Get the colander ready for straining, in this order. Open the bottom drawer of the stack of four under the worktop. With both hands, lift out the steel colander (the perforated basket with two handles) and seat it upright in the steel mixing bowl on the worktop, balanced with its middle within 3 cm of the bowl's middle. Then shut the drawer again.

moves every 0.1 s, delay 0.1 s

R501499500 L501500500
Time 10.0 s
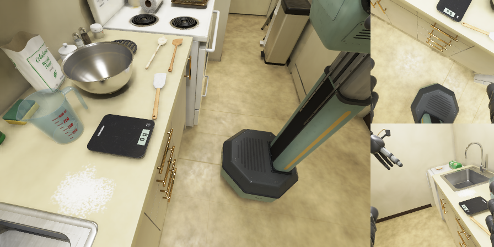C553 R554517435465508407408513536126t500425645i523574647m500574647r477574647e629556542 L558520319457590497474491596126t500576645i523426647m500426647r477426647e647478279

R499501498499500496500t500503500i500496500m500496500r500496500 L497504499503498499500t500496500i500504500m500504500r500504500e498499500
R496505496497501489500t500507500i500493500m500493500r500493500 L490512499507495497500t500492500i500508500m500508500r500508500e495499499
R492509493495501482500t500510500i500490500m500490500r500490500 L482520499512490495500t500490500i500510500m500510500r500510500e485501493
R488512491493502477500t500511500i500490500m500490500r500490500 L476528498516486493500t500489500i500510500m500510500r500510500e473507485
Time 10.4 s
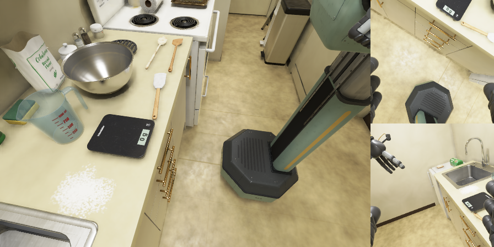C553 R553519434465509407411528536118t500431646i523567647m500567647r477567647e626556542 L553525319461592503466482592118t500569645i523434647m500434647r477434647e644478278

R486514489492502473500t500509499i500490499m500490499r500490499 L473533497517484493500t500491500i500510500m500510500r500510500
R486516488491502470500t500507499i500489499m500489499r500489499 L472537498517482493500t500492500i500511500m500511500r500511500
R487516488491503468500t500506500i500489500m500489500r500489500 L473539499516479493500t500494500i500511500m500511500r500511500
R489517489492504468500t500506500i500489500m500489500r500489500 L475539499514478494500t500494500i500511500m500511500r500511500
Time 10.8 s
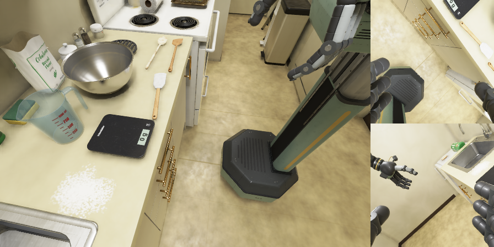C553 R546525430467512407430564533098t500440645i523555646m500555646r477555646e620558540 L542539318468593516443468576098t500560646i523444647m500444647r477444647e632483271

R490518489492505469500t500507500i500489500m500489500r500489500 L477540501512478496500t500494500i500511500m500511500r500511500
R490518489491505469500t500508500i500488500m500488500r500488500 L478541502511477496500t500493499i500511500m500511500r500511500
R491518489492505469500t500509500i500488500m500488500r500488500 L479541502510476497500t500492499i500512500m500512500r500512500
R491519489492505468500t500510500i500488500m500488500r500488500 L480542503509476498500t500491500i500505500m500505500r500505500
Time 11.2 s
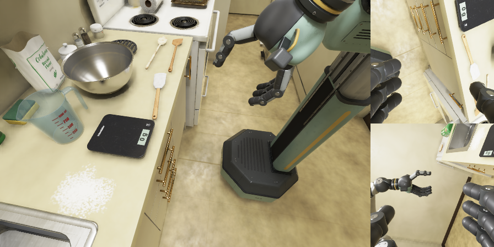C553 R541534425467517407471592527078t500446645i523542646m500542646r477542646e612562536 L531557319468592522419461545079t500554645i523457647m500457647r477457647e620494264

R491520488492505468500t500510500i500495500m500495500r500495500 L482543505509476498500t500490500i500505500m500505500r500505500
R492520488492506469500t500510500i500495500m500495500r500495500 L483544506510474499500t500490500i500504500m500504500r500504500
R493521488492507469500t500510500i500496500m500496500r500496500 L485544508511473500500t500490500
R495521488492507468500t500510500 L488543509511473500500t500499500
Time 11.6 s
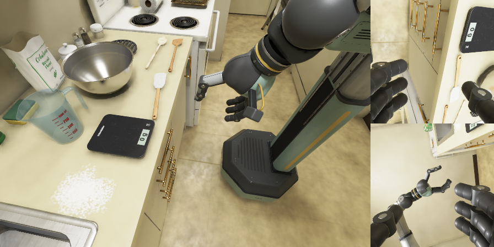C553 R537542419469522408519597517060t500457645i523534647m500534647r477534647e605566531 L523577320462590523408460506062t500544645i523464647m500464647r477464647e610504260

R495521488492507468500t500500499i500499500m500499500r500499500 L490542510512472500500t500490499i500507499m500507499r500507499
R495522488493508469500t500507498i500495499m500495499r500495499 L492540511514472500500t500498500i500501500m500501500r500500499
R496523488493508469500t500502500i500499500m500499500r500499500 L495537511515473500500t500497500i500501500m500501500r500501500
R496524488493509468500t500505500 L497533511516473501500t500499500i500497500m500497500r500497500
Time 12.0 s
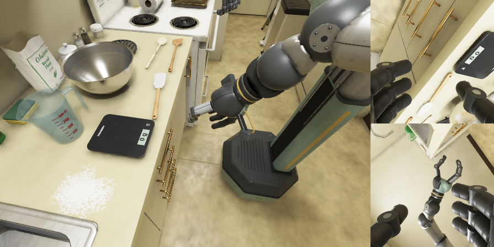C553 R534552414470527408563578502049t500463644i523530646m500530646r477530646e601571526 L518596325454586522415464461052t500538645i523468647m500468647r477467646e604513259

R497524488493509468500t500503500i500499500m500499500r500499500 L498530511516473501500
R498523488493509470500t500510498i500496499m500496499r500496499 L499527510516474500500
R499525487493510469500t500502500i500501500m500501500r500501500 L500526509517474500500
R499525487493510469500 L500524508517474500500
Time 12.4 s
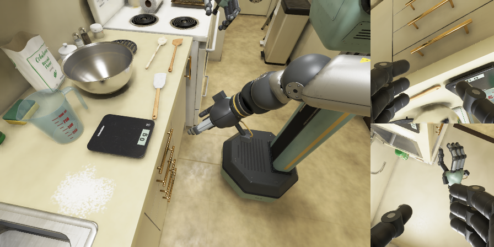C553 R532563408472532409591539485042t500469644i523528646m500528646r477528646e598576521 L517609329444580522439478424054t500537645i523465647m500465647r477465646e601520259

R500526487493510469500 L500522507518475500500
R501526487493511470500 L500520507518475500500
R502526487494511470500e499517483 L500519506518475499500
R503526487494511470500 L500519506518476499500
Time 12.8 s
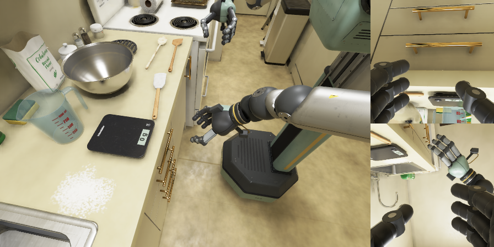C553 R532576401474536411593486467045t500468645i523530646m500530646r477530646e597584513 L516620332436574518478505403054t500537645i523465646m500465646r477465646e598529259

R503527487494512470500 L499518506519476500500
R504528487494512470500 L499517506519476500500
R505529486494512469500 L499516506519476500500
R505529486495513470500 L498515506519476501500
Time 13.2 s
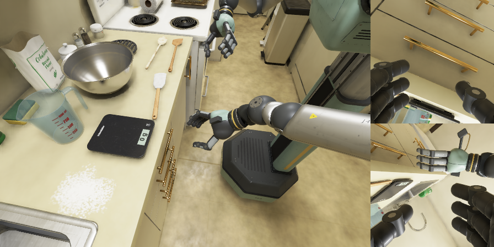C553 R533587396475540412574449456045t500468645i523530646m500530646r477530646e598589508 L515628334430570515510530405054t500537645i523465646m500465646r477465646e596537260

R506530486495514470500 L498516506520476501500
R507530486494514470500 L497515506521476502500
R507530486495514471500 L497514507520477502500
R508531486495514471500 L497513508520478502500
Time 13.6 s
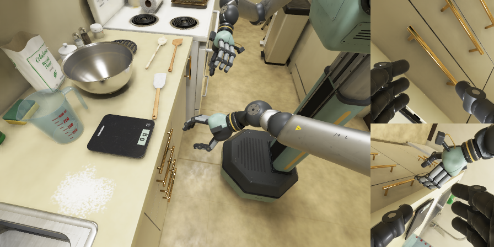C553 R535601389477544413533420450045t500468645i523530646m500530646r477530646e600596501 L513635336425565509540556428054t500537645i523465646m500465646r477465646e595550263

R509531486495514471500 L496512508520478503500
R509530486496514472500 L495510507520479504500
R509527487496513475500 L496509507518481503500
R508524489497512479500 L497507506515483503500
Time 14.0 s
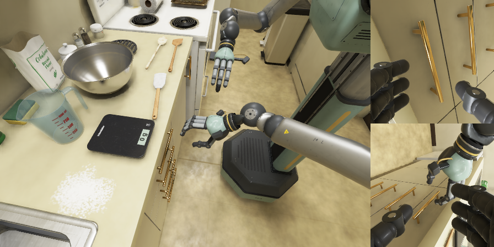C553 R539616382479549415481413454045t500468645i523530646m500530646r477530646e606603491 L511640339420560502556576468054t500537645i523465646m500465646r477465646e596569270

R507520492497510483500 L498506506513486503500
R506515494498508486500 L499504504510489503500
R504510496499505491500 L500502503506493502500
hold
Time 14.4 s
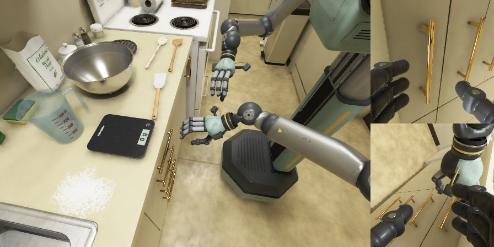C553 R541623379480551416457419460045t500468645i523530646m500530646r477530646e609606487 L510643341418557497557582490054t500537645i523465646m500465646r477465646e597577275

L500499501
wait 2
R502499501
hold
L502498502
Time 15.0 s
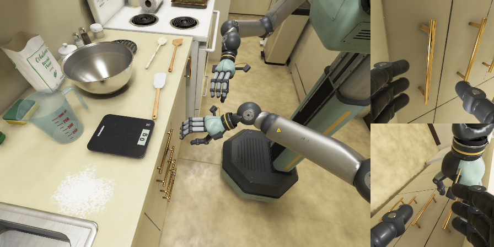C553 R541623379480551417457419460045t500468645i523530646m500530646r477530646e609606487 L510643341418557497557582490054t500537645i523465646m500465646r477465646e597578275

hold
L502498501
hold
hold
hold
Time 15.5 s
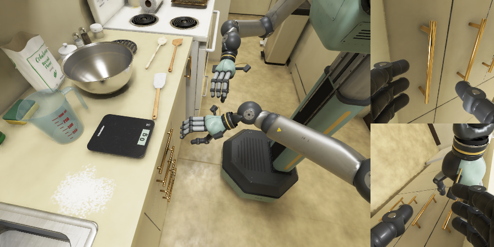C553 R541623379480551417457419460045t500468645i523530646m500530646r477530646e609606487 L510642341418557497557582490054t500537645i523465646m500465646r477465646e597578275

R501501501 L501501501
R501504501e500506498 L501504501e497504500
R501508501e500510498 L501508501e497508499
R501511500e499513499 L501510500e499511499
R501513500e499515500 L501513500e500514500
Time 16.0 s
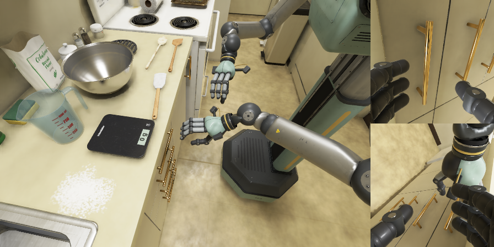C553 R541625379480551417457419460045t500468645i523530646m500530646r477530646e609608487 L510645341418557497557582490054t500537645i523465646m500465646r477465646e597579275

R501516501e499518500 L501516501e500518500
R501519501e500520500 L501519501e500521501
R501523501e501521500 L501523501e500522501
R501525501e502521500 L501525501e500523502
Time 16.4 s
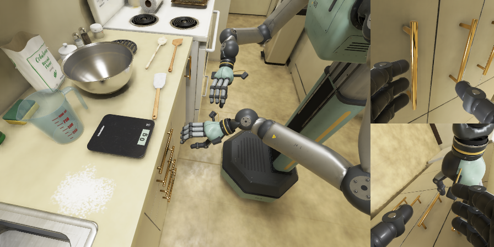C553 R541633379480551417457419460045t500468645i523530646m500530646r477530646e609616487 L510652341418557497557582490054t500537645i523465646m500465646r477465646e597587275

R501524501e501521500 L501523501e500522501
R501520500e500520500 L501519500e500520500
R501519500e499520500 L501518500e500520500
R501518501e499520500 L501518500e499520500
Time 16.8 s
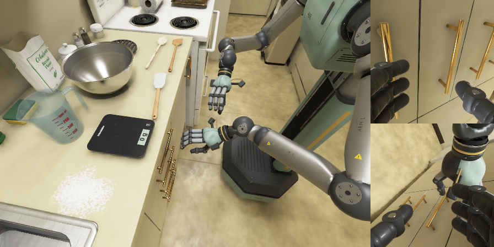C553 R541644379480551417457419460045t500468645i523530646m500530646r477530646e610627486 L510664341418557497557582490054t500537645i523465646m500465646r477465646e597599276

R501519501e500520500 L501519501e499520500
R501520501e500520500 L501520501e500520500
R501519501e500520500 L501519501e500520500
R501520501e500520500 L501519500e500520500
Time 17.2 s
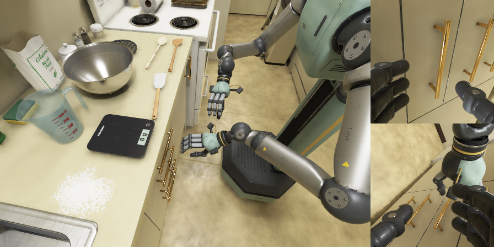C553 R541653379480551417457419460045t500468645i523530646m500530646r477530646e610636486 L510673341418557497557582490054t500537645i523465646m500465646r477465646e597607276

R501520500e500520500 L501519500e500520500
R501518500e499519500 L501518501e500520500
R501517501e499520500 L501517501e499520500
R501520501e500521500 L501520501e499521500
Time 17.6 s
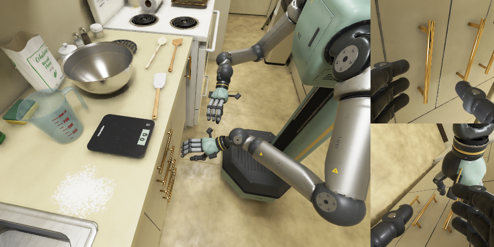C553 R541661379480551417457419460045t500468645i523530646m500530646r477530646e610642486 L510680341418557497557582490054t500537645i523465646m500465646r477465646e597614276

R501520500e500520500 L501520500e500520500
R501520500e500520500 L501519500e500520500
R501519501e499520500 L501519501e500521500
R501519501e499520500 L501519501e499521500
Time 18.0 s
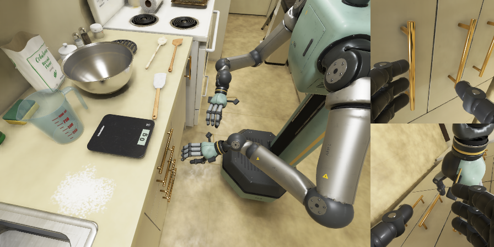C553 R541670379480551417457419460045t500468645i523530646m500530646r477530646e610651486 L510689341418557497557582490054t500537645i523465646m500465646r477465646e597623276

R501519501e499520500 L501519501e499520500
R501518500e499520500 L500518500e500520500
R501521500e500521500 L501520500e500521500
R500520501e500521500 L501520501e500521500
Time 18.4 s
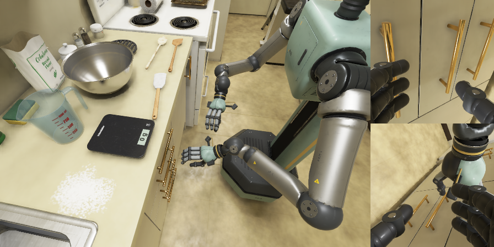C553 R541679379480551417457419460045t500468645i523530646m500530646r477530646e610660487 L510698341418557497557582490054t500537645i523465646m500465646r477465646e597632276

R501521501e500521500 L501520501e500521501
R501519500e500520500 L501519501e500521500
R501518500e499520500 L501518500e500519500
R500519501e500521500 L501520500e500520500
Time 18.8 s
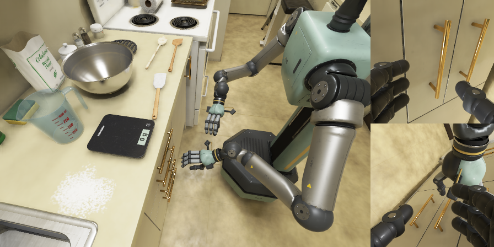C553 R541689379480551417457419460045t500468645i523530646m500530646r477530646e610671486 L510708342418557497557582490054t500537645i523465646m500465646r477465646e597643276

R500519501e500520500 L501519500e500520500
R501520500e500520500 L500519501e500521500
R501519500e500520500 L500519501e499520500
R501519501e500520500 L501519500e499520500
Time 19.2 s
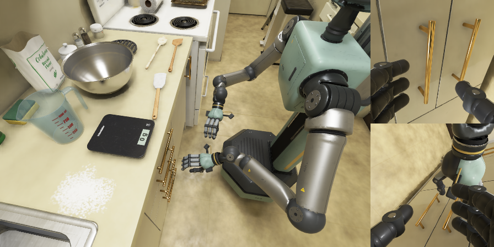C553 R541696379480551417457419460045t500468645i523530646m500530646r477530646e610678486 L510716341418557497557582490054t500537645i523465646m500465646r477465646e597650276

R501519501e500520500 L501518500e500520500
R501520501e500520500 L501519501e500520500
R501520500e500520500 L501519501e500521500
R500519500e499520500 L501519500e500521500
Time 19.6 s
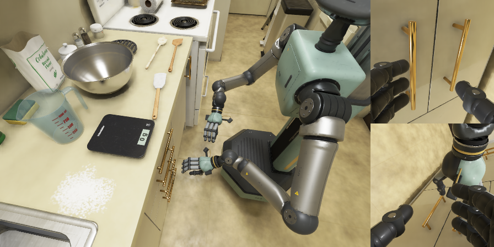C553 R541705379480551417457419460045t500468645i523530646m500530646r477530646e610687486 L510725341418557497557582490054t500537645i523465646m500465646r477465646e597658276

R500519501e499520500 L501519500e500520500
R501519501e500520500 L500519500e499520500
R501519500e500520500 L500519501e499520500
R501518500e499520500 L501518501e500520500
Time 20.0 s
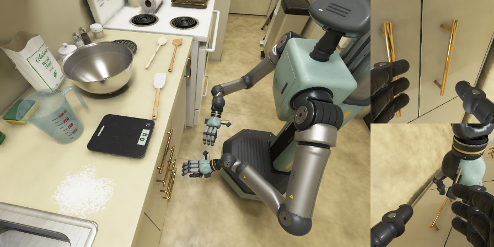C553 R541715379480551417457419460045t500468645i523530646m500530646r477530646e610698486 L510734341418557497557582490054t500537645i523465646m500465646r477465646e597669276

R501516500e499520500 L501516500e500519499
R500513501e498518501 L500512500e499517498
R500510501e498514500 L500509501e499513499
R500505500e499508500 L501505501e499507500
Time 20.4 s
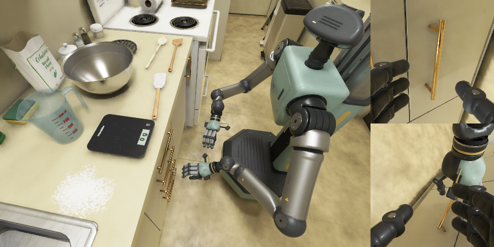C553 R541722379480551417457419460045t500468645i523530646m500530646r477530646e609704487 L510741341418557497557582490054t500537645i523465646m500465646r477465646e597675275

R501502500 L501503500e500504500
Le500501500
hold
hold
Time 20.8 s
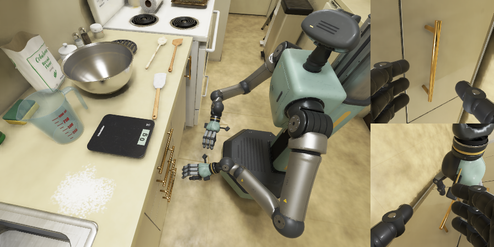C553 R541723379480551417457419460045t500468645i523530646m500530646r477530646e609706487 L510742341418557497557582490054t500537645i523465646m500465646r477465646e597677275

hold
L499500501
L489506499t500496500i500504500m500504500r500504500
L478514498t500495500i500505500m500505500r500505500
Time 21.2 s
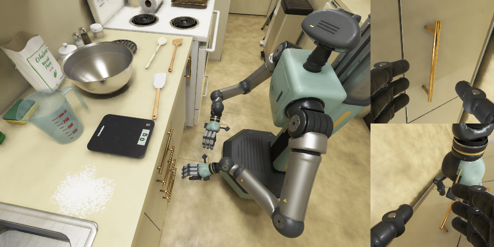C553 R541723379480551417457419460045t500468645i523530646m500530646r477530646e609706487 L508744341418557497557582490054t500537645i523465646m500465646r477465646e596678276

L470519496t500495500
L466522495t500495500i500505500m500505500r500505500
L468520496t500495500i500505500m500505500r500505500
L473517496t500495500i500505500m500505500r500505500
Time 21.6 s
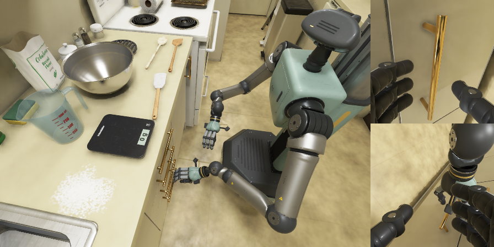C553 R541723379480551417457419460045t500468645i523530646m500530646r477530646e609706487 L495752339417556496556582490044t500532645i523470647m500470647r477470646e593680279

L478513497t500495500i500505500m500505500r500505500
L484510498t500495500i500505500m500505500r500504500
L491505499t500495500i500505500m500505500r500504500
Lt500495500i500505500m500505500r500504500
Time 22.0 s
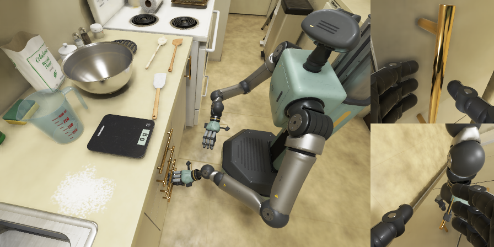C553 R541723379480551417457419460045t500468645i523530646m500530646r477530646e609706487 L486758338417556496556582490031t500526645i523477646m500477647r477476646e589684284

Lt500495500i500505500m500505500r500504500
Lt500495500i500505500m500505500r500504500
Lt500495500i500505500m500505500r500504500
Lt500495500i500505500m500505500r500504500
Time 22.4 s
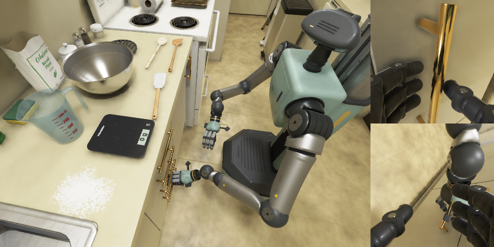C553 R541723379480551417457419460045t500468645i523530646m500530646r477530646e609706487 L486758338418556497556582490020t500521645i523483647m500483647r477481646e589684284

Lt500495500i500505500m500505500r500504500
Lt500495500i500505500m500505500r500504500
Lt500495500i500505500m500505500r500504500
Lt500495500i500505500m500505500r500504500
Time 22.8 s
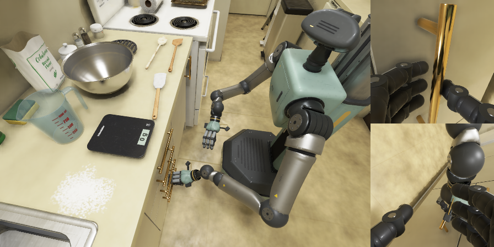C553 R541723379480551417457419460045t500468645i523530646m500530646r477530646e609706487 L486758338418556497557582490010t500515645i523488647m500488647r477485646e589684283

Lt500495500i500505500m500505500r500504500
Lt500499500i500505500m500505500r500504500
Lt500501500i500505500m500505500r500504500
Lr500505500
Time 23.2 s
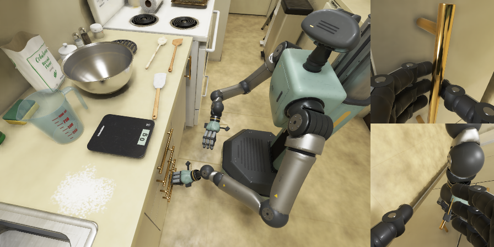C553 R541723379480551417457419460045t500468645i523530646m500530646r477530646e609706487 L486758338418557497557582490003t500513645i523493647m500493647r477489646e589684283

Lr500505500
Lr500505500
Lt500495498i500502499m500502499r500500499
Lt500487495i500505498m500506498r500503498
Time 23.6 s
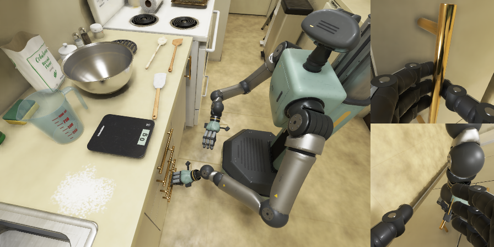C553 R541723379480551417457419460045t500468645i523530646m500530646r477530646e609706487 L486758338418556497556582490001t500515645i523496647m500496647r477494647e589684284

Lt500479490i500510495m500510495r500507496
L500498500t500475486i500512494m500512494r500511495
Lt500477487r500511494
L500496500m500512494r500512494
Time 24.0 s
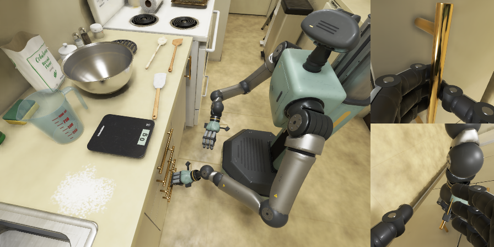C553 R541723379480551417457419460045t500468645i523530646m500530646r477530646e609706487 L486759338418557497557582490000t500509643i523503643m500498646r477495645e589684284

Li500505498
hold
L503496499
L507496499
L514496498500500499500
L523496496500500498500
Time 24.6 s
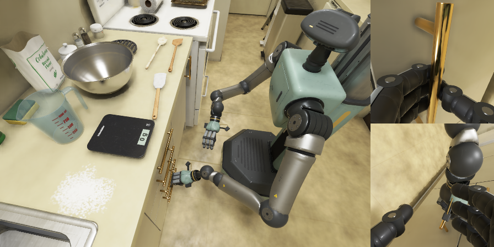C553 R541723379480551417457419460045t500468645i523530646m500530646r477530646e609706487 L487759338417556497556582490000t500509643i523504643m500497646r477495645e590684283

L534495494499500497500t500478488i500507496r500511495e509487485
L543495493499500496500e512484482
L547495492499499496500e515484482
L550495491499499496500t500477487m500512494e516484483
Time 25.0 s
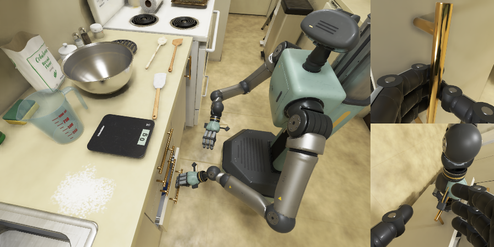C553 R541723379480551417457419460045t500468645i523530646m500530646r477530646e609706487 L498759336420560497560580489000t500509644i523504643m500498646r477496645e594680278

L552495491499500496500e516483483
L554496491499500496500i500505497e516484485
L553495491499500496500
L553495491499500495500
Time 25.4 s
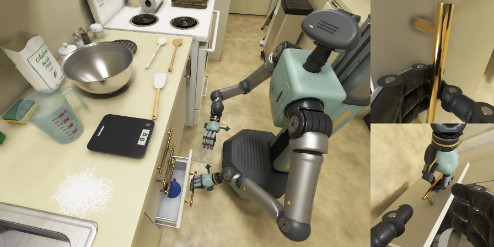C553 R541723379480551417457419460045t500468645i523530646m500530646r477530646e609706487 L520758332424564496564576489000t500509644i523504643m500499645r477496646e601674272

L553495491499499495500
L553495491499499496500
L551496491499500496500
L550496492499500496500i500505498
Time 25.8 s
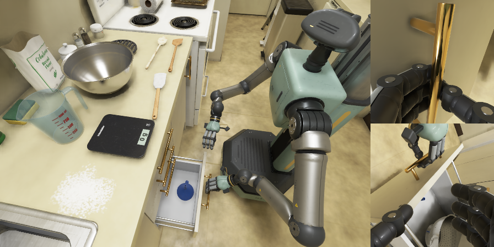C553 R541723379480551417457419460045t500468645i523530646m500530646r477530646e609706487 L542758328428569495569571488000t500509644i523504643m500499645r477496646e607669268

L545495493499499496500m500508496
L540495494499499496500
L534495495499500497500i500504498
L528495496499500498500
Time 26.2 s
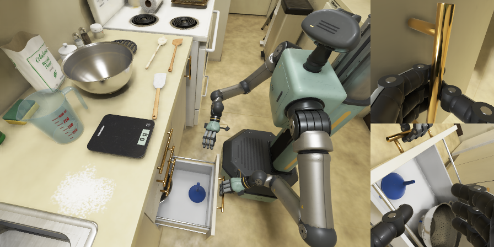C553 R541723379480551417457419460045t500468645i523530646m500530646r477530646e609706487 L562759325433574494574566487000t500508644i523505643m500501645r477496645e614666266

L522495497500500498500
L517494498t500478487i500505497m500509495e500496498
L512494499
hold
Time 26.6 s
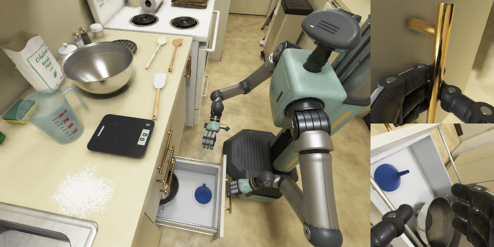C553 R541723379480551417457419460045t500468645i523530646m500530646r477530646e609706487 L569758323434575494575565487000t500508644i523505643m500501645r477497645e615666265

hold
hold
Re498497503
Re494494509
Re491491513
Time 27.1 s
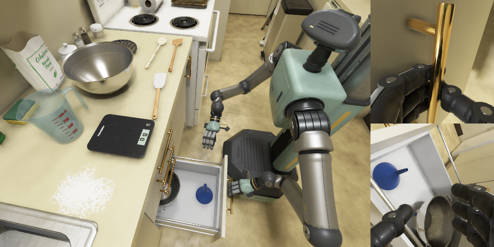C553 R541723379480551417457419460045t500468645i523530646m500530646r477530646e609706487 L570758323434575494575565487000t500508644i523505643m500502644r477497645e615666265

R500500500t500497500i500503500m500503500r500503500e491492513 L503495501t500485492i500503498m500506497r500506497
R499500499500501500500t500496500i500505500m500505500r500505500e494495505 L504495501t500496498i500501499m500501499r500501499
R498502498501501500500t500496500i500504500m500504500r500504500 L505496501t500501500i500499500m500499500r500499500
R496502496502502501500 L506497500499500499500
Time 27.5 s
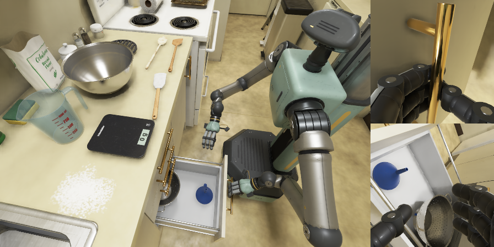C553 R541724378480552417457419460048t500466645i523532646m500532646r477532646e606703492 L570758323434575494575565487000t500509644i523505643m500501645r477496645e616666266

R494503494503503502500 L507499500t500499499i500499500m500500499r500499500
R492504491504503502500 L507500500t500499499m500500499
R490505490504503502500 L507501500500500499500t500502499i500497499m500498499r500497499
R489506490504504501500 L507502500t500507499i500489500m500491500r500492499
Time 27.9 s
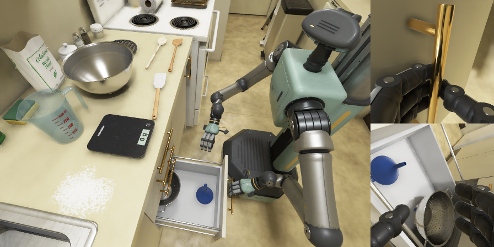C553 R537726375475555420457420458053t500464645i523534646m500534646r477534646e603703487 L572758323434575494575565487000t500512645i523502644m500497645r477493646e616666266

R490506490504504501500 L507502500t500511500i500484501m500485501r500487500
R489505490504504502500 L507501500t500513500i500476501m500482500r500483499
R489505490504504502500 L507500499t500513501i500476502m500480500r500481499
R490505491504504502500 L508495500t500513500m500485500r500487500
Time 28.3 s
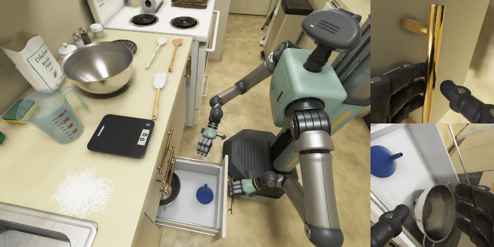C553 R533728371470559425456421456053t500464645i523534646m500534646r477534646e601704482 L574759323434575494575565487018t500520644i523488645m500485646r477482646e617666266

R490505490505504502500 L510487500500502501500t500513500i500488501m500488501r500490501e510492496
R490505490505504502500 L511477498501505502500t500512500i500491501m500491501r500494501e510479491
R490505490504504502500 L508471494501508503500t500507500e497468487
R489505490504504502500 L500466491503512506500
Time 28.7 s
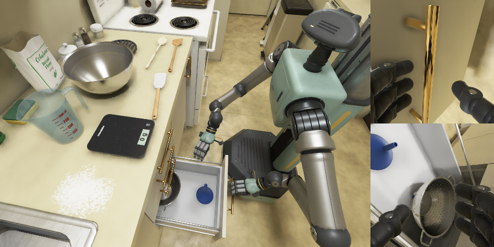C553 R528731367464563431456423453053t500464645i523534646m500534646r477534646e598704477 L577754323434575496574565485048t500534645i523469646m500469646r477467646e620662264

R489506490504504502500 L492465489504515507500t500500501
R489505490504504502500 L484466488503517507500t500499500
R490505491504504501500 L476467488502517507500t500499500
R490505490504504502500 L467469489501516507500
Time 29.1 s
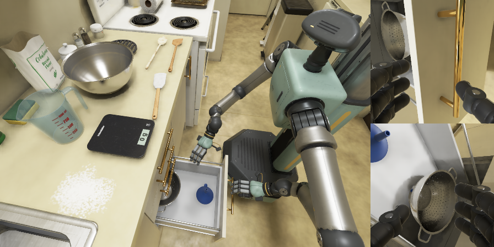C553 R522734362459566437455425452053t500464645i523534646m500534646r477534646e595704471 L574739318428568514564572474054t500537645i523465647m500465647r477466646e608640258

R489505490505504502500 L459474491500514506500
R489505490505504502500 L453483493499512505500
R489505490504504502500 L449490495498510505500
R489505490504504502500 L448499497497509504500
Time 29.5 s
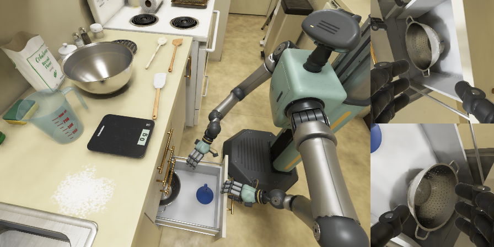C553 R517737358454569444454427449053t500464645i523534646m500534646r477534646e592702465 L557728314427562530550577462053t500536645i523465647m500465647r477466646e595620260

R489504490504504502500 L449505498496507504500
R489505490504504502500 L449510499496506504500
R489505490504504502500 L450512500496505503500
R489504489504504502500 L449514501496505503500
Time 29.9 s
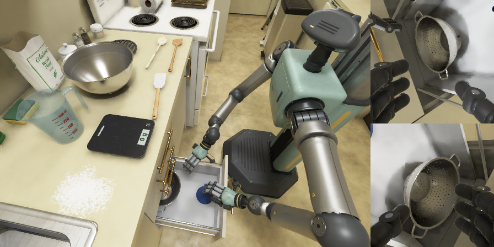C553 R511740353448571452452429448053t500464645i523534646m500534646r477534646e587699457 L531731312427559535539578452053t500536645i523465647m500465647r477466646e595621260

R489505490504504502500 L450515501496505503500
R489505491504504502500 L453516501496504502500
R489504491504504501500 L454516501496503502500
R490504491504503501500 L457516501496503502500
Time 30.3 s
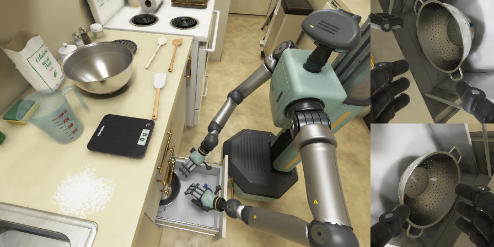C553 R507743349444572458451431446053t500464645i523534646m500534646r477534646e584696451 L512738313427558537534577446053t500536645i523465647m500465647r477466646e598633259

R492503492503503501500 L463514501496503501500
R494502495502503501500 L472511501497503501500
R496500496502502501500 L479508501498502501500
L489504500
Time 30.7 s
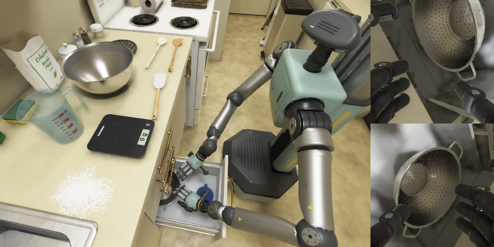C553 R503744345441573465449433446053t500464645i523534646m500534646r477534646e582693444 L495745313428558538529575440053t500536645i523465647m500465647r477466646e600652262

R500499500500500501500
hold
L501498501
hold
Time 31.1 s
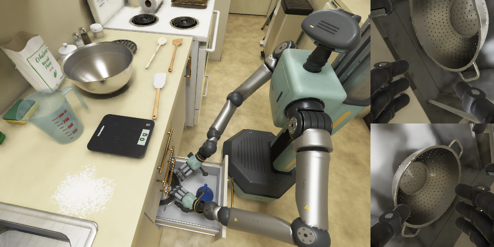C553 R502745345441573466450433445053t500464645i523534646m500534646r477534646e581692443 L492746313428558538528574440053t500536645i523465647m500465647r477466646e599655263

hold
R501498500
R502498500
hold
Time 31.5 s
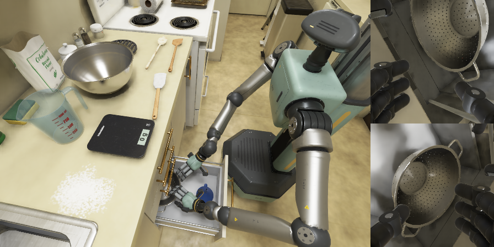C553 R502745345441573466450433445053t500464645i523534646m500534646r477534646e581692443 L492746313428558538528574440053t500536645i523465647m500465647r477466646e599655263

hold
hold
R500502500 L501501500
R500508500e498507498 L501508500e502513501
R501516500e499516499 L501517500e502522501
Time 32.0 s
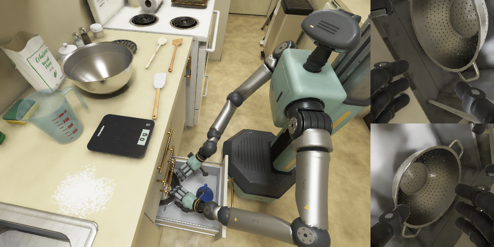C553 R502746345441573466450433445053t500464645i523534646m500534646r477534646e581692443 L492747313428558538528574439053t500536645i523465647m500465647r477466646e599656263

R501523501e500521499 L501524501e501526501
R500523500e500520498 L500522501e500525502
R501522500e500520498 L500522501e500525501
R501519501e500520499 L500519500e500521500
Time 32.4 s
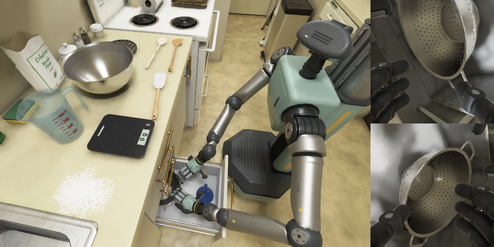C553 R502756344441573466450433445053t500464645i523534646m500534646r477535646e581700442 L492757313428558538528574440053t500536645i523465647m500465647r477466646e600665264

R501518501e500520499 L501517500e500520500
R500520501e500520498 L501518500e500521500
R500518500e500519498 L501518500e500521500
R501514500e499519500 L500514501e499517499
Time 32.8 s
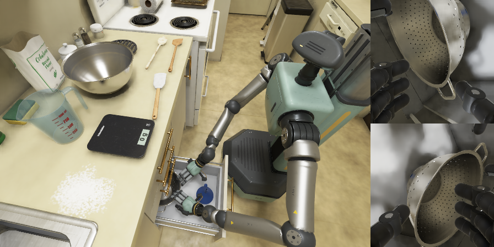C553 R502766345441573466450433445053t500464645i523534646m500534646r477534646e581711442 L492767313428558538528574440053t500536645i523465647m500465647r477466646e600677264

R501505500e499513500 L500505501e499509498
hold
hold
hold
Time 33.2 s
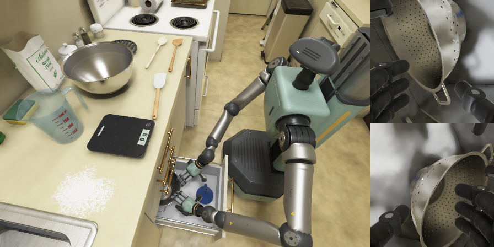C553 R502767345441573466450433445053t500464645i523534646m500534646r477535646e581715443 L492769313428558538528574440053t500536645i523465647m500465647r477466646e599678263

L501500500
hold
Re494495501
Re488489503
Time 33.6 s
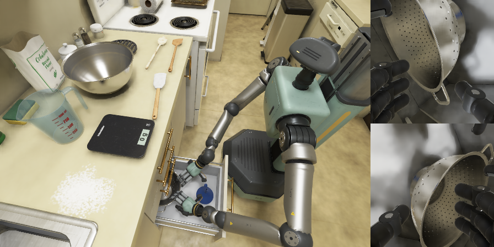C553 R503767344441573466450433445053t500464645i523534646m500534646r477534646e581715443 L492769313428558538528574440053t500536645i523465647m500465647r477466646e600678263

Re485487503
R500498500e485486502 Lm500501500
R496503503t500504500i500496500m500496500r500496500e489489500 L497504501t500496500i500504500m500504500r500503500
R489510506t500505500i500495500m500495500r500495500 L491512502t500495500i500505500m500505500r500505500
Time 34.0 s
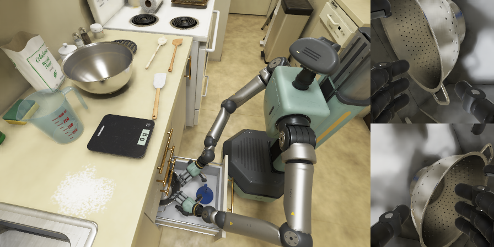C553 R502768345440573466450433445052t500464645i523534646m500534646r477534646e574709445 L492769313428558538528574440052t500536645i523465647m500466647r477466646e599680264

R485516506 L489518504i500505500m500505500
R486517505t500505500i500495500m500495500r500495500 L489518504t500495500i500505500m500505500r500504500
R490515504t500505500i500495500m500495500r500495500 L491516504t500495500i500505500m500505500r500504500
R493513504i500495500m500495500r500495500 L493513504t500495500i500505500m500505500r500504500
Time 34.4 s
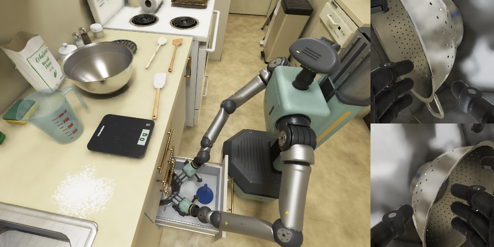C553 R496774347441573466450433445043t500469645i523529646m500529646r477529646e574708442 L487777314428558538528575440043t500531645i523471647m500471647r477470646e598687267

R496507502t500505500i500495500m500495500r500495500 L496507503t500495500i500505500m500505500r500504500
Rt500505500i500501500m500495500r500495500 L499502501t500495500i500505500m500505500r500504500
Ri500501500m500496500r500496500 Lt500495500i500505500m500505500r500504500
Rt500504500m500496500r500496500 Lt500495500i500505500m500505500r500504500
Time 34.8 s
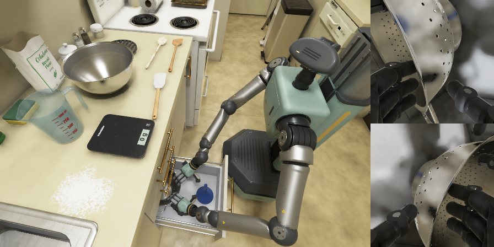C553 R495777347441573466450433445030t500475645i523528647m500523646r477523646e574707440 L486780315428558538528574439030t500525645i523477647m500478647r477476646e597692270

Rt500504500m500496500r500496500 Lt500495500i500505500m500505500r500504500
Rt500504500m500496500r500496500 Lt500495500i500505500m500505500r500504500
Rt500504500m500496500r500496500 Lt500495500i500505500m500505500r500504500
Rt500504500m500496500r500496500 Lt500495500i500505500m500505500r500504500
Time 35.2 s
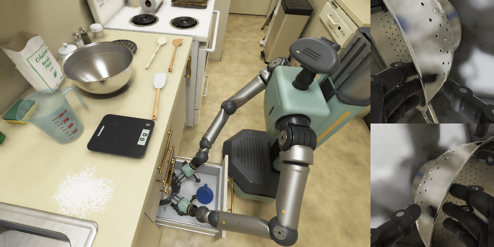C553 R495777347441573466450433445022t500479645i523528647m500518646r477518646e574707440 L486780315428558538528574440019t500520645i523483647m500483647r477480646e597692270

Rt500504500m500496500r500496500 Lt500495500i500505500m500506500r500504500
Rt500504500m500496500r500496500 Lt500495500i500505500m500506500r500504500
Rt500504500m500496500r500496500 Lt500495500i500505500m500506500r500504500
Rt500504500m500496500r500496500 Lt500495500i500505500m500506500r500504500
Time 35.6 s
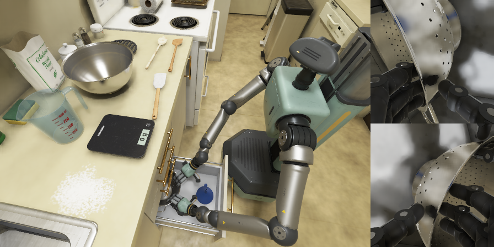C553 R495777347441573466450433445015t500482645i523528647m500515646r477515646e574707440 L486780315428558538528574440010t500515645i523487647m500488647r477484646e597692270

Rt500504500m500495500r500495500 Lt500495500i500505500m500501499r500499500
Rt500504500m500495500r500495500 Lt500495500i500505500r500499500
Rt500504500m500495500r500495500 Lt500495500i500505500
Rt500504500m500495500r500495500 Lt500495497i500504498m500507498r500504499
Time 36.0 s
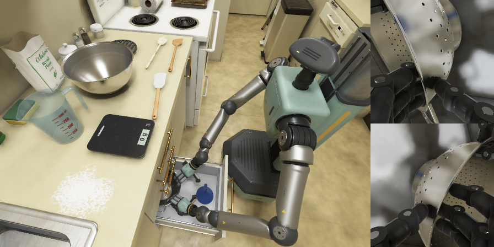C553 R495777347441573466450433445006t500486645i523528647m500510647r477509646e574707440 L486780315428558538528574439004t500511645i523491647m500489647r477484647e597692270

Rt500499500m500500499r500495500 Lt500486492i500509495m500513495r500510497
Rt500509496i500494499m500495498r500496498 Lt500478487i500513493m500518493r500514495
Rt500518491i500489497m500490495r500493496 Lt500478487i500513493r500513495
R502497499499500500500t500524486i500486496m500486493r500490494 L502496499499501500500i500513493
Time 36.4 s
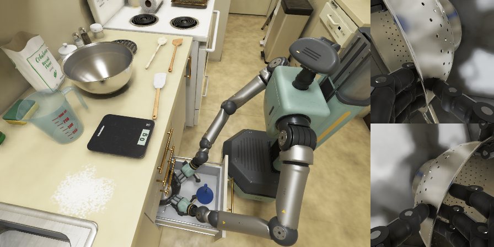C553 R495777347441573466450433445003t500489644i523527647m500509647r477504646e574707440 L486780315428558538528574439000t500509644i523493646m500492646r477486646e597692270

R506493497498501498500t500521488i500487496m500485493 L505491498498501499500
R511488495497502497500i500486496m500484492 L508484497497502497500
R515483492495503496500t500519490 L511478495496503496500i500514493
R519478490494503495500 L514473494495504495500
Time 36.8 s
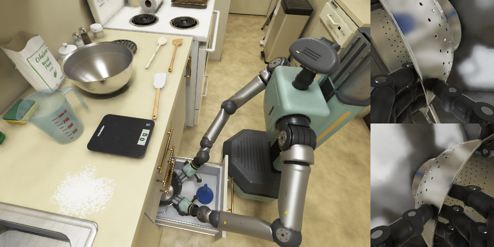C553 R498774346443574465445434449000t500492642i523525646m500509646r477502644e575708441 L489776314431562536530571436000t500508643i523493646m500492647r477487646e597687268

R524474488493503494500m500484493 L519469492494505493500
R528472488493503493500e507508503 L524466491494504492500
R530471487494502493500 L527466491495503493500
R531472487495500495500 L529468490496503494500
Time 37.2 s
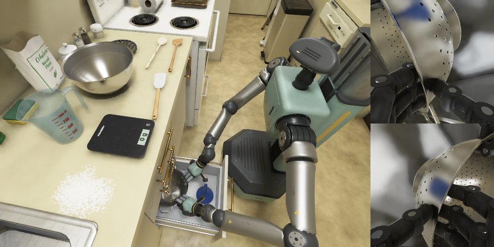C553 R508764342449576461436435459000t500492643i523524646m500508646r477502644e578712444 L498763309440572533534561428000t500508643i523493646m500492647r477487646e597668261

R532473487495499496500e510508497 L532470490496501495500
R532474487496498497500e504503498 L534472490497500497500
R531475487498497499500e500500497 L535474489499499498500
R530475486499496502500e496497497 L535474488500497500500e505450509
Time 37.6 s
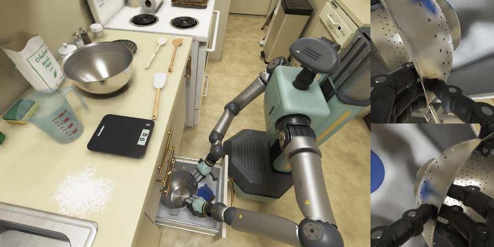C553 R522753337454577456432437462000t500492643i523524646m500508646r477502644e582716444 L511751304444578529537554425000t500508643i523493646m500492647r477487646e595640260

R529474485499495503500e495494497 L534474488501496502500e509457510
R526473485499494505500e495494496 L533473488501495504500e510462511
R524472484500492506500e493492495 L533472487501495506500e511465511
R522471484500491508500i500489497m500484492r500492496e490489494 L531471487501494508500
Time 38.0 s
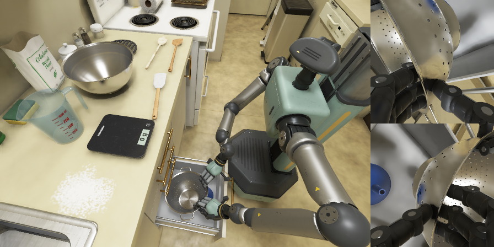C553 R534743331453574452438434458000t500492643i523523646m500508646r477502644e581714443 L526740298439576523541555427000t500509643i523493647m500492647r477488646e598618265

R519470483500491510500e486486495 L529470485501493509500
R516469482500491511500e484482494 L526469485502492511500
R512470481500490511500 L523471485502492512500
R509472482500490511500 L520474486502492511500
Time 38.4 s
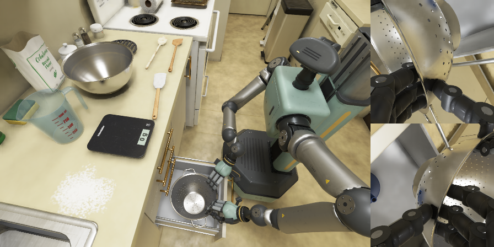C553 R541730325450568447453427451000t500492643i523523646m500508646r477502644e576709440 L537727291427566516541561432000t500509643i523493647m500493647r477488646e605607270

R507475484501491511500 L516477488502493510500
R504478486501492510500 L512481490502495509500
R503482488500493508500t500518491e486480495 L509485492502496508500
R502487492500495505500e488483497 L506490496501497506500
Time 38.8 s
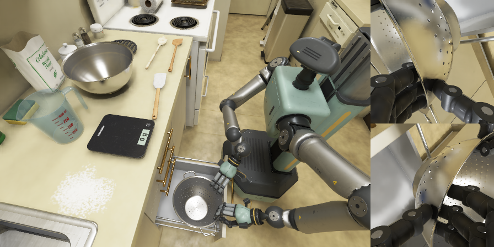C553 R543721319447562442469422445000t500492643i523523646m500508646r477502644e571703438 L544718285418556508539568438000t500509643i523493647m500493647r477488646e611604271

hold
hold
hold
R502498498
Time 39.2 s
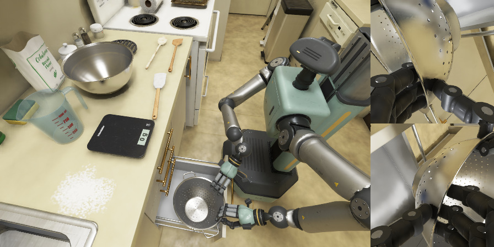C553 R543719318447561441472422444000t500492643i523523646m500508646r477502644e569699437 L545716283415553506539569439000t500509643i523493647m500492647r477488646e613604270

R502497498 L500499503
R502495498e498493500 L500496503i500515492r500510496e499500498
R502491498e497489500 L500493503e499496498
R502488498e498486500 L500490503e499494498
R502486498e498485500 L501487503e499491498
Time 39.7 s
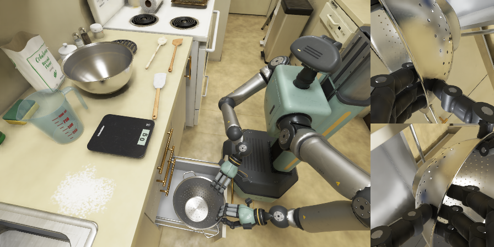C553 R543716318447561441472422444000t500492643i523523646m500508646r477502644e569696437 L545713283415553506539569439000t500509643i523493646m500493647r477488646e613602270

R502482498e498481500 L501483503e499487498
R502479498e498478500 L500481503e500484498
R502475498e499477499 L500478503e500481499
R502473498e499477498 L500475503e500478501
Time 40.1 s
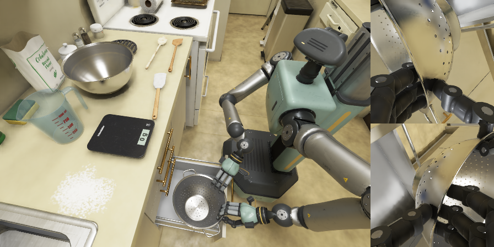C553 R543709318447561441472422444000t500492643i523523646m500508646r477502644e569690437 L545706283415553506539569439000t500509643i523493646m500493647r477488646e613596270

R502472498e500478498 L501474503e500477502
R502474498e499477499 L501476503e500479500
R502477498e498476500 L500478502e500482498
R502477498t500518491m500483491r500491495e498476500 L500479503e500482498
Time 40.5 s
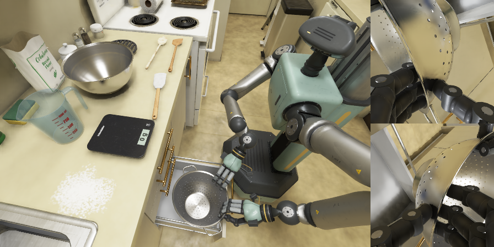C553 R543699318447561441472422444000t500492643i523523646m500508646r477501644e569681436 L545695283415553506539569439000t500509643i523493646m500493647r477488646e613585271

R502477498e498476500 L500479503e499482498
R502476499e498475500 L501478503e499482498
R502477499e498476500 L501479503e500482498
R501477498e498477500 L500478503t500480489i500515492e500482499
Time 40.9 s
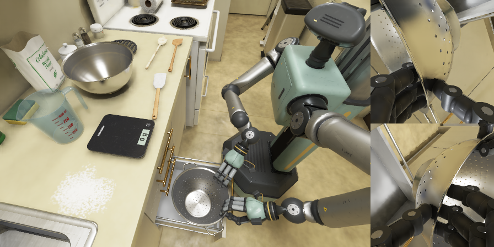C553 R543688318447561441472422444000t500491643i523523646m500508646r477501644e569670436 L545685283415553506539569439000t500509643i523493646m500493647r477488646e613574271

R501477498e498476500 L500479503e499482498
R502477499e498476500 L501479503e499482498
R502477498e498475500 L501479503e500482498
R502476498e498475500 L501478503e500481498
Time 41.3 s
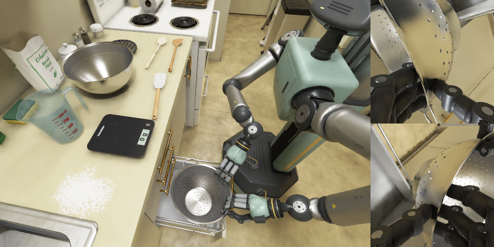C553 R543680318447561441472422444000t500491643i523523646m500508646r477501644e569663436 L545677283415553506539569439000t500509643i523493646m500493647r477488646e613567271

R502476498e498476500 L500477503e500481499
R502476499e498475500 L500477503e499481499
R502477499e497475500 L501479503e499483498
R502479498e497476500 L501481503e499484497
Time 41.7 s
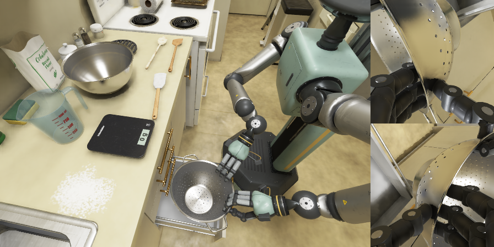C553 R543669318447561441472422444000t500491643i523523646m500508646r477501644e569651436 L545666284415553506539569439000t500509643i523493646m500493647r477488646e613555271

R502477498e498477499 L500479502e500482499
R502476499e499478499 L500478503e500482499
R502477499e498477500 L501479503e499482498
R502479499t500517492i500489496e497476501 L501480503e499484497
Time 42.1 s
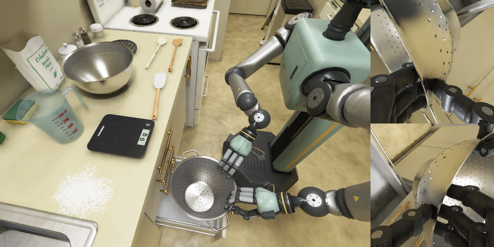C553 R543660318447561441472422444000t500491643i523523646m500508646r477501644e569642436 L545657283415553506539569439000t500509643i523493646m500493647r477488646e613546271

R502478498e498476500 L501479503e500482498
R502476498e498476499 L501478503e500481499
R502476499e498475500 L501478503e499482498
R502477499e497475500 L500479503e499483497
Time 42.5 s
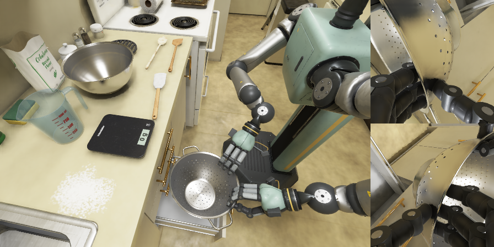C553 R543651318447561441472422444000t500491643i523523646m500508646r477501644e569633436 L545648283415553506539569439000t500509644i523493646m500493647r477488646e613537271

R502478498e498475500 L500479503e499482498
R502476498e498476499 L501478502e500481499
R502476499e498476500 L501478503e500481499
R502477499e497476500 L501479503e499483498
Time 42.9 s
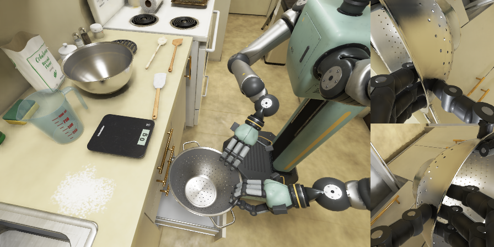C553 R543643318447561441472422444000t500491643i523523646m500508646r477501644e569626436 L545640283415553506539569439000t500509643i523493646m500493647r477488646e613530271

R502477499e498476500 L500479503e499482498
R502478499e498476500 L501479503i500516491e500482498
R502477499e498476500 L501478503e500481498
R502477499e497475500 L501478503e499482498
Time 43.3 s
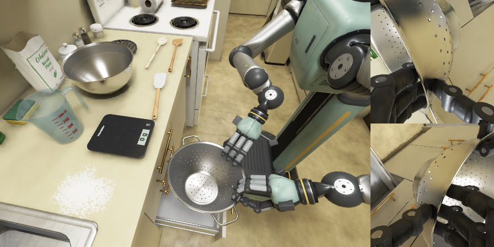C553 R543634318447561441472422444000t500491643i523523646m500508646r477501644e569617436 L545631283415553506539569439000t500509644i523493646m500493647r477488646e613520271

R502477499e497475500 L500479503e499482498
R502478499e498476500 L501480503e500483498
R501478498e498475500 L501480503e499483497
R502481498e497475502 L501483503e498487495
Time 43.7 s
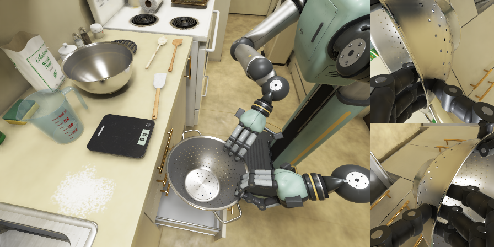C553 R543624318447561441472422444000t500491643i523523646m500508646r477501644e569605436 L545621283415553506539569439000t500509644i523493646m500493646r477488646e613509271

R502485499e496478502 L500487503e498490495
R502488499e497484501 L501490503e499493497
R502492499e498490499 L501493503e500497498
R502494499e498494499
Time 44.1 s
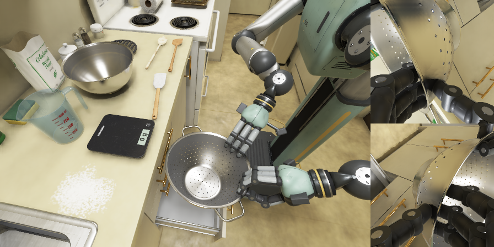C553 R543620318447561441472422444000t500491643i523523646m500508646r477501644e569599437 L545617283415553506539569439000t500509644i523493646m500493646r477488646e612506270

Re498497499
hold
hold
R498491502500500504500 L496494506502502503500
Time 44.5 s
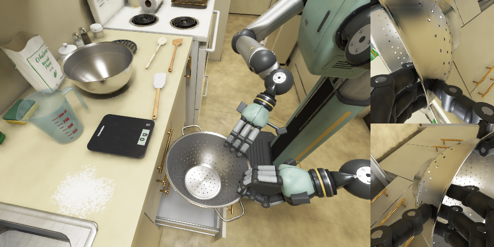C553 R543619318447561441472422444000t500491643i523523646m500508646r477501644e569599437 L544616283415553506539569439000t500509644i523493646m500493646r477488646e613505270

R493484506502501506500 L490488510503503505500
R488478511503502507500 L483483515503504507500
R484474514503502508500 L479479518504505508500
R479469518504503510500 L473475522505506509500
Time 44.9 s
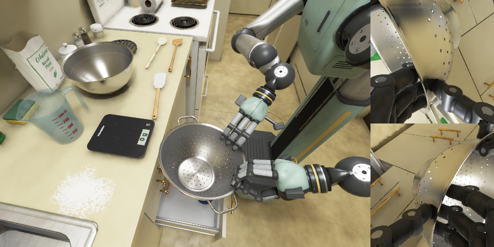C553 R538613322441559445476422442000t500491643i523523646m500508646r477501644e568598437 L539611287412547510532574440000t500509644i523493646m500493646r477488646e613505270

R475464521505504511500 L469471525506506511500
R474464522505503511500 L468470527506505511500
R473465523505502511500 L467470528505505510500
R473466523504502510500 L467471529505505509500
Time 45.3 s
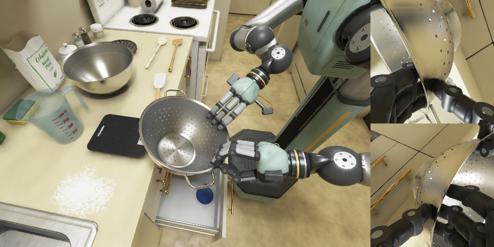C553 R525597332429552453485424437000t500491643i523523646m500508646r477501644e566595439 L523598298407531520516582445000t500509644i523493646m500493646r477488646e615507269

R472466525504502509500 L466470530505505509500
R471467525504502507500e488483508 L467471531504504508500
R470468525504501507500t500516493m500482491e488481511 L466471531504503507500
R471470526503501506500e489483513 L466472531504503505500
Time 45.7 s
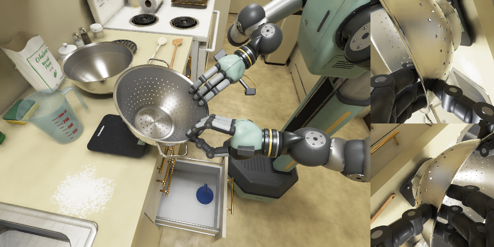C553 R511584344422547460490426434000t500491643i523523646m500508646r477501644e562590442 L508586309405520525504586449000t500509644i523493646m500493646r477488646e613512266

R470471527503501504500e489484512 L466473533504503504500
R469472529 L466473535503503503500
R469474529502500501500 L466475535502503501500e484519494
R469475529502500500500 L467476535502503500500e481521495
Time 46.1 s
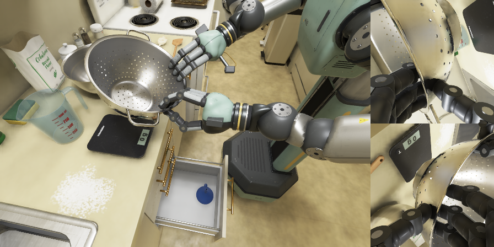C553 R498574355420546463490428432000t500491644i523523646m500507646r477501644e560587445 L494578320405516528501588452000t500509644i523493646m500493646r477488646e609517264

R469476529501500499500 L467476535502503499500
R475481524500500499500 L472480530501502498500
R480485519500500499500 L478483525501502498500
R484488516500499498500 L482486522500503498500
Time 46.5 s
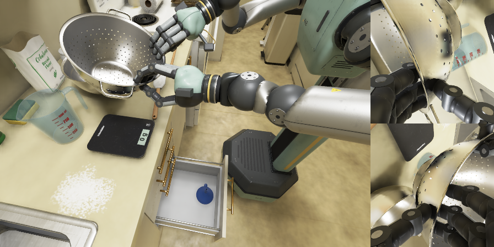C553 R484565368420549465486429431000t500491644i523523646m500507646r477501644e556580449 L479570334406519530503588453000t500509644i523493646m500493646r477488646e600530261

R486489514500499498500 L484487516500502498500e483567495
R489492511500499499500 L488490512t500480490i500516491e483581500
R491494510499500499500 L489491511501501499500e479575508
R491494511499500499500 L489492514500502498500e473560515
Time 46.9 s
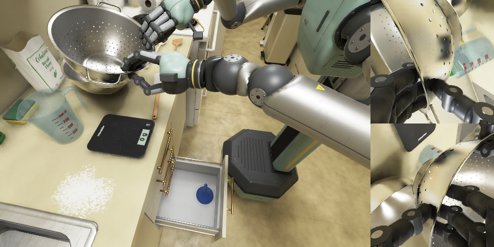C553 R478563372421551465484429432000t500491644i523523646m500507646r477501644e555577450 L473567339407522531505588452000t500509644i523493646m500493647r477488646e595551260

R491494512500500499500 L489492514e473544518
R492494512500500499500 L490493514500502499500e475533518
R491495512499500498500 L489493514500502498500e473524519
R484496519498501496500 L481494521499502496500e461521527
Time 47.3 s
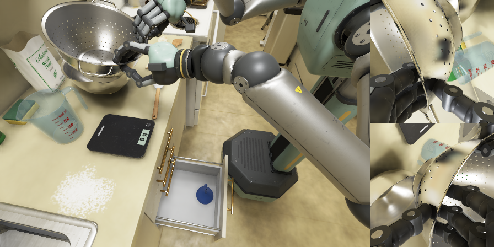C553 R473561378423554466480429433000t500491644i523523646m500507646r477501644e554573452 L467565345409526532507587451000t500509644i523493646m500493647r477488646e581573268

R477497527498501494500 L473494529498503493500
R472501534497502492500 L468497536497504491500
R471505537496503491500 L467501539497505490500
R475509534495503490500 L471505537497505489500
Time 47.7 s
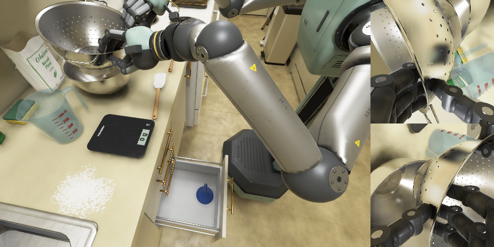C553 R460562391429562467468429437000t500491644i523523646m500507646r477501644e552566456 L453565358415538535515583446000t500509644i523494646m500493647r477488646e558576285

R480511529496503491500 L476507532497504490500
R485511523497502492500 L481508526497504491500
R487511519497502493500 L484509522498504492500
R490510515498501495500 L489508518499503494500
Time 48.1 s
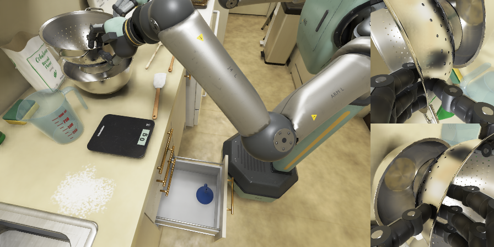C553 R452567401436569466456431442000t500491644i523523646m500507646r477501644e551561458 L444569368422551536524578442000t500509644i523493646m500493647r477488646e547573297

R493508512499501496500 L492506515499502496500
R497504507 L496502510500501498500
L500499505501501499500
hold
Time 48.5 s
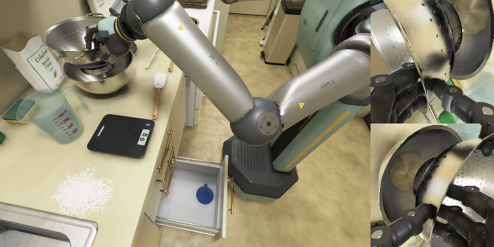C553 R449570405440572466451433445000t500491644i523523646m500507646r477501644e551556459 L440573372426556536527575440000t500509644i523493646m500493647r477488646e542570305

R503499499
hold
R502504500499499499500 L502502503500501499500
R502510501499499497500 L501508504500501496500
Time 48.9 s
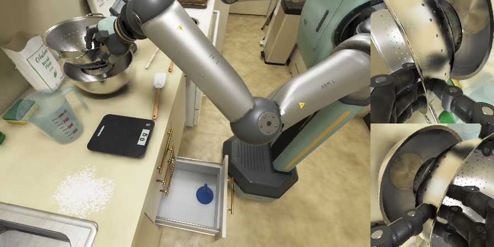C553 R449571405440572466450433445000t500491644i523523646m500507646r477501644e551556459 L441573372426557536528574439000t500509644i523493646m500493647r477488646e542570305

R502516501498499495500 L501515504500501494500
R501520500498500493500 L501519503499501493500
R502521500498500494500 L502519502499501494500
R503519499499499497500 L502518502500500496500
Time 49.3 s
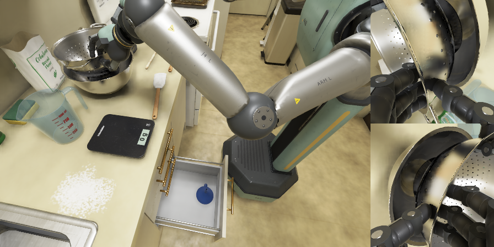C553 R448579406447577464444437447000t500491644i523523646m500507646r477501644e551554458 L440581373432565535534570437000t500509644i523493646m500493647r477488646e540569308

R503517500m500482490 L503516502501500497500
R503513500500499500500 L503512502501501499500
R503509499 L502508502
R503506499 L502505502
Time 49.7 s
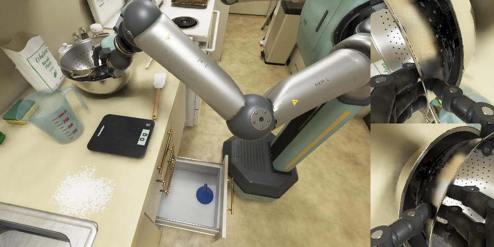C553 R449585406449578463443438447000t500491644i523523646m500507646r477501644e551557458 L440588373434567534536569437000t500509644i523493646m500493647r477488646e541572308

R503503499 L502502502
hold
hold
hold
R502498498t500511496i500493498m500488494r500494497 Lt500487494i500511494m500509496r500507497
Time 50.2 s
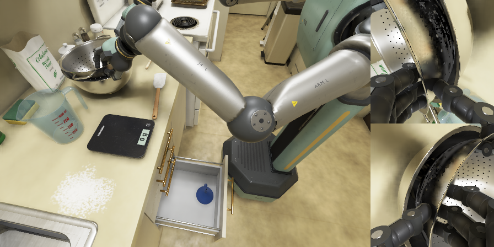C553 R449586406449578463443438447000t500491644i523523646m500507646r477501644e551558458 L440589373434567534536568437000t500509644i523493646m500493647r477488646e541572308

R502497498t500503499i500498500m500497499r500499499 L502497502t500497499i500503499m500502499r500502499
R503496498t500499500i500501500m500501500r500501500 L502495502t500501500i500499500m500499500r500499500
R504495498 L503494501
R505494498t500500499i500500499m500501500r500501500 L504495500t500500499i500499500m500499500r500499500
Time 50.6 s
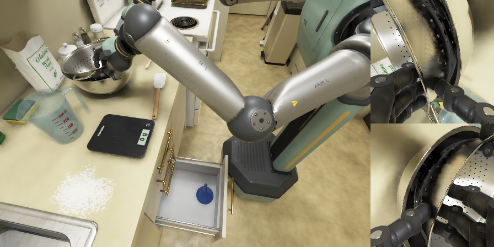C553 R448586406449578463443438447002t500489644i523525646m500509647r477502644e551558458 L440588373434566535536569437003t500512644i523492647m500491647r477487646e541572308

R506495499t500500499i500500499m500501499 L504495499t500499499i500499499r500498500
R508495500t500497499i500503499m500503499r500504499 L505496498t500501499i500497499m500496499r500496500
R509495501t500490501i500507500m500511499r500512501 L505496496t500507499i500490499m500490499r500492500
R510495502t500487501i500508500m500514500r500516502 L506495494t500511500i500486499m500486499r500491501
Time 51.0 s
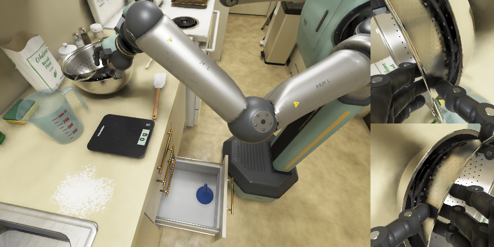C553 R451584406449578463443437447009t500486644i523529646m500512646r477506644e551559459 L442586372434566535536569437009t500514644i523488646m500488646r477483646e542572307

R512495504i500508500m500510500r500514502 L508494493t500509501i500486500m500490500
R513494505t500495501i500502501m500504501r500509502 L509494491t500505501m500495500r500497500
R514492506500500501500i500499501 L511493489499500500500i500499501r500500501e505494487
R511495504502498503500t500501500i500496500 L515495491496501503500i500503500m500501500r500502500e507492483
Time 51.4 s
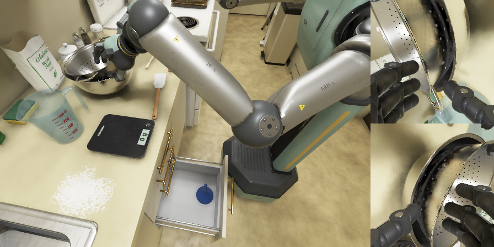C553 R455582407448577463444437446028t500476645i523535647m500522647r477520647e551563461 L445584368434566535536569437026t500522645i523475646m500478646r477477646e543571303

R508498502505495506500t500501500i500496500m500499500 L521498491492502506500i500504500e510498482
R507500500508493510500i500496500r500501500 L531504490488503508500e515504478
R508501500511492512500i500497500 L540510486484504510500
R512502501513490514500i500497500 L549517482482503510500e527499465
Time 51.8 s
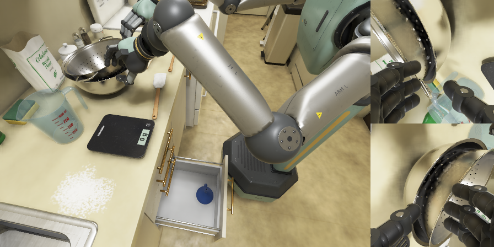C553 R457582407442574466456436437027t500477645i523531647m500521647r477520647e552568462 L455585364429564528527563427026t500522645i523478646m500479646r477479647e548571295

R515501501514489516500i500497500 L553523481483502509500e530494465
R519503501515490517500i500496500 L554530480485501506500e531498468
R522504501515490516500 L551534480488500504500e531501473
R526506501515490516500i500497500 L548537481492498501500
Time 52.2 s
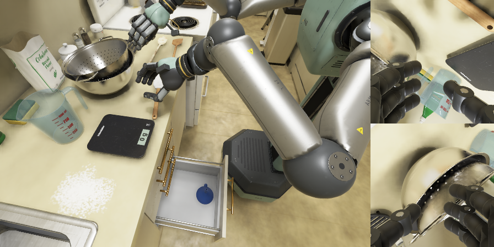C553 R465583408429564472484446417026t500477645i523527647m500521647r477521647e557582471 L480598354421560514518545412026t500522645i523479646m500479646r477479647e565570277

R530509502516490516500i500497500 L547541481495496499500
R538513503516491516500i500497500 L543542484500493497500
R545518506516492516500i500497500 L541547486504490494500
R550523510512494512500i500497500 L537549489508488492500
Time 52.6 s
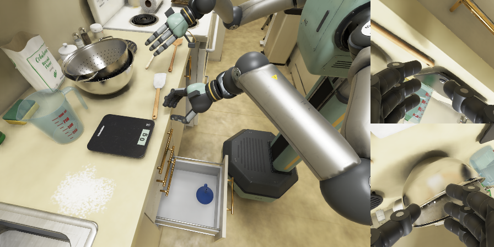C553 R478588409419553475505465407026t500477645i523524647m500521647r477521647e563592480 L497615347422563507526542413026t500522645i523479646m500479646r477479647e575570271

R551528515508496508500 L534551492511486491500
R549532519504499505500i500498500 L532552496514483491500
R546533523500502501500 L528550499516482491500
R542534527496504497500 L526548501516482491500
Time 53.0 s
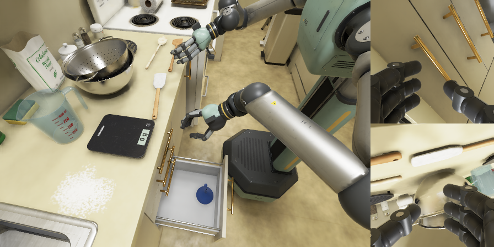C553 R499601416414546477512475404026t500477645i523521647m500521647r477521647e579601499 L512637344430571502551552431026t500522645i523479646m500479646r477479647e583573267

R539536530492507494500 L525548502515481491500
R535537532488511492500e541494541 L525547505515481492500
R533537534485513491500e542489538 L525547506515481492500
R529534533484514491500 L527547507515481492500
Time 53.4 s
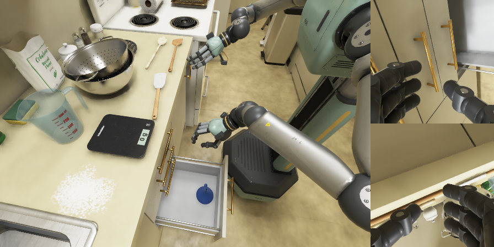C553 R517619431417553482494459409026t500477645i523521647m500521647r477521647e601601521 L524661345441580501576556466026t500522645i523479646m500479646r477479647e588582268

R526533531483515492500 L529549508515481493500
R523531530483516492500 L531550508515481493500
R523530531483516493500 L534553508514481494500
R522527529483516494500 L535551508512483495500
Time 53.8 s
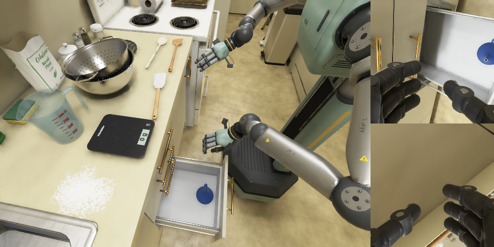C553 R527633444421560486468440427026t500477645i523521647m500521647r477521647e618598531 L538684349449586503586551502026t500522645i523479646m500479646r477479647e593593272

R522528529483517494500 L538550508510484496500e513529515
R523527529484518495500 L540549507508487498500e514530517
R525526530484518496500 L542548506506490500500e517531519
R528525530484518497500 L545548504504494502500e520532522
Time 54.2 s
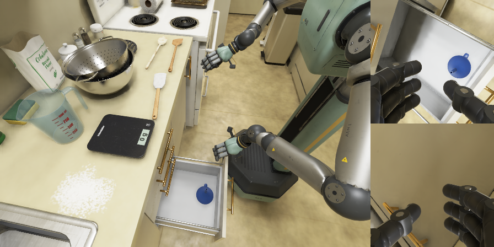C553 R537645457423564491446429455026t500477645i523521647m500521647r477521647e632594536 L555706352452588504585545526026t500522645i523479646m500479646r477479647e600606279

R530524531485519498500 L546546503501498505500
R533523532486519498500 L547544502498505507500
R535522533486519499500 L547542502496510509500
R538520534486519499500 L543537502494515511500
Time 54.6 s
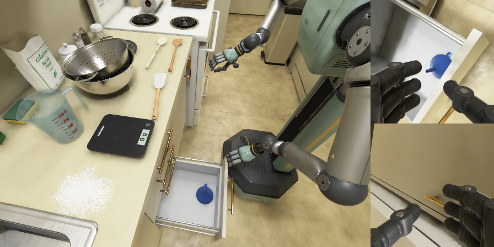C553 R551656472424565497435424490026t500477645i523521647m500521647r477521647e644587539 L575726354444583506582553520026t500522645i523479646m500479646r477479647e611619290

R538515531488517500500 L534527502493517511500e517519525
R535511528491515500500 L527521501494517509500
R530507523493512499500 L519515501495515507500
R524504518495509499500 L514510500496511504500
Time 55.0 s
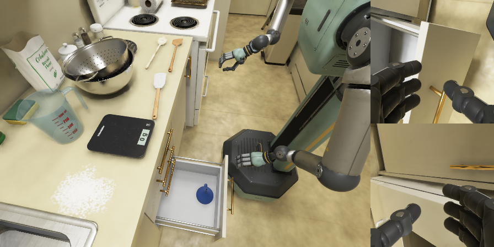C553 R564661483425566503435425514026t500477645i523521647m500521647r477521647e650580541 L586735355436576513576564498026t500522645i523479646m500479646r477479647e616625298

R518502514496507500500 L510508500497508503500
R510501507 L505504500498505502500
hold
hold
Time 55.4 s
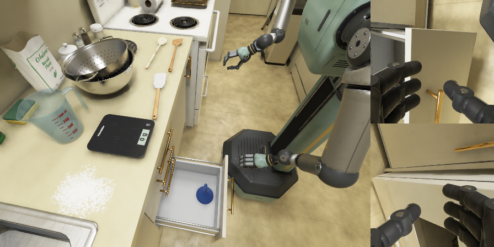C553 R570662488426567506436427523026t500477645i523521647m500521647r477521647e652575543 L590737356435574517573567487026t500522645i523479646m500479646r477479647e618627301

L500500499
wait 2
L500500499
L500501499
R500500499
hold
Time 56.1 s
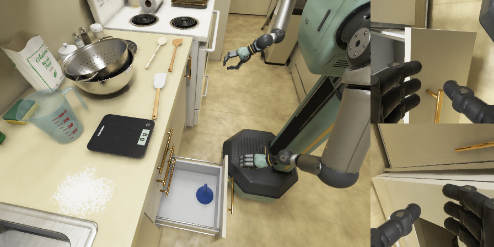C553 R570662488426567506436427523026t500477645i523521647m500521647r477521647e652575543 L589738355435574517573567487026t500522645i523479646m500479646r477479647e618627301

hold
hold
R494495495498498501500t500497500i500504500m500503500r500504500 L495493500499505500500t500504500i500496500m500496500r500496500
R487490489496495502500t500493500i500507500m500507500r500507500 L488486501498510501500t500508500i500493500m500492500r500493500
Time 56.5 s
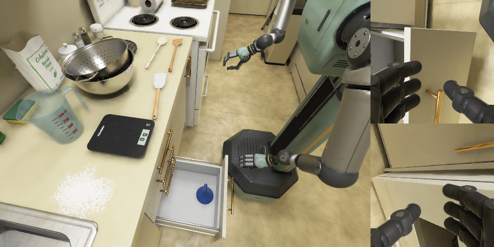C553 R570662488426567506436427523026t500477645i523521647m500521647r477521647e652575543 L590737356435574517573567486026t500523645i523479646m500479646r477479647e618627301

R481486484494493502500t500490500i500510500m500509500r500510500 L482481501498514502500t500510500i500491500m500490500r500491500
R477483480492492503500t500492500 L478476502497518502500r500493500
R473480478491490504500 L474471503496522502500e463473472
R470477474490489504500 L470467504496525503500
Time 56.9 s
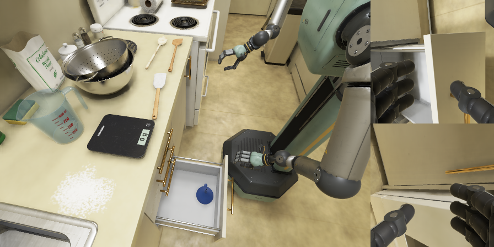C553 R561656480423563491437426523043t500469645i523530647m500529647r477530647e650572544 L581728356439574529566567467044t500531645i523470646m500470646r477470647e610620292

R470475473489489504500 L466462504496525503500
R472474473489490503500 L463456505497523502500
R473472472490491503500 L459450505497523502500
R473471472491491503500 L459448506498522503500
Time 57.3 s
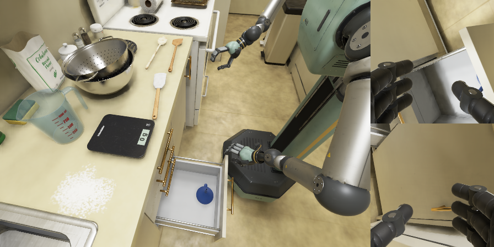C553 R548645468423556470437427525045t500467645i523531647m500530647r477531647e646570545 L566711358449574544547567442046t500533645i523470646m500469646r477469647e594604279

R472470473491491503500 L459447507499518503500
R473470474492491502500 L462447507499514502500
R472469474493491502500e477510498 L462444507499512501500e490457486
R472470476495491501500 L464445506500511501500
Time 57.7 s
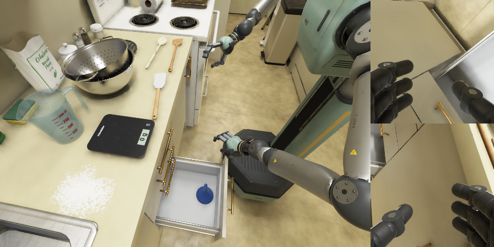C553 R537632455426549454436428525045t500467645i523531647m500530647r477531647e640574544 L549688361459574554529566431046t500533645i523469646m500469646r477469647e587584269

R470469476496491501500 L463443505500509502500
R470469477497491501500 L465443504499506501500
R469468479499491500500 L467443502498504501500
R468469480500492500500 L468443501498503501500
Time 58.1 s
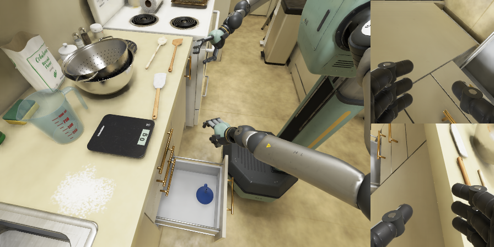C553 R524619445433546442434428520045t500467645i523531647m500530647r477531647e628579542 L533664363464574557519566427046t500533645i523469646m500469646r477469647e586569265

R467470480502492499500 L468443500499501501500
R467470481503492499500 L468444499499498501500
R466469481505493499500 L466443498498496501500
R466471481508493498500 L467444497499495501500
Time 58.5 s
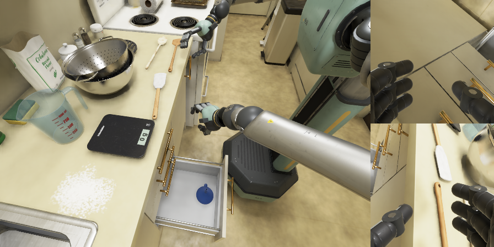C553 R509607436441548436431428510045t500467645i523531647m500530647r477531647e608582536 L518640362462574555518565426046t500533645i523469646m500469646r477469647e586560263

R466470480509493498500 L465444497500493501500
R466470479509493498500 L463446498500492501500e482490507
R467471479512493498500 L461449499500491501500
R466470478514493499500 L458448500501490501500
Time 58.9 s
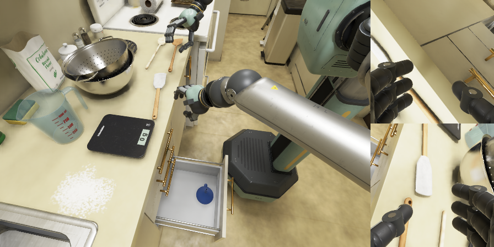C553 R494595427449559437429430493045t500467645i523531647m500530647r477531647e584576524 L502616361455574550525565428046t500533645i523469646m500469646r477469647e581556265

R467471478515493500500e452454458 L458451502502490500500
R468472478516494500500 L456453503502489499500
R468472479517494501500 L454455503501489499500
R469474478518494503500 L451456504500488499500
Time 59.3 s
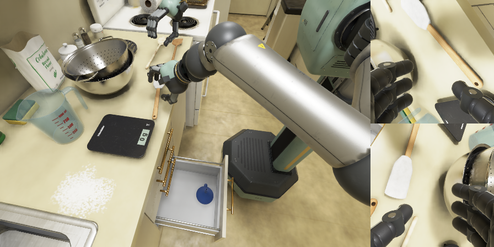C553 R477581416456574449432436466045t500467645i523531647m500530647r477531647e560551500 L479593361447573544538566436046t500533645i523469646m500469646r477469647e565552274

R471481481517495504500 L452464504498488498500e462481535
R472487484516496504500 L454468507498489498500e463479539
R473496487510498502500 L458478513498491498500e466483541
R475504489 L464492517498493499500e472490538
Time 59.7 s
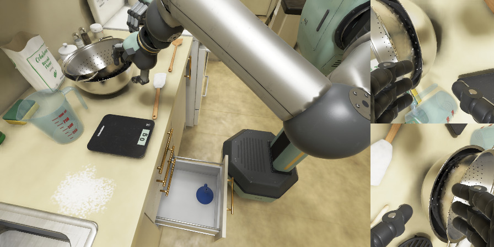C553 R466576409455581462437442449045t500467645i523531647m500530647r477531647e554538482 L461581362444575535549564441046t500533645i523469646m500469646r477469647e553545285

R478508492500500501500 L471502519
R483509495 L479508518
R489507496 L487509515
R494504497 L493507511
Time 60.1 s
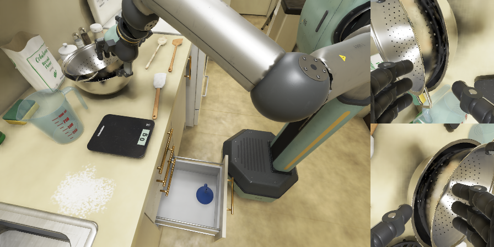C553 R456579406455581463437442448045t500467645i523531647m500530647r477531647e552535468 L448582369443576531552562442046t500533645i523469646m500469646r477469647e544543298

R498501499
R501500500
hold
L501499501
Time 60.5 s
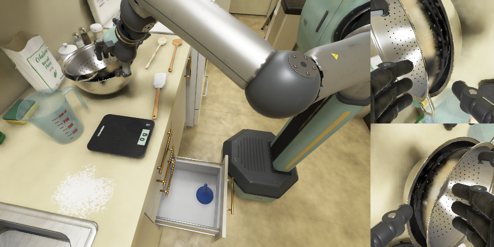C553 R455580405455581463437442448045t500467645i523531647m500530647r477531647e552535464 L447583371443576531552563442046t500533645i523469646m500469646r477469647e542543301

hold
hold
R503500502 L502499502
R504500502 L503498502
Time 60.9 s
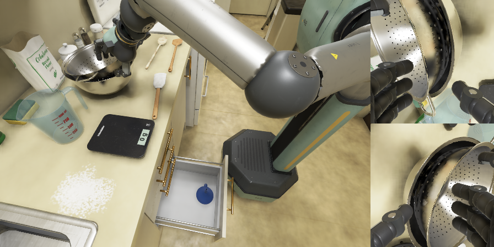C553 R455581405455581463437442448045t500467645i523531647m500530647r477531647e552535465 L447584371443576531552563442046t500533645i523469646m500469646r477469647e542543301

R504499502
hold
hold
hold
R497501500t500503500i500497500m500496500r500496500 L496501505t500497500i500503500m500502500r500503500
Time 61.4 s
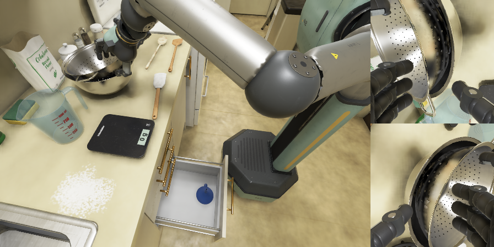C553 R455580405455581463437442448045t500467645i523531647m500530647r477531647e552535465 L447583371443576531552563442046t500533645i523469646m500469646r477469647e542543301

R492503500t500505500i500495500m500494500r500495500 L490503510t500495500i500505500m500504500r500505500
R491505500i500495500r500495500 L488505511r500505500
R493505501t500505500i500495500m500494500r500495500 L490504509t500495500i500504500m500504500r500505500
R496503502t500505500i500495500m500494500r500495500 L494503507t500495500i500504500m500504500r500505500
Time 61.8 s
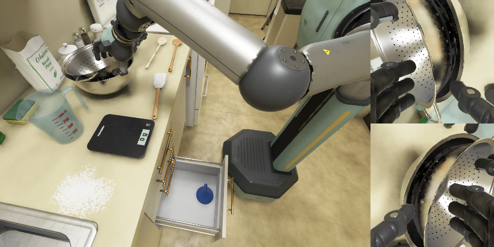C553 R451582405455581463437442449037t500471645i523527647m500525647r477527647e552535456 L443585374443576531552563442039t500529645i523474646m500472646r477474647e539544306

R499502502t500505500i500495500m500494500r500495500 L497503504t500495500i500504500m500504500r500505500
R502502502t500505500i500495500m500494500r500495500 L499502502t500495500i500504500m500504500r500505500
R503502502t500505500i500495500m500494500r500495500 L500502502t500501500i500504500m500504500r500505500
R504503504t500505500i500495500m500494500r500495500 L501502501i500504500m500504500r500505500
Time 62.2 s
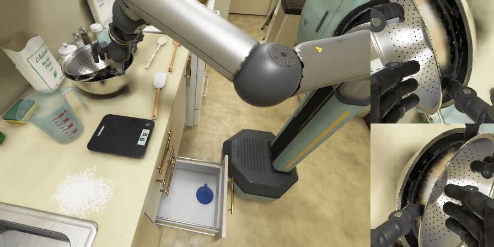C553 R449583405455581463437442448026t500476645i523522647m500519647r477522647e552534453 L441587375443576531552563442032t500525645i523477646m500476646r477478647e538544308

R506502503t500505500i500495500m500494500r500494500 L503502500i500504500m500504500r500505500
R506502503t500505500i500495500m500494500r500494500 L503501499i500504500m500504500r500505500
R506501503t500505500i500495500m500494500r500494500 L503500498i500504500m500504500r500505500
R506502503t500505500i500499500m500494500r500494500 L504500498i500504500m500504500r500505500
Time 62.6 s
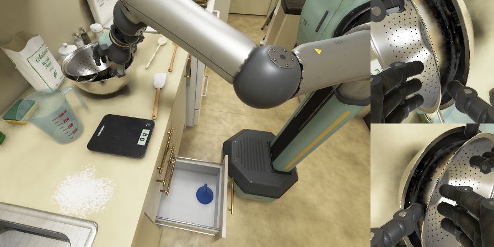C553 R450585406455581463437442449013t500482645i523517647m500512647r477515647e552536457 L441588375443576531552563442028t500527645i523482646m500481646r477485647e539545307

R506502503t500505500m500494500r500494500 L504501499i500504500m500504500r500505500
R506502503t500499500m500494500r500494500 L503501499i500504500m500504500r500505500
R504502502t500498500r500494500 L502501499i500504500m500504500r500505500
R503501502t500505498i500495498m500497498r500498498 L501501500i500504500m500504500r500505499
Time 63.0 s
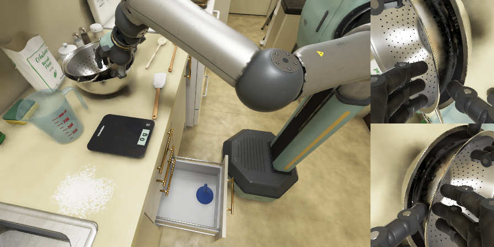C553 R451585406455581463437442449004t500485645i523518648m500506648r477508647e552537461 L442588374443576531552563442023t500526644i523487646m500485646r477490647e539545306

Rt500515494i500490497m500492496r500494497 Li500504500m500504500r500505499
Rt500524489i500486495m500488494r500491495 Li500504500m500504500r500504500
Rt500524487i500484494m500486493r500490495 Li500504500m500504500
Rt500522489i500483494m500484492r500492496 Li500505500m500504500
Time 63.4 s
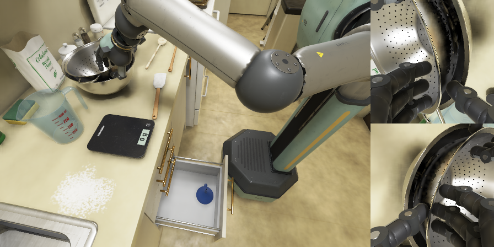C553 R451586406455581463437442449000t500489644i523517647m500506647r477503644e551537461 L442589374443576531552563442019t500526644i523491646m500489646r477495646e539546306

Rr500492496 Lm500504500
Rt500520489m500483491 Li500503500m500504500
Lt500497499i500501499m500500499r500502499
R504498501 L502498501t500494499i500501499m500500499r500503499
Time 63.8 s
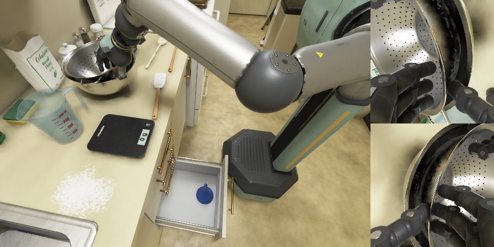C553 R451586407455581463437442449000t500490643i523515647m500505647r477503644e551537461 L442589374443576531552563442016t500527645i523495646m500494646r477496647e539546306

R504497501 Li500501499m500500499r500503499
L502497501
R504498500 Lt500496499i500501500m500501500r500502500
hold
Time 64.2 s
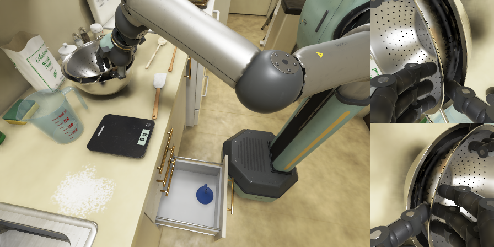C553 R451586407455581463437442449000t500490643i523516647m500505647r477502644e552537461 L442589374443576531552563442012t500523644i523496646m500494645r477499646e539546306

Li500501500m500501500
Li500501500m500501500
R503498500499499501500 L502498501t500496499i500502500m500502500r500502499
R503497501499499502500 L502497501499499501500t500495499r500503499
R502497501498499502500 L502496500498499501500t500494499m500502500
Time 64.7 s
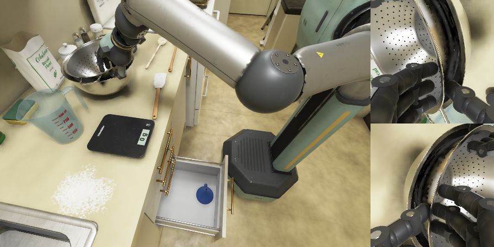C553 R451585406454581463437441449000t500490643i523516647m500505647r477502644e551538462 L442589374443576530552562442010t500523644i523498646m500496645r477499646e539545306

R501497502498500502500 L501496501498500501500t500493498i500502499m500502499r500504498
R500496502498500502500 L500496500498500502500t500492498i500503499m500503499r500505498
R498496502t500519490i500483493r500491495 L499497500498500502500t500492498
R497497503498499502500 L498497501t500492498r500505498
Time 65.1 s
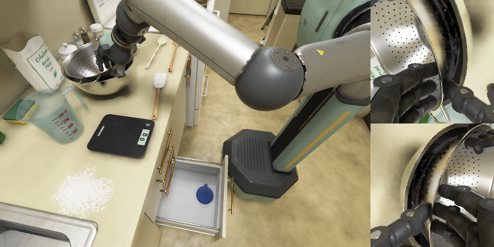C553 R450584407453579461438439451000t500490643i523516647m500506647r477503644e551538464 L441588374441576528551562440005t500520644i523500645m500498645r477501646e539545306

R497497502 L496497502499500501500t500493498i500503499m500502500
R497498503 L495498503t500493498i500504499m500503500
R497497503 L496499503t500492497i500505498m500503499r500504498
R498498502 L497500502500500500500t500491497i500506497m500504498
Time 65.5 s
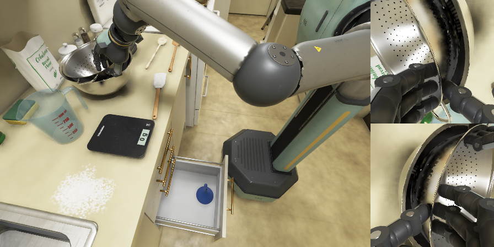C553 R447584408453578460438438452000t500490643i523516647m500506647r477503645e551537461 L439587374441576527550561439002t500519643i523500645m500499645r477503645e538544308

R500498501 Lt500490496r500504498
L501499502t500489496i500506497m500504498
Lt500488496r500505498
Li500507497m500505498
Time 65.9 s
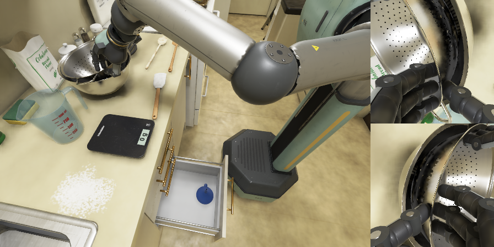C553 R446584408453579460438438451000t500490643i523515647m500506647r477503645e552536457 L438587374441576527551561439000t500518643i523501645m500500645r477503645e538544309

Lt500487496
R503499501499499502500 L502498501500500501500t500486495i500508496m500506498
R504500501499499504500 L502497501499500503500t500485494i500509495m500507497r500506497
R503500502498499506500 L502497502499500505500t500485494i500510495m500508496
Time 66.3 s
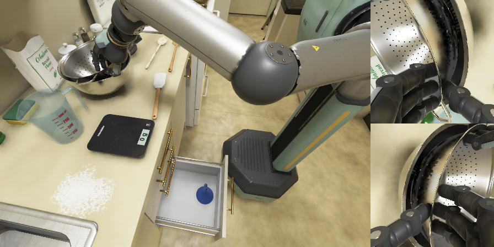C553 R446584408452578460439437451000t500490643i523515647m500506647r477503645e552537458 L438587374440575527550562439000t500518644i523501645m500500645r477503645e538544309

R503499503498499507500 L502496503499500506500t500484494i500511495
R502499502497499508500 L502496502498500507500t500483493m500508496
R501500501497499508500 L501496502498500507500t500482492i500511494m500509495r500506497
R501500501498499507500 L500496502498500507500t500481492i500512493m500510495
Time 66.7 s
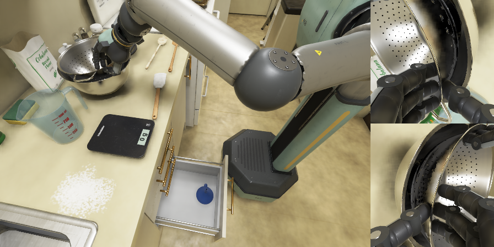C553 R446585408445572457445431453000t500490643i523515647m500506647r477503645e551543471 L438586375433570524545564437000t500517644i523501646m500500645r477504645e539545306

R500499502498499506500t500519491r500489494 L499497502499500505500
R499499502498500505500 L499497502499500503500t500480491i500513493m500511494r500507496
L499498501499500502500
R501497501 L500498501t500479490i500514492m500512494r500508496
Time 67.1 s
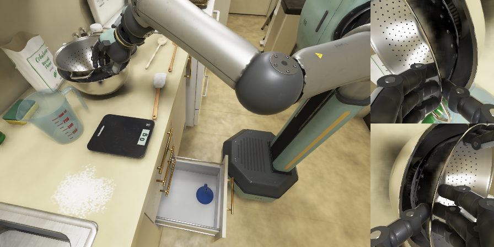C553 R445585409440567456450426455000t500489643i523515647m500506647r477503644e552548477 L437585375429566523541565436000t500517644i523502646m500500645r477504645e540546305

R501498501500499502500 Le500498502
hold
hold
hold
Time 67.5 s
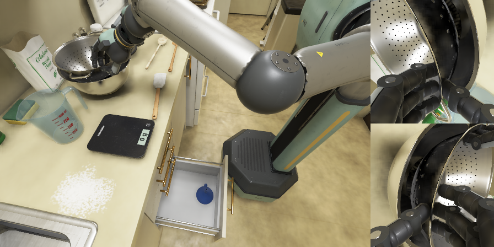C553 R444585409440567456451426455000t500489643i523515647m500506647r477503645e552548477 L437585375428566523540566436000t500517644i523502646m500501645r477504645e540545305

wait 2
R502498501
hold
Li500515491m500512493r500506497
R502498501
Rt500518491i500483492
hold
R501499502499499500500 L501499501500501499500
R501500502499499498500 L500500502500501498500
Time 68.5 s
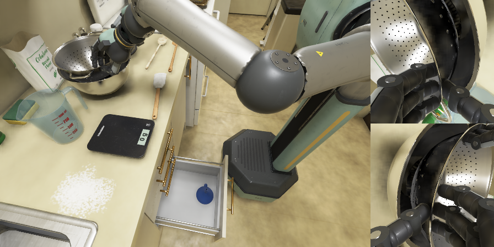C553 R444585409441567456450426455000t500489643i523515647m500506647r477503645e552548476 L436586375429567523541565436000t500517644i523502646m500501645r477504645e540545305

R500500501499499497500 L499501502499500497500
R500500501499499497500 L500501501499500496500
R501500501499499498500 L500500501
R501500501499500499500 L500500501500501498500
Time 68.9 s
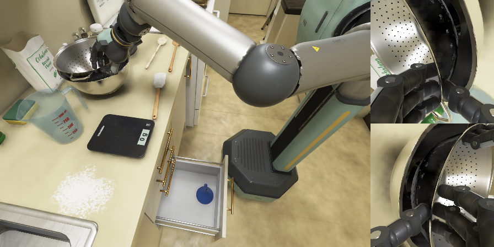C553 R443586409445570455446429455000t500489643i523515647m500506647r477503644e551546472 L436587375432570522544563436000t500517644i523502646m500501645r477504645e538544308

hold
Rt500518492r500488493
R503498501 Li500516490m500513492r500505498
hold
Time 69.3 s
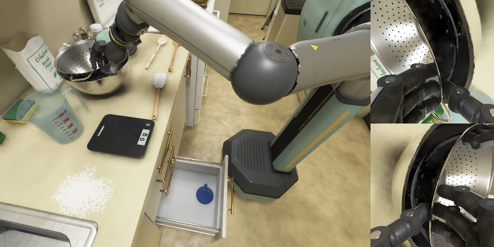C553 R443586409445570455445429456000t500489643i523515647m500505647r477503644e551545471 L435587375433571522544562436000t500517644i523502646m500501645r477504645e538544309

hold
R501497500t500514495i500488495m500487494r500491495 Lt500484493i500512493m500510494r500504498
R500496500t500505498i500496498m500496498r500497498 L501498501t500494498i500504498m500503498r500501499
R500496499t500499500i500501500m500501500r500501500 L501498502t500501500i500499500m500499500r500499500
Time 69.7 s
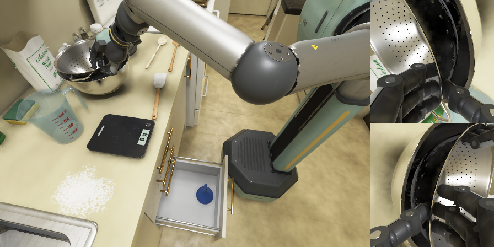C553 R443586409445570455445429456000t500489644i523515647m500505647r477503645e551545470 L435587375433571522545562436000t500517644i523501646m500500645r477504645e538544309

R501496499
R502496500i500501500m500501500r500501500 L502497502m500499500r500499500
R502496501t500500499 Lt500500499i500500499r500498500
R503496502t500499499i500503500m500502499r500503500 L502497500500500500500t500502499i500498499m500497500r500496500
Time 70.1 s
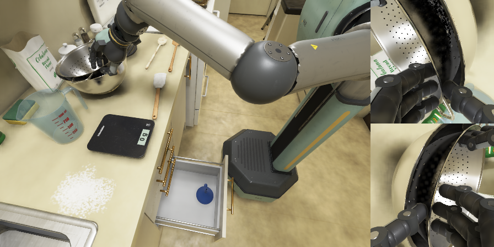C553 R442585409445570455446429456005t500486644i523517647m500508648r477504645e551544469 L435586376433571522544562435004t500520644i523499646m500499645r477503645e538544309

R504497502t500494500i500506500m500508499r500510501 L502497499t500507500i500491500m500491501r500490501
R505498504t500488500i500509499m500514499r500516501 L502496497t500512500i500481500m500485501r500482501
R505497506t500483500i500511499m500516499r500518501 L503496495t500517500i500476500m500481501r500483501
R506496507t500480500i500511500m500516500r500517501 L503496493t500520500i500479501m500480501r500482501
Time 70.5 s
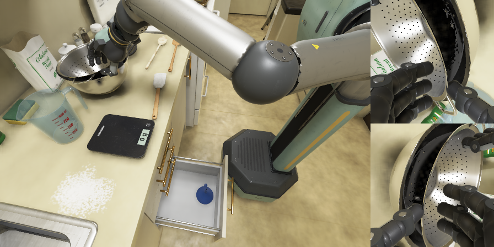C553 R443584410445570454446428456020t500479644i523523647m500516647r477515646e551544470 L435586374433571522544562436021t500528644i523488646m500489646r477491646e538544309

R508495508t500479499i500512500m500514500r500515501 L503496492t500519500i500484501m500482501r500482501
R509495509t500486499i500508500 L504495491t500509500i500490500m500486500r500483500
R510494510t500497500i500504500r500506500 L505493491t500501501i500494500m500492500r500488500
R510493511t500505501i500501500r500503500 L505492489t500496501
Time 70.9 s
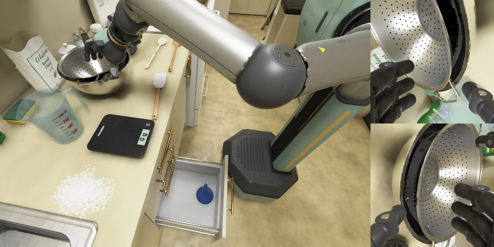C553 R445582413445570455446428456055t500459644i523535647m500531646r477531647e552544475 L436584371433571522544562436058t500545644i523469646m500470647r477471647e539544306

R511492512i500498500 L506491488t500495500
R514492509 L509491489t500496500
R515492506 L512492491t500496500
R511495503 L509495495
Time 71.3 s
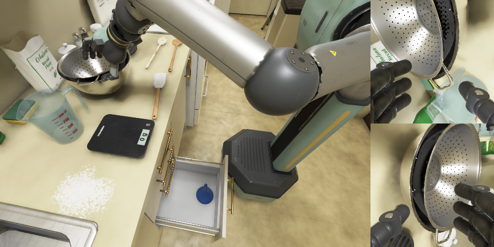C553 R450579417445570455446428456051t500464645i523534647m500532646r477533647e554545483 L439581366433571522544562436056t500541645i523468646m500468647r477467646e542543302

Rt500501500 Lt500496500
hold
Lt500496500
hold
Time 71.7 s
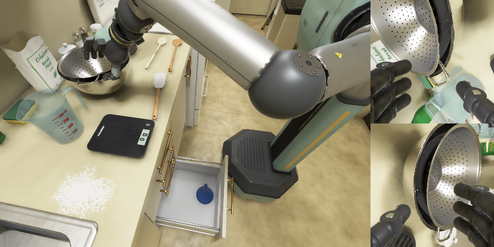C553 R451578417445570455446428456050t500465645i523534647m500532646r477533647e554545485 L440580365433571522544562436052t500537645i523468646m500468647r477467646e543543300

R502498501
R505498502501499501500t500504500i500497500m500497500r500497500 L509499500500502502500t500497500i500503500m500504500r500503500
R510500504504496503500t500507500i500493500m500493500r500493500 L520501498500506504500t500494500i500507500m500507500r500507500
R518503508507494505500t500510500i500490500m500490500r500490500 L533505494500510507500t500491500i500510500m500510500r500510500e522511465
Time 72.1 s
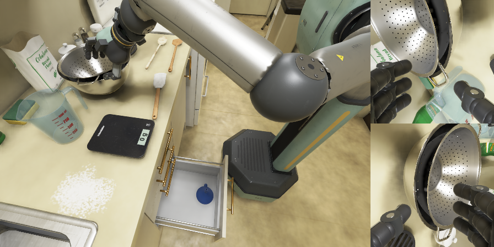C553 R452578418445570455447429454048t500466645i523532647m500532646r477532647e554545486 L443581365432570524542563434048t500535645i523469646m500469647r477468647e543543299

R526505510509492507500t500502500i500499500m500499500r500499500 L544509492500511509500t500489500i500505500m500505500r500505500e531513457
R534509515510490509500t500508498i500496499m500497499r500496499 L555516490500511509500t500495500i500505500m500505500r500505500
R541514519510489510500t500501500i500499500m500499500r500499500 L560522491500510508500t500495500i500504500m500503500r500504500
R546517523509490510500t500505500i500495500m500495500r500495500 L561528491499508506500t500497499i500502500r500502500
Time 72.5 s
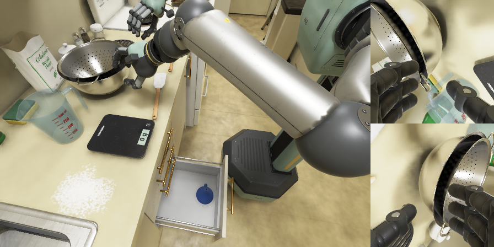C553 R464582423442569457463431438035t500473644i523527646m500526646r477526646e559548498 L462586361429561534523567429032t500526645i523476646m500476647r477476647e557549281

R546518523506492509500e533517546 L558532493500506503500t500491497i500505499m500505499r500505499
R546519524503494508500t500501500i500499500m500499500r500499500 L556537494501504501500t500499500i500500501m500501500r500501500
R545519523501495506500t500510497i500495499m500495499r500495499 L553541495502501499500t500495499i500503499m500503499r500503499
R545520523500497505500t500501500i500499500m500499500r500499500 L550544497504499496500t500502501i500499500m500499500r500499500
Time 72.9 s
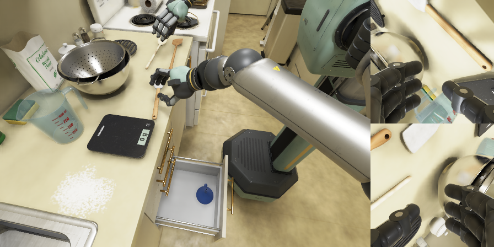C553 R483590433437564456480432430029t500476645i523523646m500522646r477522646e573556519 L487601358429558540515568428024t500521644i523479647m500480646r477480646e577554267

R545521524498500503500t500503499i500498500m500498500r500498500 L547548498505498493500
R543522524496502502500t500508498i500495499m500496499r500495499 L543549499506496491500t500502501r500499501
R542525524495503500500t500498501i500499500m500500501r500500501 L542552500508495490500
R541527524495504499500 L540554501508494489500
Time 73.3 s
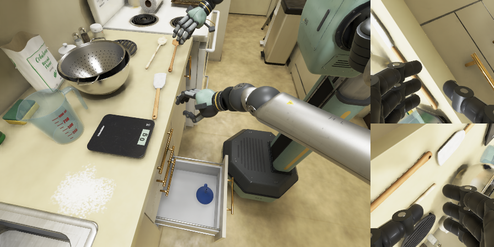C553 R502600443434560454482429432019t500482643i523520646m500519646r477519646e593564534 L507622358434562541526571435025t500522645i523479646m500479646r477479646e589556262

R540529524494506498500i500502501m500502501r500503501 L539556500508492488500
R538530524493508497500 L537555500508492488500
R538534524493509495500 L537558499508491488500
R537534523493510495500 L536558498508491489500e491522507
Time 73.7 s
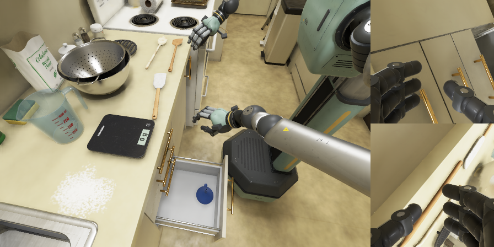C553 R519613454432558456472424442025t500478645i523521647m500521647r477521647e615567543 L524647358440568542546572448026t500523645i523479646m500479646r477479647e591561262

R535535523492511495500 L536558497507491490500e490524508
R534537524492513494500 L536557496505491491500e490528510
R533538524493514494500 L538558496504491492500
R533539523493515495500 L538557496504492494500
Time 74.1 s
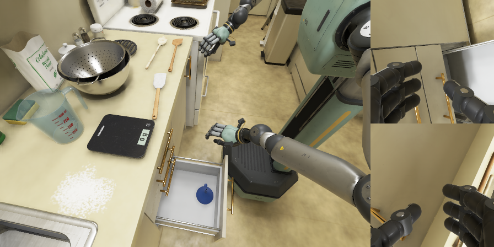C553 R533628464430560461456421457025t500478645i523521647m500521647r477521647e633564546 L540672357445573541563568462026t500523645i523479646m500479646r477479647e587571265

R534539524494516495500 L540558495503492495500
R534536523494517495500 L540555495502492496500
R535535523494519496500 L542555496501492497500e504544522
R535532522495520496500 L543554498500493498500
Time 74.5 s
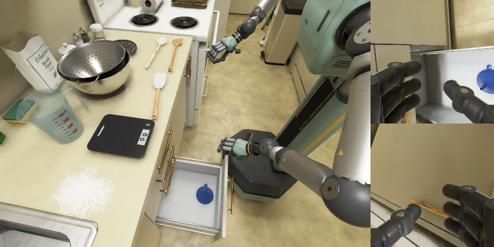C553 R547645475427562473442422478025t500478645i523521647m500521647r477521647e643562546 L557697355446575538571565473026t500523645i523479646m500479646r477479647e587589272

R535529520495521497500 L542553499500493500500
R532524517496520498500 L542551500499492501500
R530521514496520498500 L541550501498491501500e528547536
R524515511496518498500 L535544502497491502500e529541537
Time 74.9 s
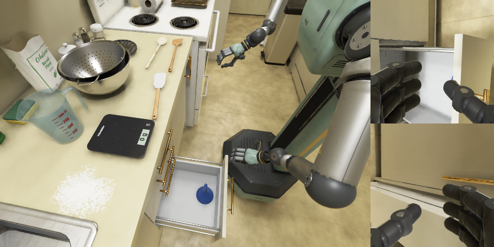C553 R561657484424565491435424502025t500478645i523521647m500521647r477521647e646565546 L576720355442575531574565481026t500523645i523479646m500479646r477479647e594609284

R520512508497515499500 L530537502496492503500e531535535
R515508505498512499500 L525529501496492503500e530527530
R512505504498509499500e496511498 L520523500496493502500e525520526
R508503502499506500500 L513515499497495501500e517512518
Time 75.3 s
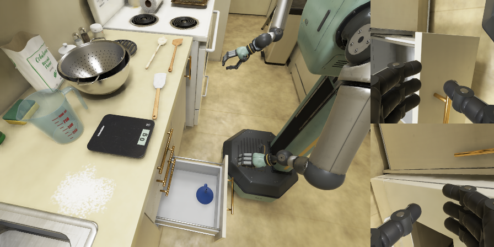C553 R569662488426567504435427520025t500478645i523521647m500521647r477521647e647572544 L588735356436574521573567487026t500523645i523479646m500479646r477479647e606625299

R503501501500503500500 L505506499498497500500
L501501499
hold
hold
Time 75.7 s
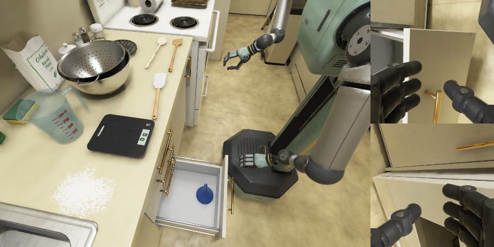C553 R571663489426567506436427523025t500478645i523521647m500521647r477521647e646574544 L590738356435574516573567487026t500523645i523479646m500479646r477479647e611628304

hold
R500499499
R499499498 L499501499
R498500498
L499500499
hold
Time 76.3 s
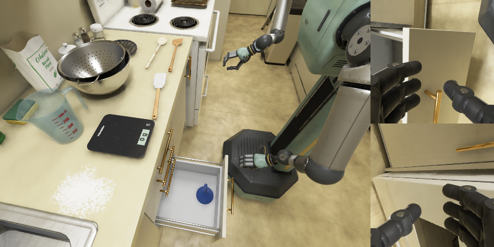C553 R570663488426567506436427523025t500478645i523521647m500521647r477521647e645574544 L590738355435574516573567487026t500523645i523479646m500479646r477479647e611628304

R501499499 L500500499
hold
R501502499 L500502500
R501508500e501509500 L500508500e500509501
R500515500e501517500 L501516500e500517500
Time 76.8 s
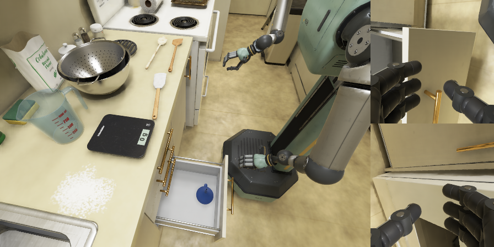C553 R570664488426567506436427523025t500478645i523521647m500521647r477521647e645575544 L589739355435574516573567487026t500523645i523479646m500479646r477479647e611628304

R500521500e500522500 L501522500e501522501
R500524500e499524499 L500525499e502523503
R501524499e499524499 L500524500e501522502
R501520499e500522500 L500521499e501521500
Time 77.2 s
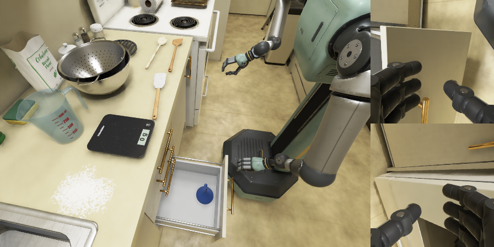C553 R570674488426567506436427523025t500478645i523521647m500521647r477521647e645583543 L589749355435574516573567487026t500523645i523479646m500479646r477479647e611637305

R500520499e500521500 L500521499e500521500
R500520500e500521500 L501520499e500521500
R500517500e500519500 L500518500e499520499
R501512499e501515501 L500512500e497517496
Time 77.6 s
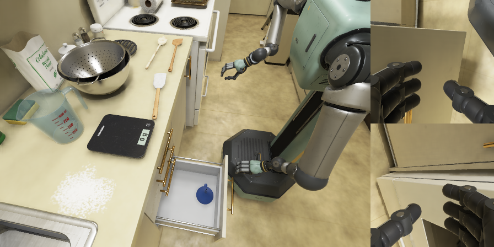C553 R570683488426567506436427523025t500478645i523521647m500521647r477521647e645593543 L590758355435574516573567487026t500523645i523479646m500479646r477479647e611646305

R501505499 L500505500
hold
R500499500
hold
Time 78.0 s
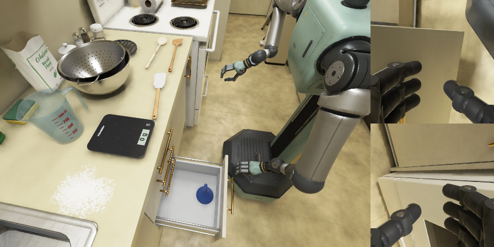C553 R570685488426567506436427523025t500478645i523521647m500521647r477521647e645596544 L589760355435574516573567487026t500523645i523479646m500479646r477479647e611650304

hold
L490500501
L480499503
L476499504
L478499504
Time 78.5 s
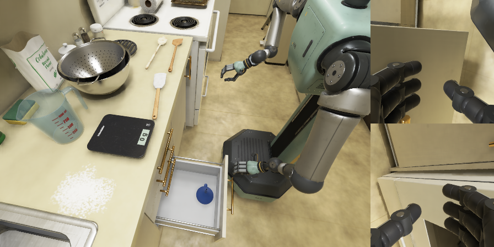C553 R570685488426567506436427523025t500478645i523521647m500521647r477521647e645597544 L585760356435574516573567487026t500523645i523479646m500479646r477479647e609650304

L481499504
L484499503500501501500
L483499503e489499501
L478499504501500501500e487499502
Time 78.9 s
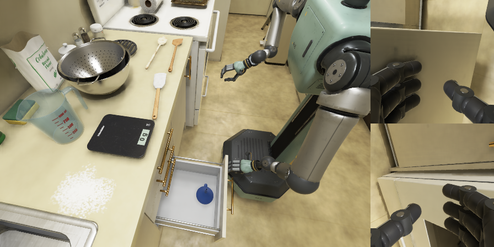C553 R570685488426567506436427523025t500478645i523521647m500521647r477521647e645597544 L577760358435574516573567487026t500523645i523479646m500479646r477480647e605649303

L467498506501500502500e485498502
L462498507i500499501m500498501r500497501e483497501
L454497508501500502500m500497501r500496501e480496502
L450496509r500495501e478496504
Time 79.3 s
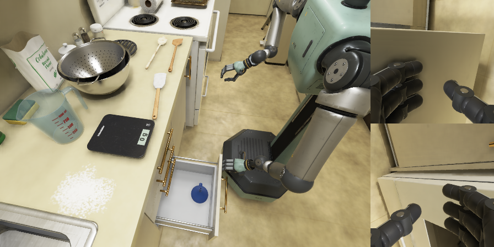C553 R570685488426567506436427523025t500478645i523521647m500521647r477521647e645597544 L566760359433573517572569487024t500523645i523480646m500481646r477482646e599648304

L447495510500500502500m500496501r500494501e478495505
L448495510500500502500r500493501e479496506
L448495510501500502500m500496501r500493501e480497508
L448495510501500502500m500496501r500493501e480497510
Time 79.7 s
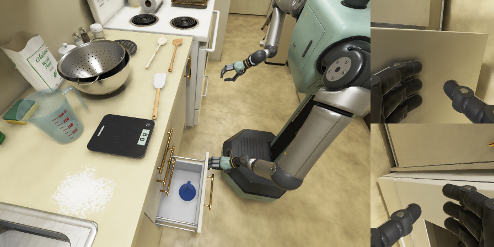C553 R570685488426567506436427523025t500478645i523521647m500521647r477521647e645597544 L545759363431571517570571487025t500523645i523479647m500480646r477482646e591647306

L447495510501500502500m500496501r500493501e480497512
L447495510501500502500m500496501r500492501e481498514
L448495510501500502500e482498516
L448494509500500502500e482499518
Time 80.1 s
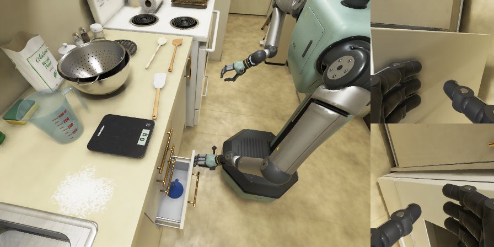C553 R570685488426567506436427523025t500478645i523521647m500521647r477521647e645597544 L521758367429568518567573488026t500523645i523479647m500479647r477480646e581646313

L451495509500500502500e483499519
L456495508501500502500e485500520
L462496507501500502500e487499520
L467496506r500494502
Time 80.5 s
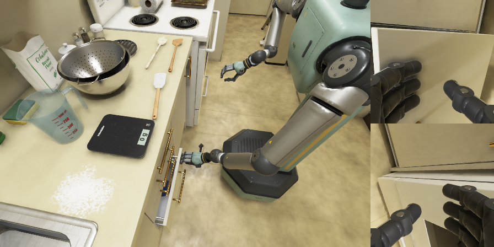C553 R570685488426567506436427523025t500478645i523521647m500521647r477521647e645597544 L504757370427566518565575489027t500523645i523479647m500478647r477479646e577646319

L474497505500500501500m500497500r500494502
L479497504m500498500r500495502
L486498503500500501500m500500499
L491499501m500502500r500499501
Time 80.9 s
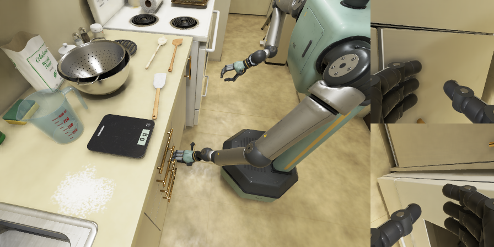C553 R570685488426567506436427523025t500478645i523521647m500521647r477521647e645597544 L492756372426565518564576489029t500523645i523479647m500476647r477477647e573646326

hold
L495499500r500495502
L502497498r500494502
L510494497m500497501r500493502
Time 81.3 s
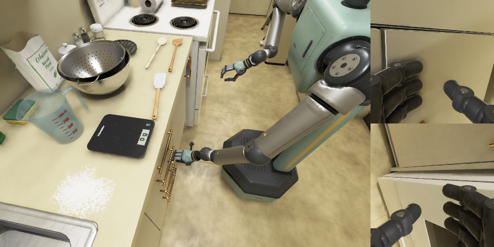C553 R570685488426567506436427523025t500478645i523521647m500521647r477521647e645597544 L491755373425564518563577489024t500523645i523480646m500481646r477482646e573646327

L520491496i500499500r500493502
L527490494m500499500r500499500
L531489493m500501500r500503499e505493474
L531489494m500501500e505493477
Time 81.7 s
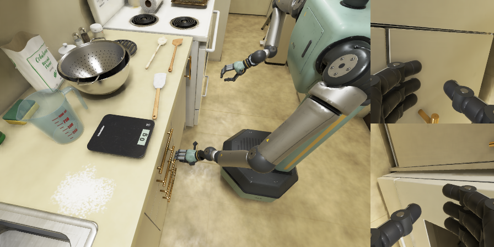C553 R570685488426567506436427523025t500478645i523521647m500521647r477521647e645597544 L498752371426564518564576489027t500523645i523479647m500478647r477475648e575644318

L527490495e506495481
L524492495e506497485
L518493496
L515495497
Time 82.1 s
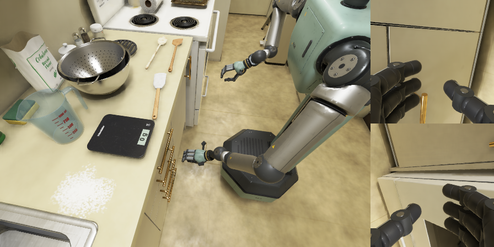C553 R570685488426567506436427523025t500478645i523521647m500521647r477521647e645597544 L511748369426565518564576489026t500523645i523479647m500479647r477478647e578642308

L508497498
hold
hold
hold
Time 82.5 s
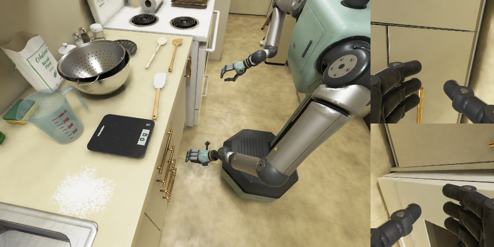C553 R570685488426567506436427523025t500478645i523521647m500521647r477521647e645597544 L514747368426564518564576489026t500523645i523479647m500479647r477478647e578642307

hold
hold
hold
hold
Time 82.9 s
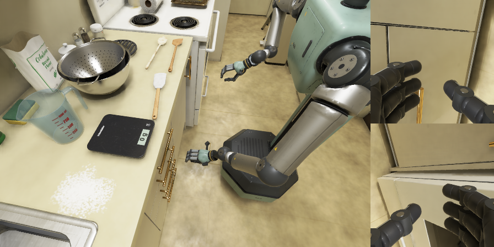C553 R570685488426567506436427523025t500478645i523521647m500521647r477521647e645597544 L514747368426564518564576489026t500523645i523479647m500479647r477478647e578642307

hold
hold
hold
hold
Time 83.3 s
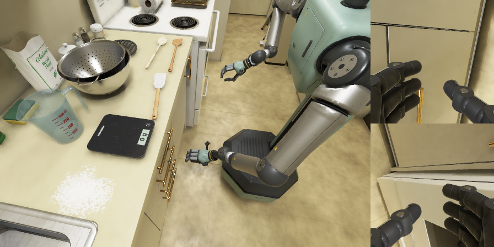C553 R570685488426567506436427523025t500478645i523521647m500521647r477521647e645597544 L514747368426564518564576489026t500523645i523479647m500479647r477478647e578642307

done
